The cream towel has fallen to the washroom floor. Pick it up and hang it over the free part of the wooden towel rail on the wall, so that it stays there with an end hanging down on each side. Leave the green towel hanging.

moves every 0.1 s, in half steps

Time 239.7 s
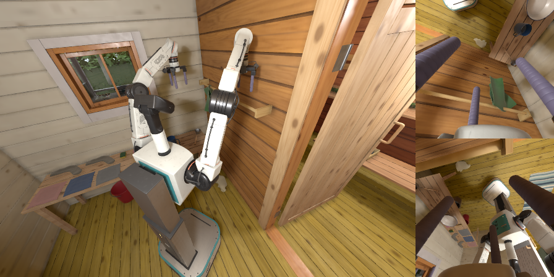C536 R545571465500600500586500448116e511558387 L438571527500600500414500552116e390556456

R498500496 L498500498
R488510496500494504500 L504516502502506502500
R472526493498486510500 L516544508504514502500
R462536489496482514500 L524560513508520502500
R448544489498476516500 L530570517510524504500
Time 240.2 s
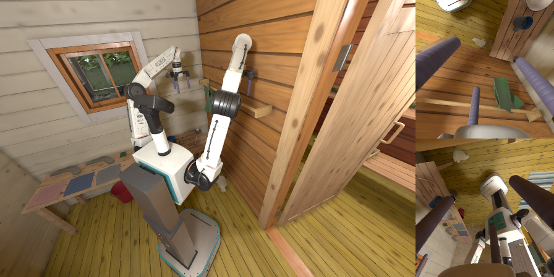C536 R540576464494600498590505456116e513557383 L441579529498600503420497560116e386556457

R436552489498472520500 L534582519510526504500
R430554486498472522500 L538588521510528504500
R426556486498472522500 L538590523510530504500
R420554482497470524500 L538590523512530504500
R416552478499472524500 L538590523512530504500
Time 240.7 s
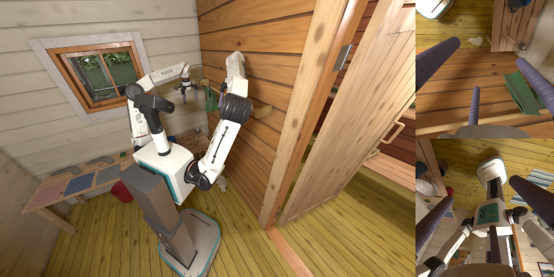C536 R519593460474596490596525485116e521558373 L453607536495599515442485580116e381559463

R438534483500482516500e532512487 L536590523512530504500
R474512491500492508500e520510500 L536590523512530504500
L536590523510530504500
L535590525510530504500
R498498498 L535590527512530504500e521520532
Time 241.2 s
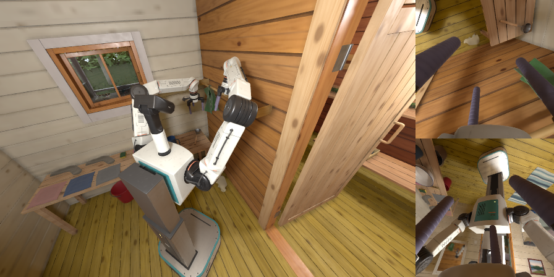C536 R513596459469594488595530490116e525560371 L464633543496597526468474591116e383563472

L531590525512530506500
L529590525512530506500
L531590527512530504500
L531590529510530504500
L529590529510530504500
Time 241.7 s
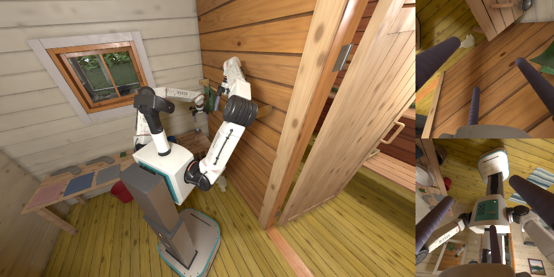C536 R513596459469594488595530490116e525560371 L472656550499594535494465594116e390570481

L527592529512532504500
L527592529512532504500
L527590529512530504500e539538533
L527590529512530506500
L529592529512530506500
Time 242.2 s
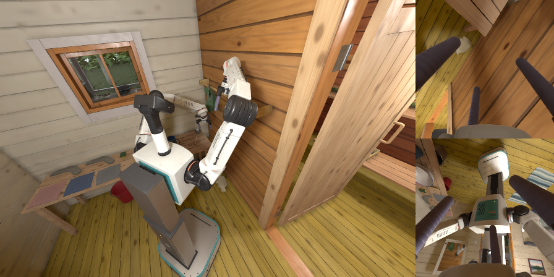C536 R513596459469594488595530490116e525560371 L482685559506590544526456586116e399580491

L529592531512530504500
L529590531512532504500
L527588529512530504500
L518562520510520502500
L506524508506508500500
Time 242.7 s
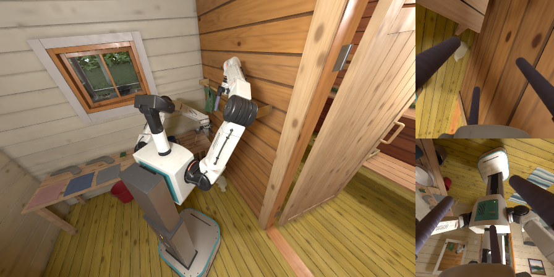C536 R513596459469594488595530490116e525560370 L490707565514586549547451573116e408593499

L498498502
hold
hold
hold
hold
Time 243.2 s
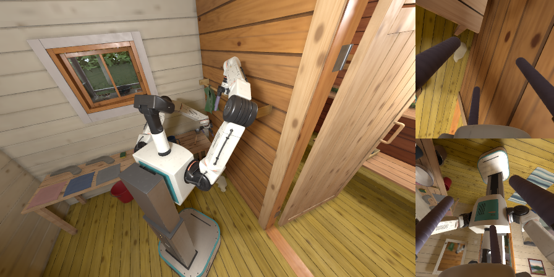C536 R513596459469594488595530490116e525560370 L489706566515586549547450572116e408593499

L496498500
hold
hold
hold
hold
hold
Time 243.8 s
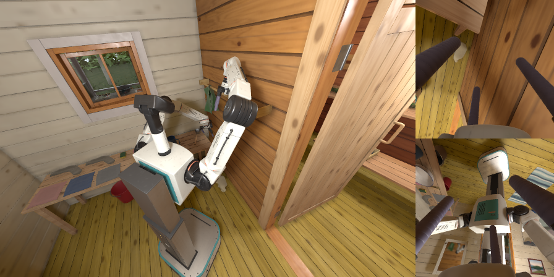C536 R513596459469594488595530490116e525560370 L489706566515586550547450572116e408593499

R498504498 L500502498
R498510498e502512506 L498508498e508514500
R498516498e502520508 L498514498e506522498
R498520498e500526508 L498520498e504530502
R498526498e500530508 L498526500e504536502
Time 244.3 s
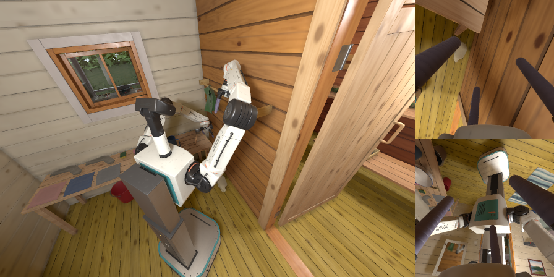C536 R513601459469594488595530490116e525564370 L489711566515586550547450572116e409596498

R498534498e500538508 L498534500e504542502
R498540498e502542508 L498540498e504548504
R498544498e504542506 L498544498e504550504
R498548498e506542504 L498548498e506550506
R498544498e504540506 L498542498e506548504
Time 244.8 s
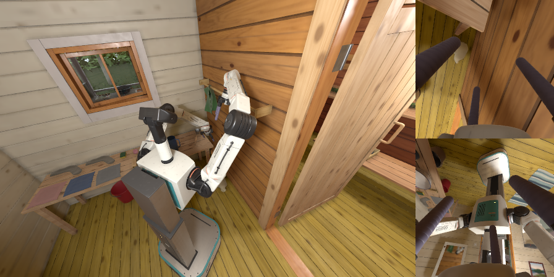C536 R513613459469594488595530490116e526575370 L489724566514586549547450573116e409608499

R498540498e502540506 L500538498e504546502
R498538498e500540506 L500536498e502546502
R498536498e500540506 L498536498e502546502
R498536498e502540506 L498536500e502544502
R498536498e502540506 L498534500e502544502
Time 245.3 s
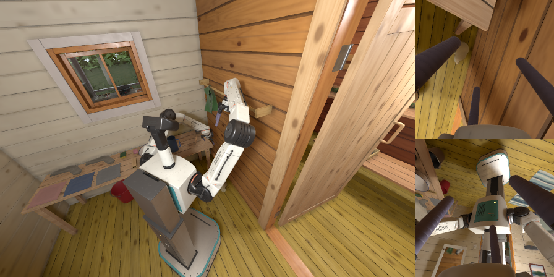C536 R513624459469594488595530490116e526586370 L489735566515586549547450573116e409619499

R498538498e500540506 L498536498e502544502
R498538498e500540508 L498536498e502544502
R498534498e500540508 L498536498e502544502
R498536498e502540506 L498536498e502546502
R496540498e502542506 L498538498e502546504
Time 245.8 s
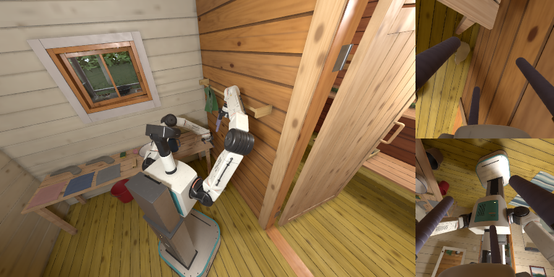C536 R513635459469594488595530490116e526597370 L489745566515586550547450573116e409630499

R498538498e502542506 L500536498e502546502
R498538498e502542506 L500538500e504546502
R498538498e500540506 L498538500e504546502
R498538498e500540506 L498538498e502546502
R498538498e500542506 L498536498e502546502
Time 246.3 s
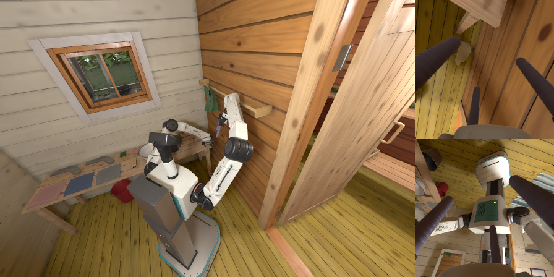C536 R513647459469594488595530490116e526608370 L489757566515586549547450573116e409641499

R498540498e502542506 L498540498e502546502
R498540498e502542506 L498540498e502546504
R498536498e502540506 L500536498e502546502
R498536498e500540506 L500534500e502544502
R498540498e502540506 L498538500e504546502
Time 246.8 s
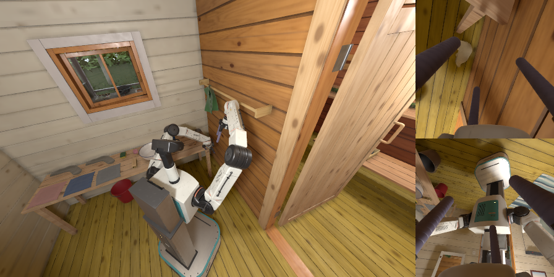C536 R513658459469594488595530490116e526619370 L489768566515586550547450572116e409653499

R498538498e502540506 L498538498e502544502
R498536498e500540506 L498536498e502544502
R498538498e500542506 L498536498e502544502
R498540498e502542506 L498540498e502548502
R498540500e502542506 L500540500e504548504
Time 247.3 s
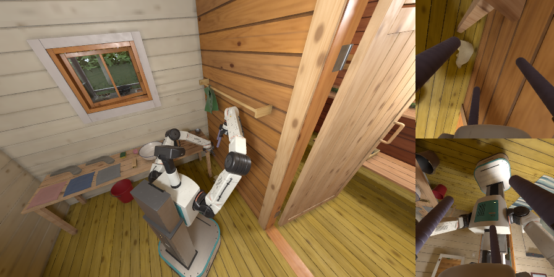C536 R513669459469594488595530490116e526630370 L489779566515586550547450573116e409664499

R498538500e502540506 L500538500e504546502
R498536498e502540506 L498536498e502544502
R498536498e500540506 L498534498e502544502
R500538498e500540506 L500536498e502544502
R500538498e502540506 L500538500e504544502
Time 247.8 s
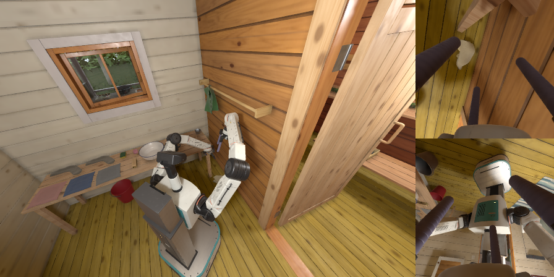C536 R513679459469594488595530490116e526641370 L489789566515586550547450572116e409675499

R498536498e502540506 L498536500e502544502
R498536498e500540506 L498536498e500544502
R498538498e500540506 L498536498e502544502
R498538498e502540506 L498536500e502544502
R498534498e500540506 L500534500e502544502
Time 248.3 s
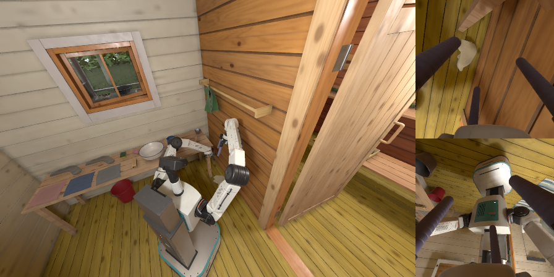C536 R513691459469594488595530490116e526652370 L489801566515586550547450572116e409686499

R498528498e498540508 L500530498e500542500
R498522498e498534508 L498522498e500534500
R498516500e500522508 L498514498e500524502
R498510500e502512506 L500508500e502518504
L500506500
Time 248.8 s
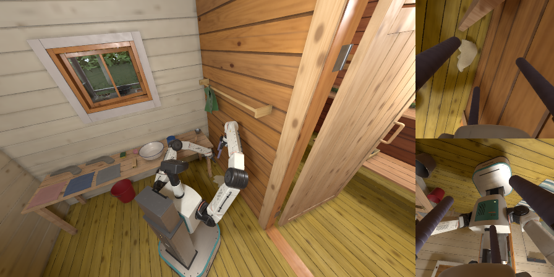C536 R513696459469594488595530490116e525660371 L489806566515586550547450572116e409693498

L498502498
hold
hold
hold
R498502498 L500502500
R498506498e500508504 L500506500e504512502
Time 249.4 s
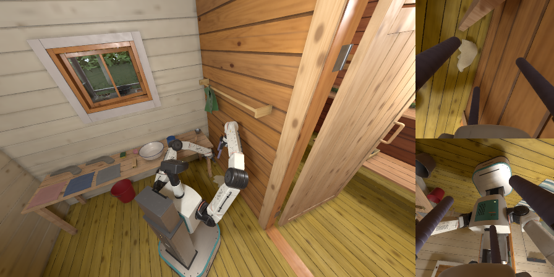C536 R513697459469594488595530490116e526660371 L489807566515586549547450573116e409693498

R500512498e500516504 L500512498e502520500
R500520498e500526506 L498520498e502526502
R498528498e502532506 L498526500e502534502
R498536500e502538506 L500534500e502542502
R498542500e502542504 L500540498e504546504
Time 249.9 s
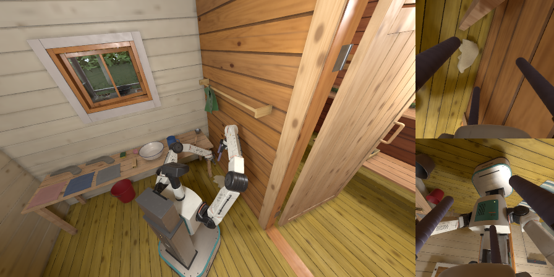C536 R513705459469594488595530490116e526667371 L489815566515586549547450573116e409700498

R498548498e504542502 L498548498e504548504
R500546498e504542502 L498546500e506548504
R500542498e502542504 L500544500e504548504
R498540498e500542504 L500538500e502546502
R498538498e500542504 L498536498e502544502
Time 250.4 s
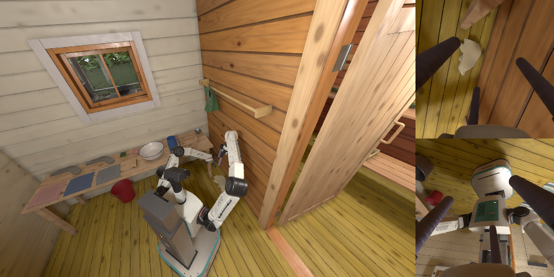C536 R513718459469594488595530490116e526679370 L489827566515586550547450573116e409712499

R498538498e502542506 L498536498e502544502
R498540500e502542506 L500538500e502546502
R498542500e502542504 L500540500e504546502
R498538498e500540504 L500538498e502544502
R500534498e500540504 L498536498e502544502
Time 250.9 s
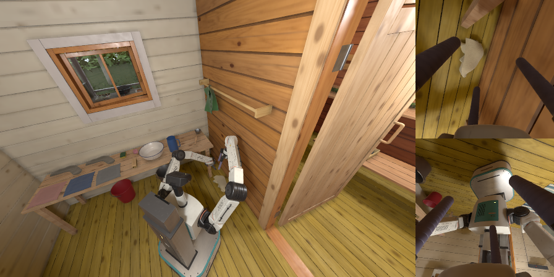C536 R513729459469594488595530490116e526690370 L489839565515586549547450573116e409724499

R500538498e502540504 L498538500e502544502
R498540498e502540504 L500538500e502544502
R498538500e500540504 L500538500e502544502
R498536500e500540506 L498534500e502542502
R498536498e502540504 L498534498e502542502
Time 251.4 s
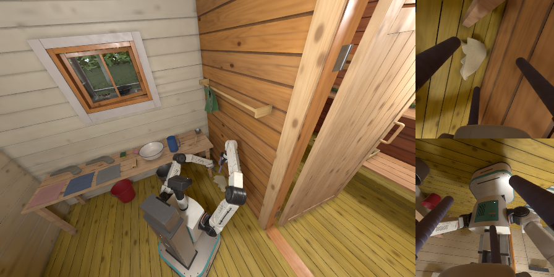C536 R513740459469594488595530490116e526701370 L489850566515586550547450572116e409734499

R498536498e502540504 L500536498e502542502
R500538498e502540504 L500538500e504544502
R500538500e500540504 L500538500e502544502
R498536500e500540506 L500536500e500544502
R498536498e500540504 L498536500e502544502
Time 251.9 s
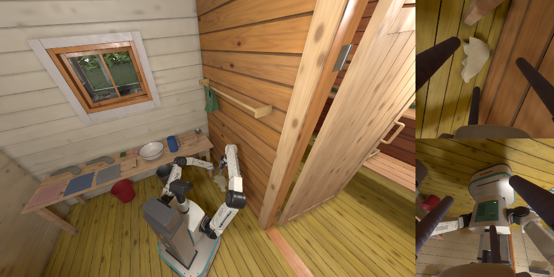C536 R513751459469594488595530490116e526712370 L489861566515586550547450573116e409745499

R500538498e502540504 L498538498e502544502
R500538498e502540504 L500538498e502544502
R498538500e502540504 L500536500e502544502
R498536500e500540504 L500536500e502542502
R498536498e500540504 L500536500e502542502
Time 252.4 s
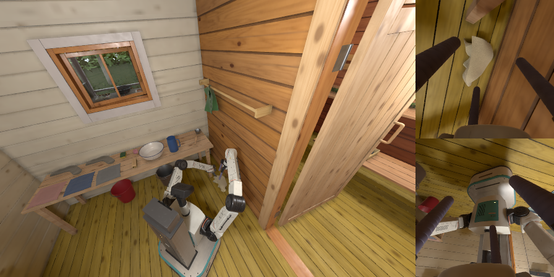C536 R513761459469594488595530490116e526723370 L489871566515586549547450573116e409757499

R498538498e500540504 L498536500e502542502
R500538498e502540504 L498536498e502542502
R500536500e502540504 L500536498e502542502
R498536500e500540504 L500536500e502544502
R498534500e498540504 L500534500e500542500
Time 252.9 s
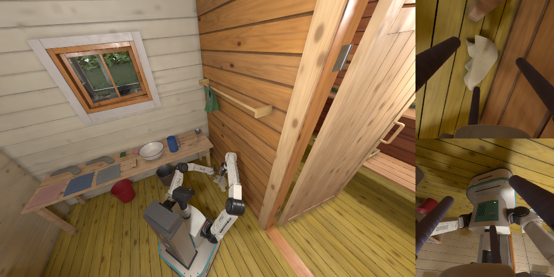C536 R513773459469594488595530490116e526734371 L489883566515586549547450572116e409767499

R500526498e498540506 L500526500e498538500
R500518498e498530506 L500518500e498530500
R498512500e500518504 L498510500e500518500
L498504498
hold
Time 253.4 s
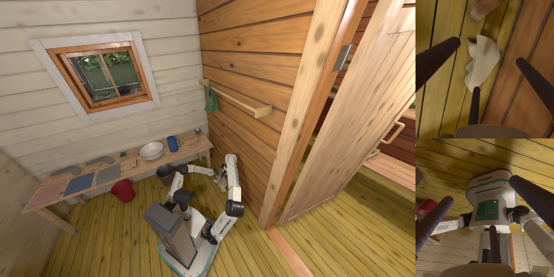C536 R513776459469594488595530490116e525740371 L489886565515586550547450572116e409773498

L500500500
hold
R500500498
L500500500500502502494
L498508504508512502500
L496518510516524504490
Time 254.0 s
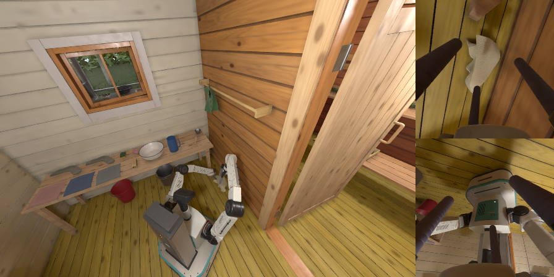C536 R513776459469594488595530490116e525740371 L489887566515585550549450571111e409773498

L494524512518528506500
L494524514518528506494
L494524512516528504500
L494522512516528504495e492518516
L494524510518528506500e475530527
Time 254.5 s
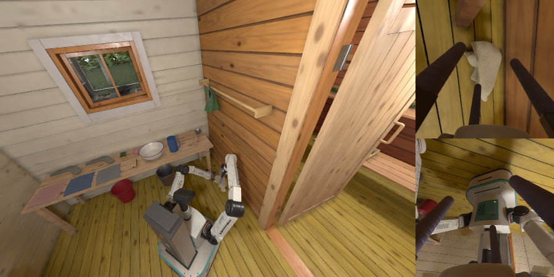C536 R513776459469594488595530490116e525740371 L487894570526577558570443544094e410775499

L494524512518530506494e463538535
L494524512518530504500e455546539
L496522510518528504495e449550539
L496522510518528504500e447554537
L496520510520530504494e447554533
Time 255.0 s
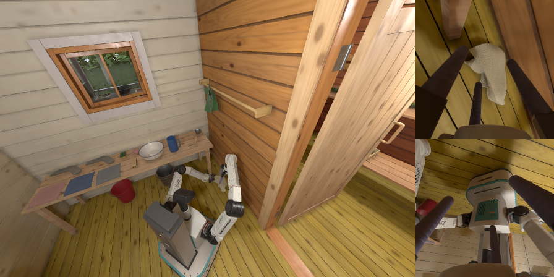C536 R513776459469594488595530490116e525740371 L486902573539569562581443513083e398787509

L496522510520530504500e447558531
L496524510518530506494e445562527
L496522512518528506500e445564523
L496522510518528504495e446564519
L496522510518530504500
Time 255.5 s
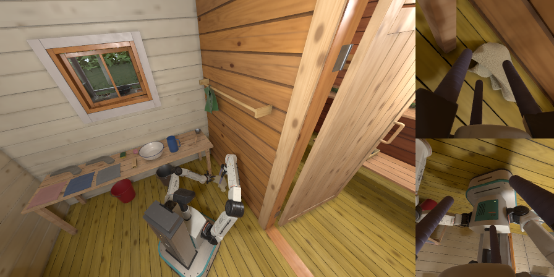C536 R513776459469594488595530490116e525740371 L485908576552561560583449480066e383802515

L494522510518530504494
L494522508518528504500
L494522508516528504500
L498514504510518502500
L498502502504506500500
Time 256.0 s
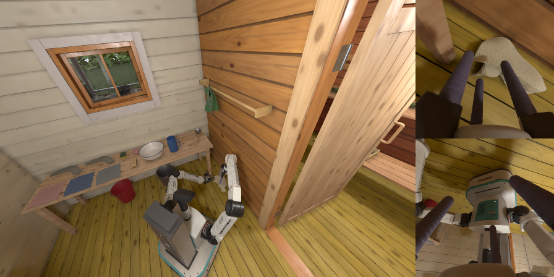C536 R513776459469594488595530490116e525740371 L483915578564555554577457453060e374814517

hold
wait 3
L502498498
hold
hold
hold
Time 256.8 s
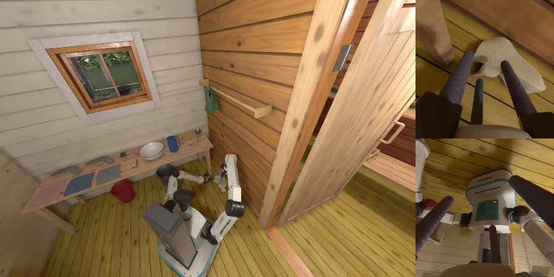C536 R513776459469594488595530490116e525740371 L483915578564555554577457452060e374814517

L514510514502500498500
L527524531502500496500
L531532537502500496500
L529528537502498496500e522562500
L527526533502498496500
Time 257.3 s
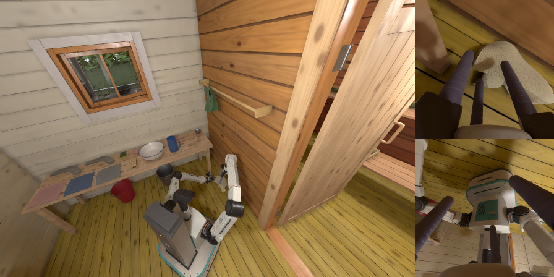C536 R513776459469594488595530490116e526740371 L490921585565552555576456452060e379826518

L525524531504500496480
L518516520
L506504508
hold
L500498500
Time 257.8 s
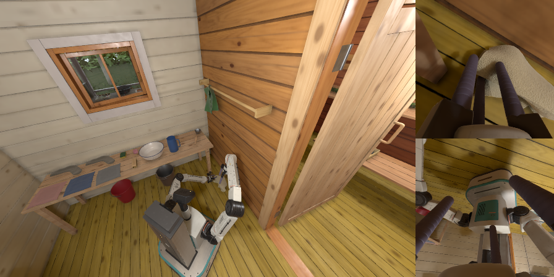C536 R513776459469594488595530490116e526740371 L494925590566550556575455452040e383833517

L500498500500500500480
hold
hold
hold
L500498500500500500490
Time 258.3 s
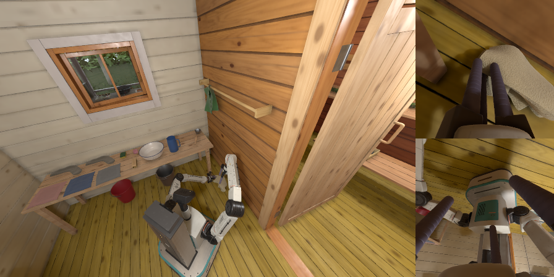C536 R513776459469594488595530490116e526740371 L494925590566550556575455452020e383834517

L500496500500500500490
L500496500500500500494
L500496500500500500494
L498498500500498500495
L500496500500498498495
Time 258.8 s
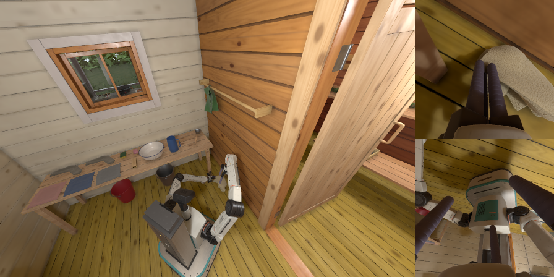C536 R513776459469594488595530490116e526740371 L494925590566551556575455452010e383833517

L500492500500500498495
hold
hold
hold
hold
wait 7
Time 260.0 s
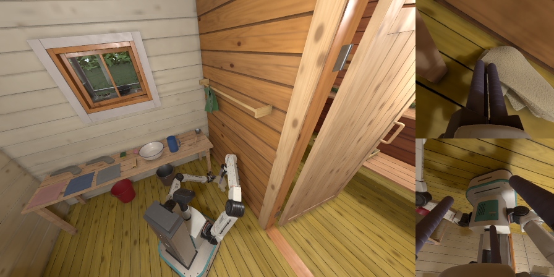C536 R513776459469594488595530490116e526740371 L494925590566550556575455452010e382833517

L504452486504498500500e494468504
L509406472506496500500e488428506
L509390468504496502500
L511392466504498500500
L511394466504496500500
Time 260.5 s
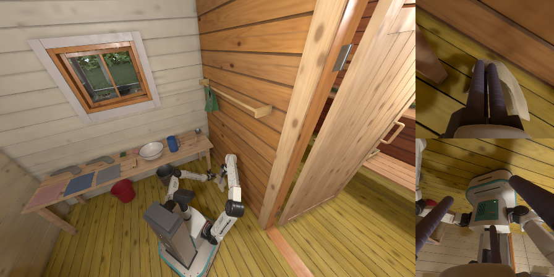C536 R513776459469594488595530490116e525741371 L496900582564548560576457452010e379815517

L509392466506496500500
L509392466506498498500e498418484
L509392468506498498500e496420480
L509392468506496498500e494428478
L507392466506496496500e491434476
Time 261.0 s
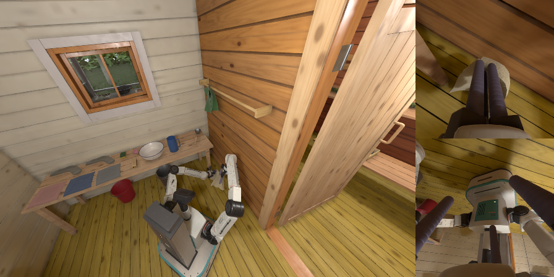C536 R513777459469594488595530490116e525740371 L498871573563543565577458452010e377793512

L507392466506498494500e487440476
L507390466506500494500e485442474
L507392466508498494500e485446472
L505392466508498492500e487448468
L505392466506498492500
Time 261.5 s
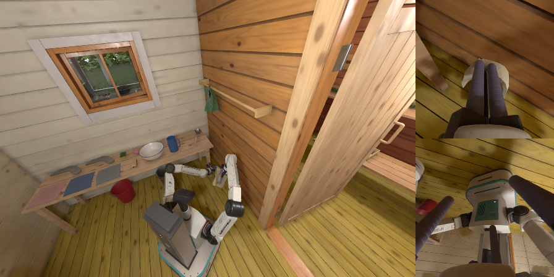C536 R513777459469594488595530490116e525740371 L499841564564535568576457451010e373776504

L505390466506498494500
L505392468506500494500
L505392468508500492500
L505392470508500492500e487460466
L505390474506500490500e487462464
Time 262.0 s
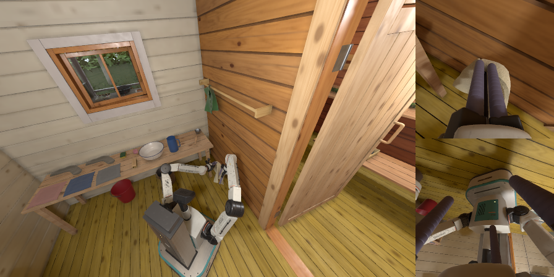C536 R513776459469594488595530490116e525740371 L501812555566527570573456448010e368763494

L503390476506502488500e483468468
L502390478508502488500e481474470
L502386478508502488500
L502386480508502488500
L500386480508504486500
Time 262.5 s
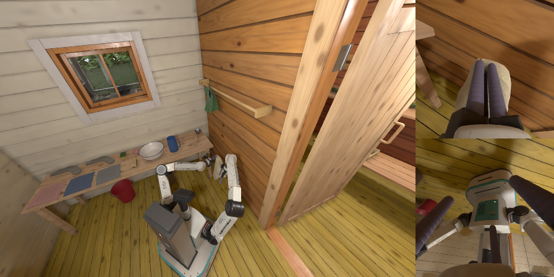C536 R513776459469594488595530490116e526740371 L501781549570515570567452444010e363755484

L502388480508504486500e487482476
L500388482508504488500e493482476
L502386478508504488500e490498494
L500386480506502486500e490512512
L500388482506502486500e496512512
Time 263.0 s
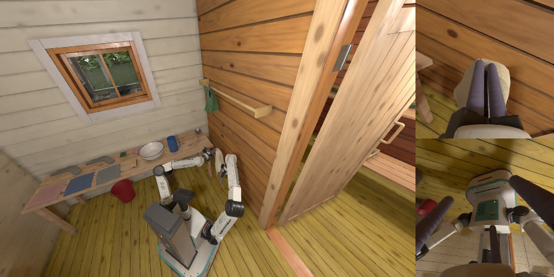C536 R513776459469594488595530490116e526740371 L502750544573502569559448439010e359753481

L500388480508504486500e500502502
L500386478508504486500e504504506
L500384478508504486500e510500504
L498388482508502486500e514492494
L498386478508502486500
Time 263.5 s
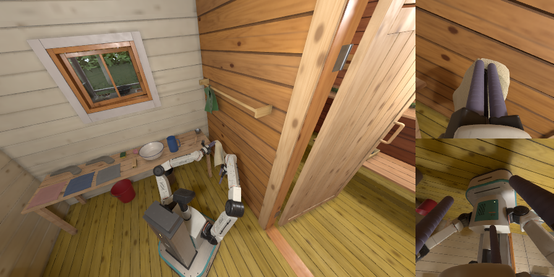C536 R513777459469594488595530490116e525740371 L502719539574489566551446433010e361752480

L500386478508504488500
L500386478508504488500
L500388480508504486500
L498388478508502486500
L498388478508502486500
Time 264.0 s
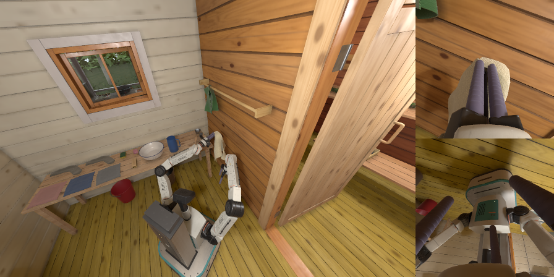C536 R513777459469594488595530490116e525740371 L502688533574477563543445428010e368747475

L498384478508504486500
L498394482506502486500
L498436488504502490500
L498478494
L498496500502500498500
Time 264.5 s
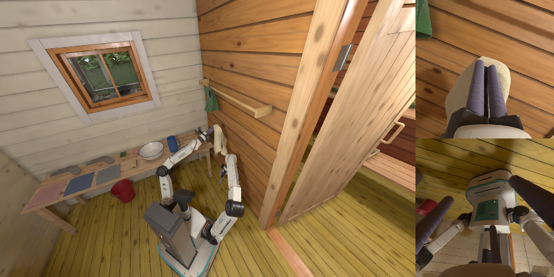C536 R513777459469594488595530490116e525740371 L502671530574469560538445426010e376744472

hold
hold
hold
hold
hold
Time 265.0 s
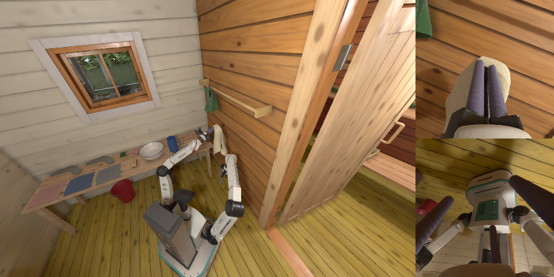C536 R513777459469594488595530490116e525740371 L502671530574469560538445425010e376744472

hold
hold
hold
hold
hold
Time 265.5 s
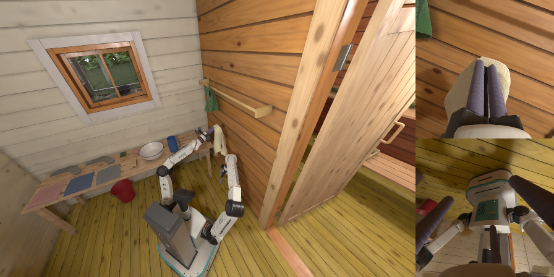C536 R513776459469594488595530490116e525740371 L502671530574469560538445425010e376744472

hold
hold
hold
hold
hold
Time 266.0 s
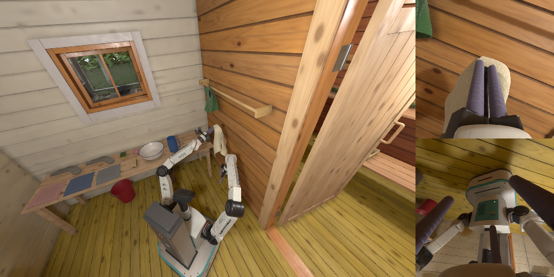C536 R513776459469594488595530490116e525740371 L502671530574469560538445425010e376744472

hold
hold
hold
hold
hold
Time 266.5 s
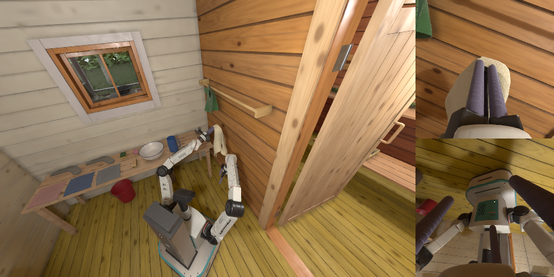C536 R513776459469594488595530490116e525740371 L502671530574469560538445425010e376744472

hold
hold
hold
hold
hold
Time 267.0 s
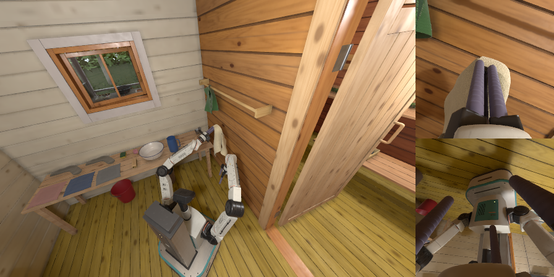C536 R513777459469594488595530490116e525740371 L502671530574469560538445425010e376744472

hold
hold
hold
hold
hold
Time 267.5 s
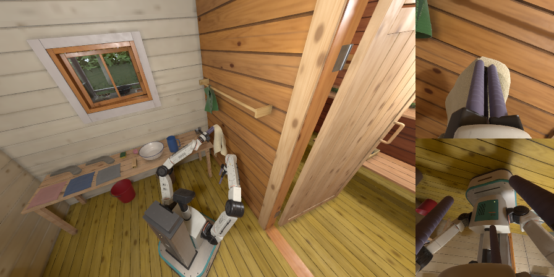C536 R513777459469594488595530490116e525740371 L502671530574469560538445425010e376744472

hold
hold
hold
hold
hold
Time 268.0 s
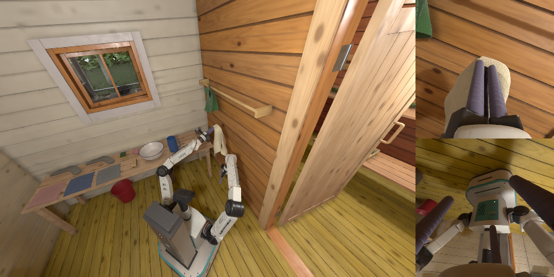C536 R513777459469594488595530490116e525740371 L502671530574469560538445425010e376744472

hold
hold
hold
hold
hold
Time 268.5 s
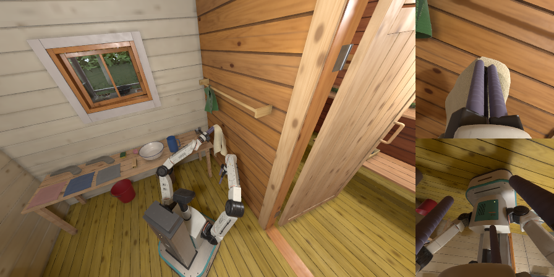C536 R513776459469594488595530490116e525740371 L502671530574469560538445425010e376744472

hold
hold
hold
hold
hold
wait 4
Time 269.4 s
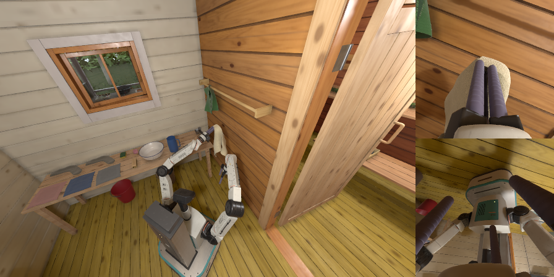C536 R513777459469594488595530490116e525740371 L502671530574469560538445425010e376744472

hold
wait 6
Le500496494
R498496500 L498494498
R498490498e500492502 L498488498e502492500
R500484498e500484502 L498482500e502484504
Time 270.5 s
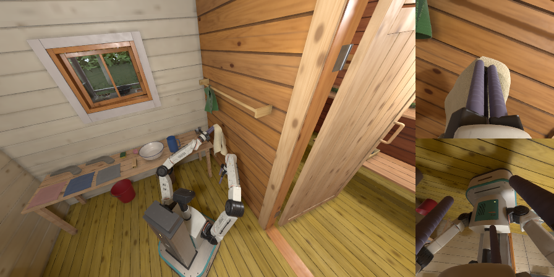C536 R513775459469594488595530490116e525740371 L502669530574469560538445426010e376743471

R500476498e502478502 L498474498e502478504
R498472500e502472502 L498470498e502472502
R498466500e502466502 L498464498e502466502
R500460498e500462502 L498458498e502462502
R500454498e500460504 L498454498e506460502
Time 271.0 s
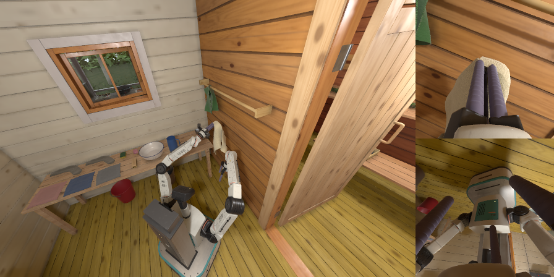C536 R513766459469594488595530490116e525731371 L502660530574469560538445425010e376734471

R498448500e498460506 L500448498e508460500
R498450500e498460506 L498448498e510460500
R500456498e500460504 L498454498e504462502
R500462498e502462502 L498460500e502462504
R500462500e502462502 L498460500e502462502
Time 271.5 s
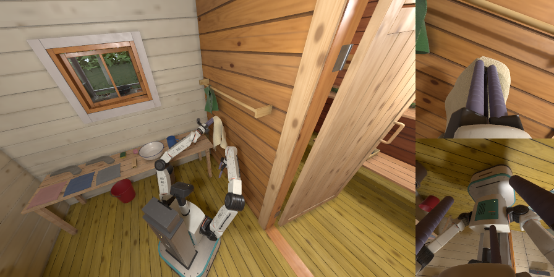C536 R513754459469594488595530490116e525720371 L502648530574469560538445425010e377723471

R498460500e500462504 L498458498e502462502
R498458498e500462502 L498456498e504462502
R498460498e500462502 L498460498e502462502
R500458498e500462502 L498460498e502462502
R500460498e502462504 L498458498e502462502
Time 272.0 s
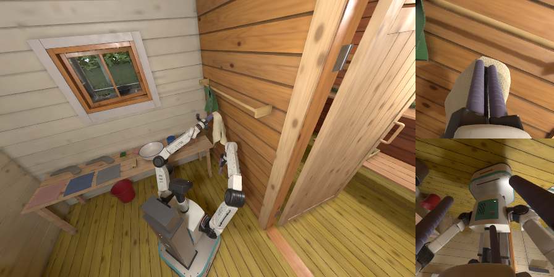C536 R513742459469594488595530490116e525709371 L502637530574469560538445425010e376712471

R498462500e502462502 L498458498e502462502
R498458500e500462504 L498456498e504462502
R500458498e500462504 L498456498e504462502
R500460498e502462502 L498458498e502462502
R498460498e502462502 L498460498e502462504
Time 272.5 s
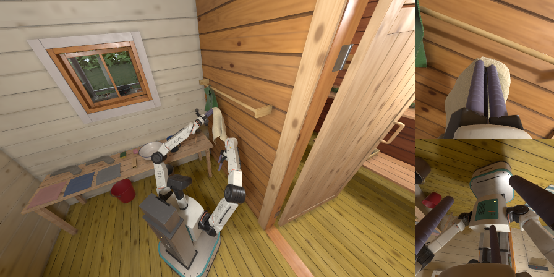C536 R513732459469594488595530490116e525698371 L502627530574469560538445425010e377701471

R498460498e500460502 L498460498e502462504
R498460498e500460502 L498460498e502462502
R498460500e502462504 L498458498e502462502
R498458500e502462504 L498454498e504462502
R500458498e500460504 L498456498e504460502
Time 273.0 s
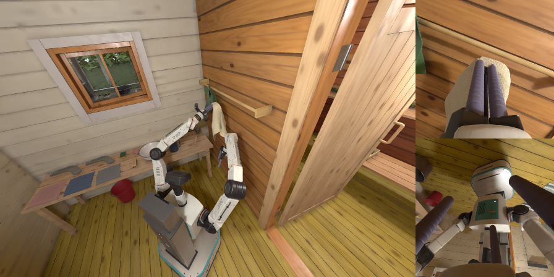C536 R513720459469594488595530490116e525687371 L502614530574469560538445425010e377690471

R500460498e500460502 L498458498e502460502
R498458498e500460504 L498456498e504460502
R498458498e502462504 L498456498e504462502
R498460498e502462504 L498460498e502462504
R500458498e502460504 L498458498e502462504
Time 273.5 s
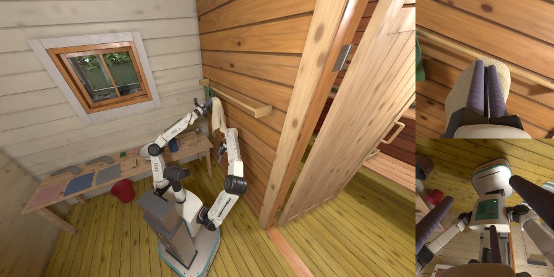C536 R513709459469594488595530490116e525675371 L502603530574469560538445425010e376679471

R500456500e500460504 L498456498e504460502
R498460500e502460504 L498458498e502460502
R498458498e502460504 L498456498e504460502
R498458498e500460502 L498456498e504460502
R498460498e500460502 L498458498e502462502
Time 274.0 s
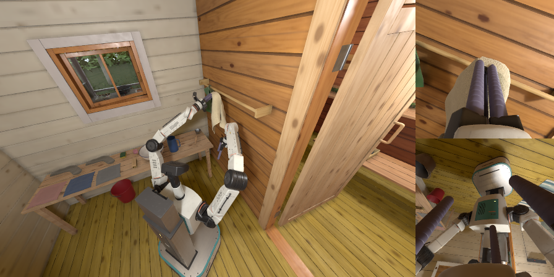C536 R513698459469594488595530490116e525664371 L503592530574469560538445425010e376667471

R498458498e502460504 L498458498e504462502
R500458498e502462504 L496456498e504462502
R500460498e500462504 L498458498e504462502
R498460498e500462504 L498458498e504462504
R498458498e502460504 L498458498e504462504
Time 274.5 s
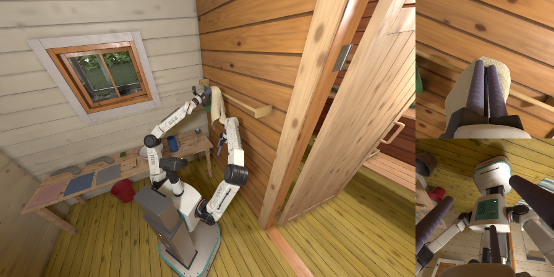C536 R513687459469594488595530490116e525653371 L502581530574469560538445425010e376656471

R498458498e502460504 L496456498e504460502
R498462498e502462504 L498460496e502462502
R498468498e504464502 L498466496e500464504
R500474500e504464502 L498472498e496466506
R500478500e502474502 L498478498e500474504
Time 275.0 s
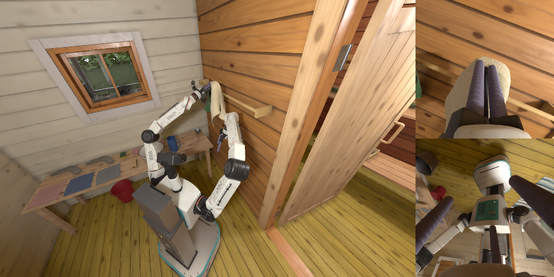C536 R513678459469594488595530490116e525642371 L502572530574469560538445426010e375645472

R498486498e502488504 L498484498e504488502
R498492498e502496504 Le506496502
hold
hold
hold
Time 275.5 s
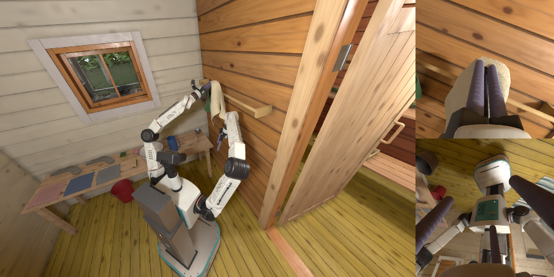C536 R513677459469594488595530490116e526640371 L502571530574469560538445426010e375644472

hold
hold
R498494498 L498492498
R498488498e500490504 L498486498e506492502
R498482498e500482504 L498480496e504482502
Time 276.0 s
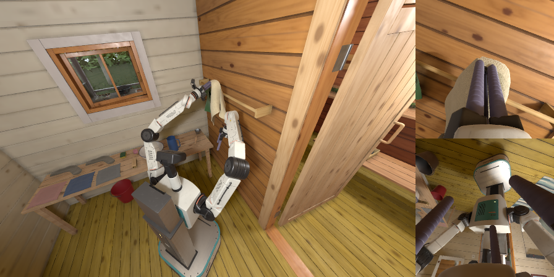C536 R513676459469594488595530490116e525640371 L502570530574469560538445425010e375643471

R498476498e502476504 L498474496e502476502
R498470498e502472504 L498468498e504472504
R498462498e502466504 L498462498e504466504
R500458498e500462504 L498458498e504462502
R500452498e498460506 L498452498e508460502
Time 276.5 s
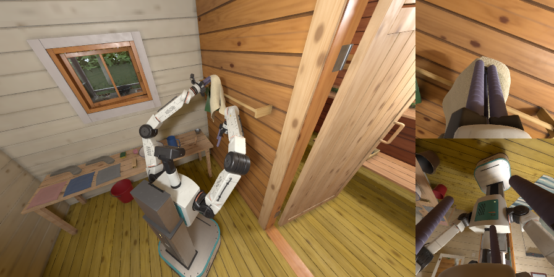C536 R513667459469594488595530490116e525631371 L502561530574469560538445425010e375634471

R498448498e496460506 L498446498e512460500
R498454498e500462506 L498452498e508462502
R498458498e502462504 L496456498e504462502
R498460498e500462504 L496458498e502462502
R498460498e500462504 L496458498e504462504
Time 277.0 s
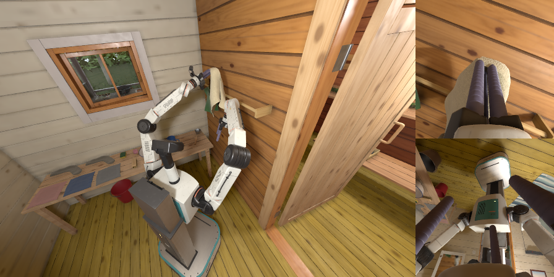C536 R513653459469594488595530490116e525619371 L502547530574469560538445425010e376623471

R498460498e500462504 L498458498e504462504
R498458498e500460504 L498456498e506462502
R498460498e502462504 L498458496e504462502
R498458498e502462504 L498458496e504462502
R498460498e502462504 L498458498e504462504
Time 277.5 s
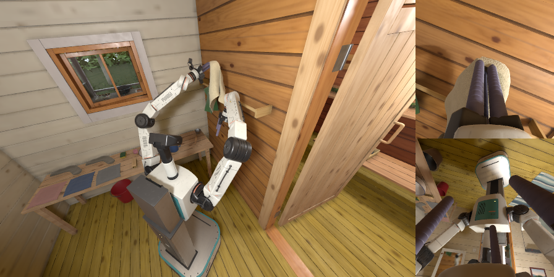C536 R513642459469594488595530490116e525608371 L503536530574469560538445425010e376612471

R498462498e502460504 L496460498e502462504
R500458498e500460506 L496458498e504462502
R500456498e500462506 L498456498e506462502
R498460498e502462504 L498458496e506462502
R498462498e502462504 L498458496e504462504
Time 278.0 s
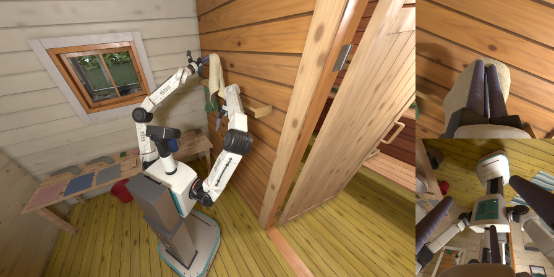C536 R513631459469594488595530490116e525597371 L503525530574469560538445425010e376600471

R498460498e502460504 L498458498e504462504
R498456498e500460506 L496456498e504460502
R498456498e500460506 L496456498e504462502
R498460498e502462504 L498458498e504462502
R498462498e502462504 L498460498e504462504
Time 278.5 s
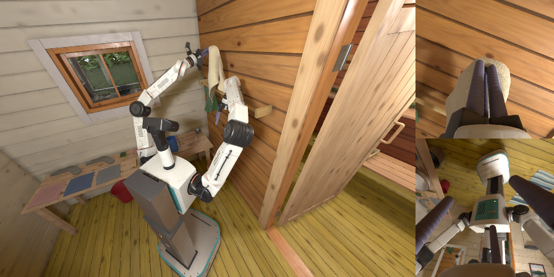C536 R513621459469594488595530490116e525586371 L502515530574469560538445426010e376589471

R498462498e502462504 L498458496e504462504
R498458498e500460506 L498456496e506462502
R498456498e500460506 L498456498e506462502
R498456498e500462506 L496456498e506462502
R498460498e502462504 L496458496e504462502
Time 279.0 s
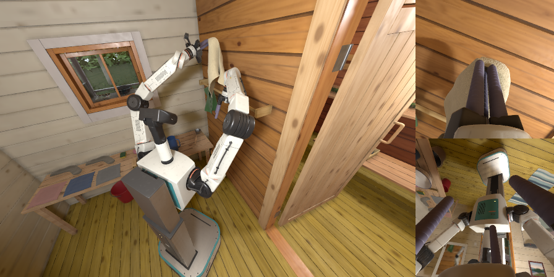C536 R513608459469594488595530490116e525575371 L502503530574469560538445425010e376578471

R498460498e502462504 L498458496e504462504
R498460496e502460504 L498460498e504462504
R498460498e502460504 L498460498e504462504
R498458498e500460506 L496456498e506460502
R498458498e500460506 L496456498e506462502
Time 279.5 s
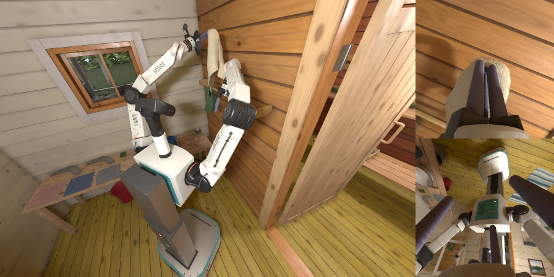C536 R513597459469594488595530490116e525564371 L502492530574469560538445426010e376567471

R498458498e502462504 L498456496e506462502
R498460498e502462504 L498458496e506462504
R498460498e502460504 L498458496e504462504
R498458496e500460504 L496456498e504460502
R498458496e500460506 L496456498e506460502
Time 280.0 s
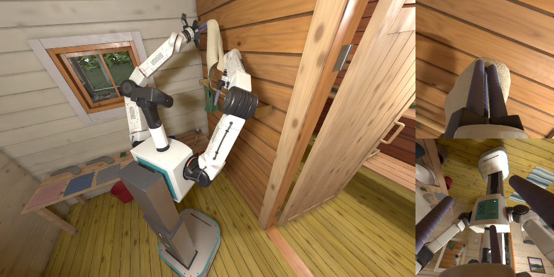C536 R513586459469594488595530490116e525552371 L502480530574469560538445426010e376556471

R498458498e502462506 L496458496e506462504
R498462498e502462506 L498462496e504462504
R498468498e504462504 L498466498e500462504
R498474498e506466502 L498472498e498468506
R498480498e504478504 L496480496e502480504
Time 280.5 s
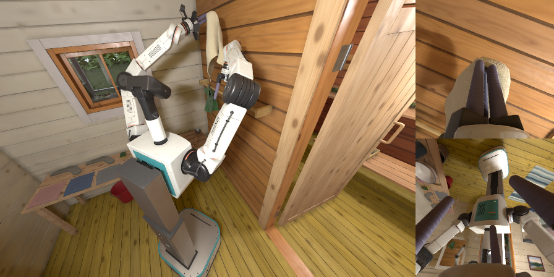C536 R513577459469594488595530490116e525542371 L502472530574469560538445425010e375545471

R498488498e500490506 L498486496e504490502
R498494498e500496506 Le506498502
hold
hold
hold
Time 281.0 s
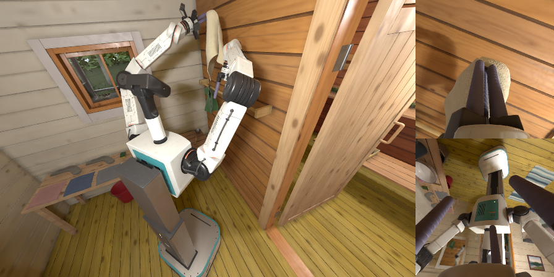C536 R513577459469594488595530490116e525540371 L503471530574469560538445425010e375544471

hold
hold
hold
hold
hold
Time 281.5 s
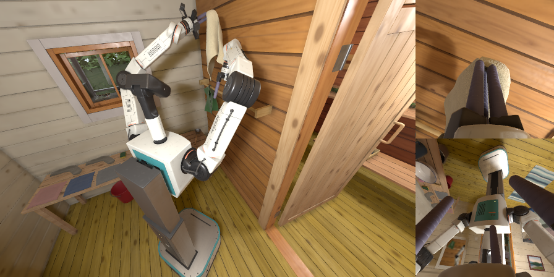C536 R513577459469594488595530490116e525540371 L503471530574469560538445425010e375543471

hold
hold
hold
hold
hold
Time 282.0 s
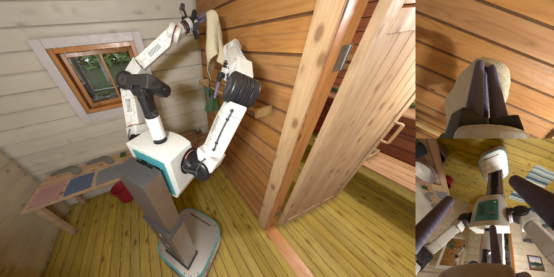C536 R513577459469594488595530490116e525540371 L503471530574469560538445425010e375543471

hold
hold
hold
hold
hold
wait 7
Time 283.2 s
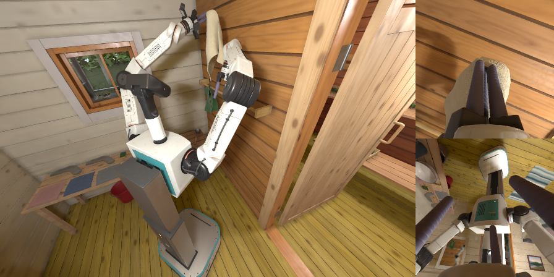C536 R513577459469594488595530490116e525540371 L503471530574469560538445425010e375543471

R514512482510498488500e527512471 L512526500496488506500
R531526467521496476500e553524435 L524554503492476510500
R539530457525496475500e562536427 L532562497492472512500e540488481
R539530457525496475500e561544433 L534560495492472514500e548492485
R539530463523496474500e559548437 L532564503490470514500e557488477
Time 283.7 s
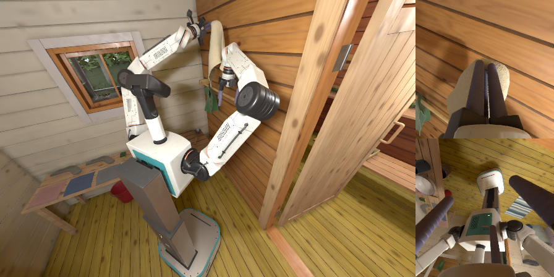C536 R521584451487599504599513497116e538548355 L509484531563480575556445438010e382541467

R535528467523496474500e557552441 L528566509490470512500e561486467
R533528467523496472500e557562445 L524566509490472512500
R531524467521496474500e551562453 L522562504490472514500
R516512478512498484500e531538475 L522562500490472514500
L524562501490472514500
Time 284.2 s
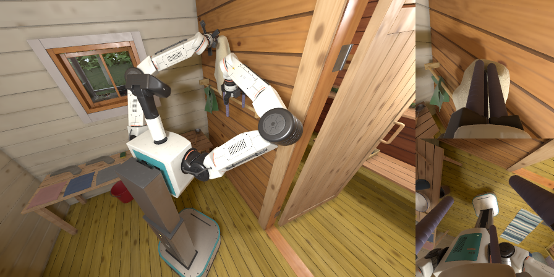C536 R530590443509597523600491500116e552563340 L518503532542494590577449461010e399538457

L522562504490472512500
L520560506490474512500
L510536502494484508500
L500508496498494502500
hold
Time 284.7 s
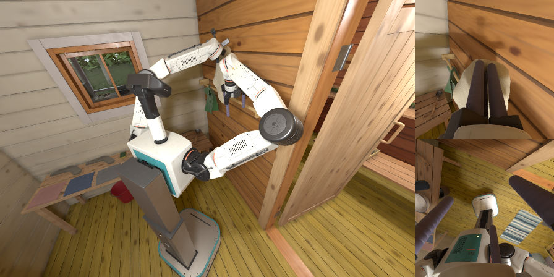C536 R530591444509597523600491500116e551562341 L523515534525503597586454479010e414540452

L490494498
hold
L496500500
R498500500
hold
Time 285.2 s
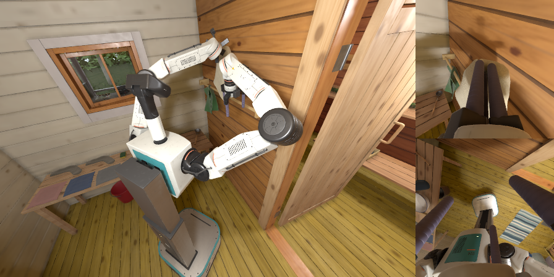C536 R530591443509597523600491500116e551562341 L523515533525503597586454479010e414540452

hold
hold
hold
hold
hold
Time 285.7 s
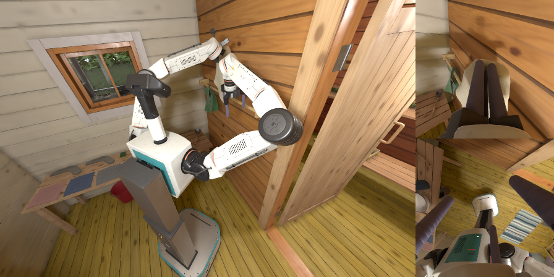C536 R530591443509597523600491500116e551562341 L522515533525503597586454479010e413540452

hold
hold
hold
hold
hold
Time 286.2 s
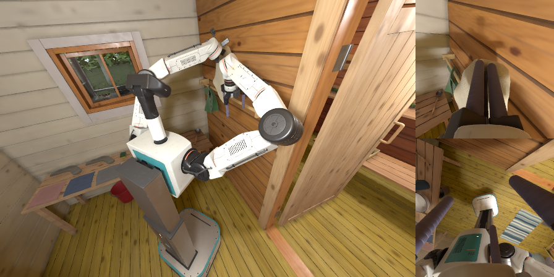C536 R530591443509597523600491500116e551562341 L523515533525503597586454479010e414540452

hold
hold
hold
hold
hold
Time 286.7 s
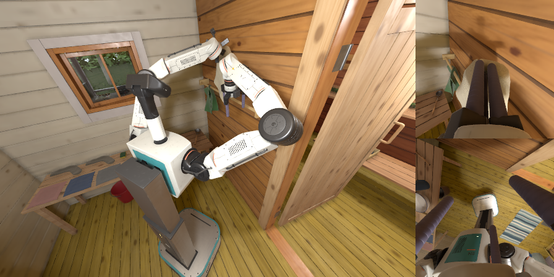C536 R530591443509597523600491500116e551562341 L523515533525503597586454479010e414540452

hold
hold
hold
hold
hold
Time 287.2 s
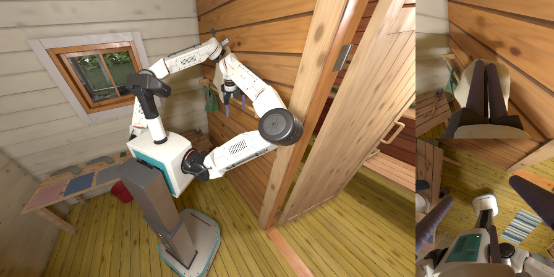C536 R530591443509597523600491500116e551562341 L523515533525503597586454479010e414540452

hold
hold
hold
hold
hold
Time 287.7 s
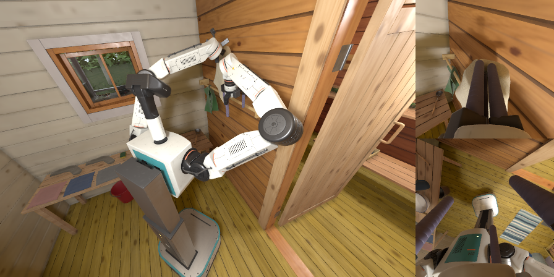C536 R530591443509597523600491500116e551562341 L523515533525503597586454479010e414540452

hold
hold
hold
hold
hold
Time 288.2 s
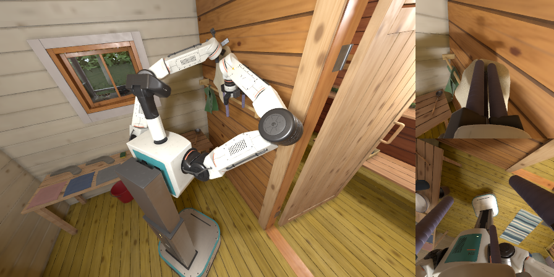C536 R530591443509597523600491500116e551562341 L523515533525503597586454479010e414540452

hold
hold
hold
hold
hold
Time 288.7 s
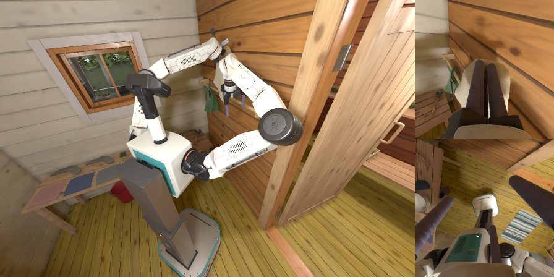C536 R530591443509597523600491500116e551562341 L523515533525503597586454479010e414540452

hold
hold
hold
hold
hold
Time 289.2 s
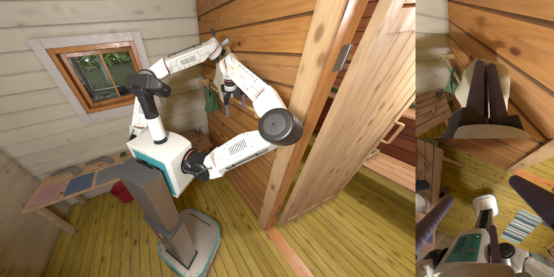C536 R530591443509597523600491500116e551562341 L523515533525503597586454479010e414540452

hold
hold
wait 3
L520510510498500504500
L544522521496500506500
L548540521496502508500
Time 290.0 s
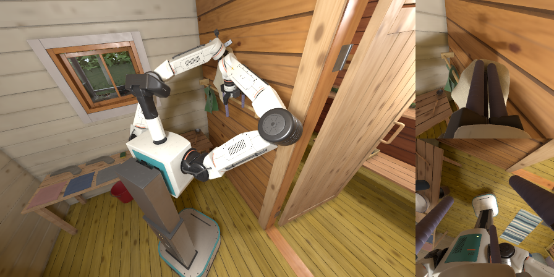C536 R530590443509597523600491500116e551562341 L529518536525506597588456480010e420544453

L534554517496504510500
L512566508494504514500
L496574504492506516500
L490578502490508518500
L488580504488510520500
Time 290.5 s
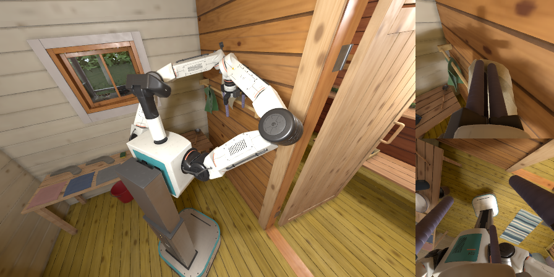C536 R529590443509597523600491500116e551562341 L532539539529517594592468477010e419545458

L490580512486514520500
L490578520484516520500
L487574530480518520500e471512547
L485568538478520518500e473520553
L485564544478522516500
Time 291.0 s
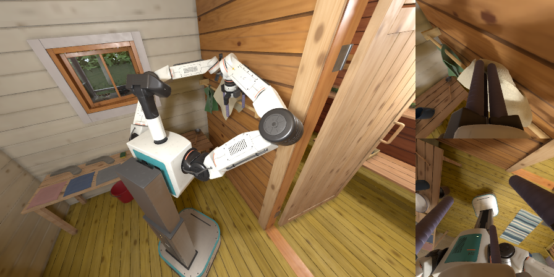C536 R530591443509597523600491500116e552562341 L530560547539539583592480466010e410547470

L489562550478522514500
L491560550478520512500
L491562544478518510500
L493560536478516510500
L493558530478514510500
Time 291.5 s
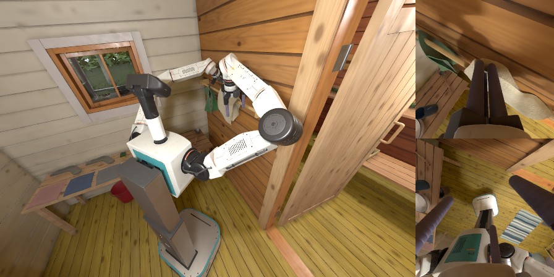C536 R530591443509597523600491500116e552563340 L529578559547560565587482454010e407558486

L493558528480512510500
L493558526480512510500
L491558526480512510500
L491554524482510508500
L494532514488506504500
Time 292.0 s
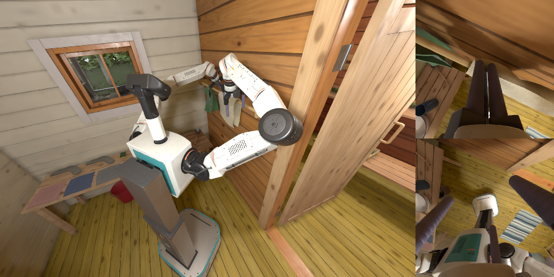C536 R530591443509597523600491500116e552563340 L528594567547574548583480449010e411568494

L496508504496502502500
hold
hold
hold
hold
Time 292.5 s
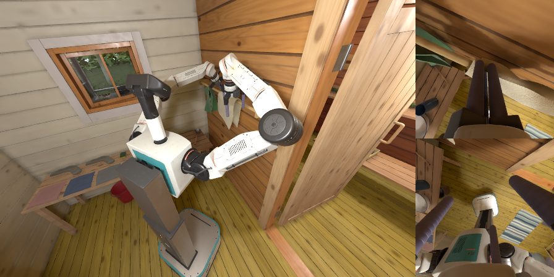C536 R530590443509597523600491500116e552563340 L528594567547574547583480449010e411569494

L494502500
L492500500
hold
hold
L494498498
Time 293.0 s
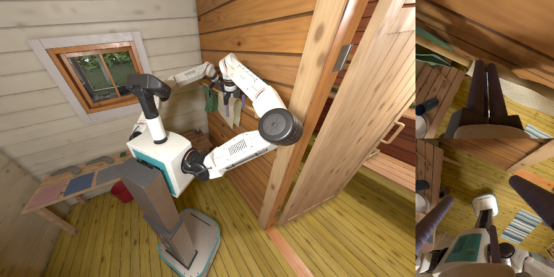C536 R530591443509597523600491500116e552563340 L528594567547574547583480449010e411569495

hold
hold
hold
hold
L496498498
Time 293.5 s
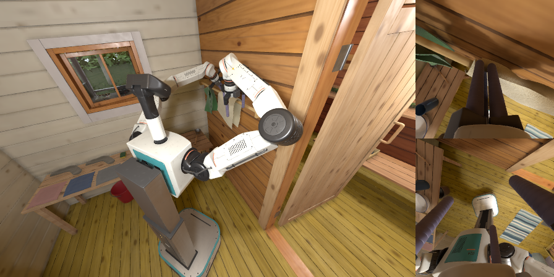C536 R530591443509597523600491500116e552563340 L528594567547574547583480449010e411569495

hold
hold
hold
hold
hold
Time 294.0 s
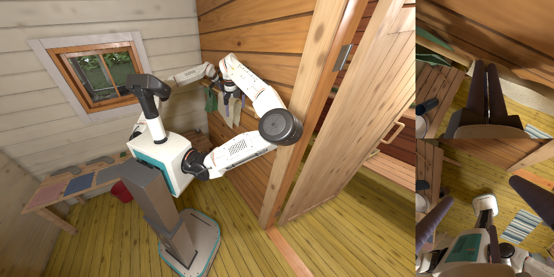C536 R530591443509597523600491500116e552563340 L528594567547574547583480449010e411569495

hold
hold
hold
hold
L496496498500500500510
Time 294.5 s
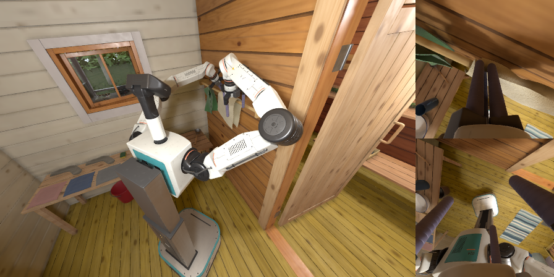C536 R530591443509597523600491500116e552563340 L528594567547574547583480449010e411569495

L494494498500500500527
L492488494
L488482492500500500532
L484472486
L478462482500500500514
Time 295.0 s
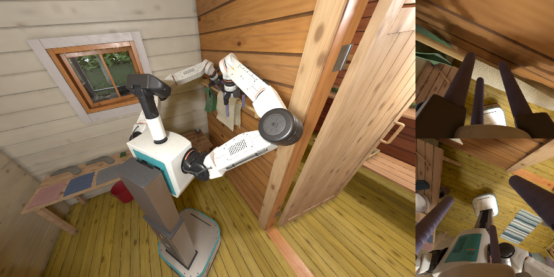C536 R530591443509597523600491500116e552563340 L526589565547574547583480449058e409567494

L469452475
L457446471500500500514
L445442469
L435442465500500500514
L429440462
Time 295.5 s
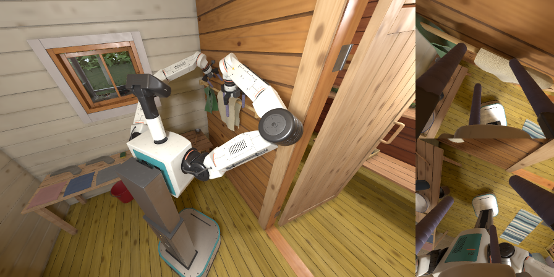C536 R530591443509597523600491500116e552563340 L512575556547574548583480448093e397559490

L429446464
L454466479
L484490494
hold
hold
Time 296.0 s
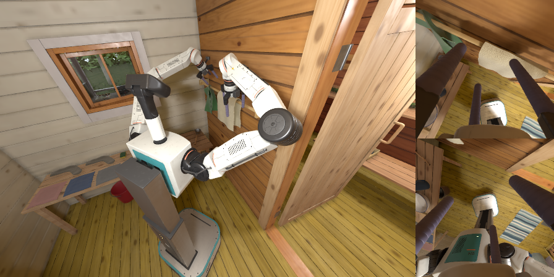C536 R530591443509597523600491500116e552562341 L505569553547574548583480448093e389556488

hold
hold
L492494494
L492494494
L496496498
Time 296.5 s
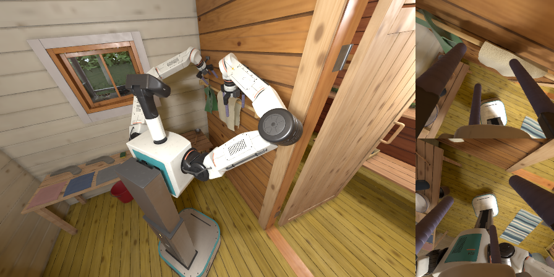C536 R530590443509597523600491500116e552563340 L504568552547574548583480449093e388556488

hold
hold
hold
hold
hold
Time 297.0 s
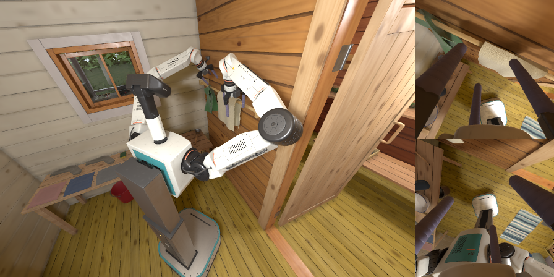C536 R530591443509597523600491500116e552563341 L505568553547574548583480449093e389556488

hold
L496498498
hold
hold
hold
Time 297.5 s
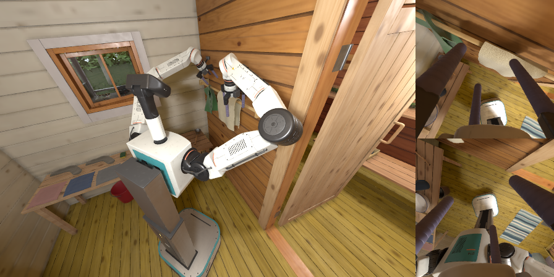C536 R530591443509597523600491500116e552563341 L504568553547574548583480449093e388556488

R496498498
hold
hold
hold
hold
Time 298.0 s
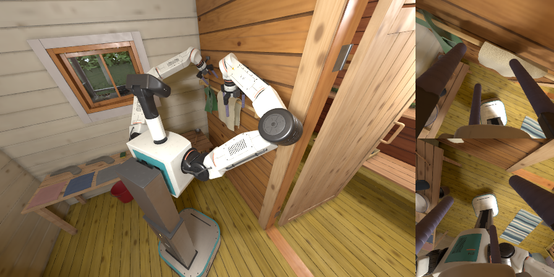C536 R530591443509597523600491500116e552563341 L504568553547574548583480449093e388556488

done
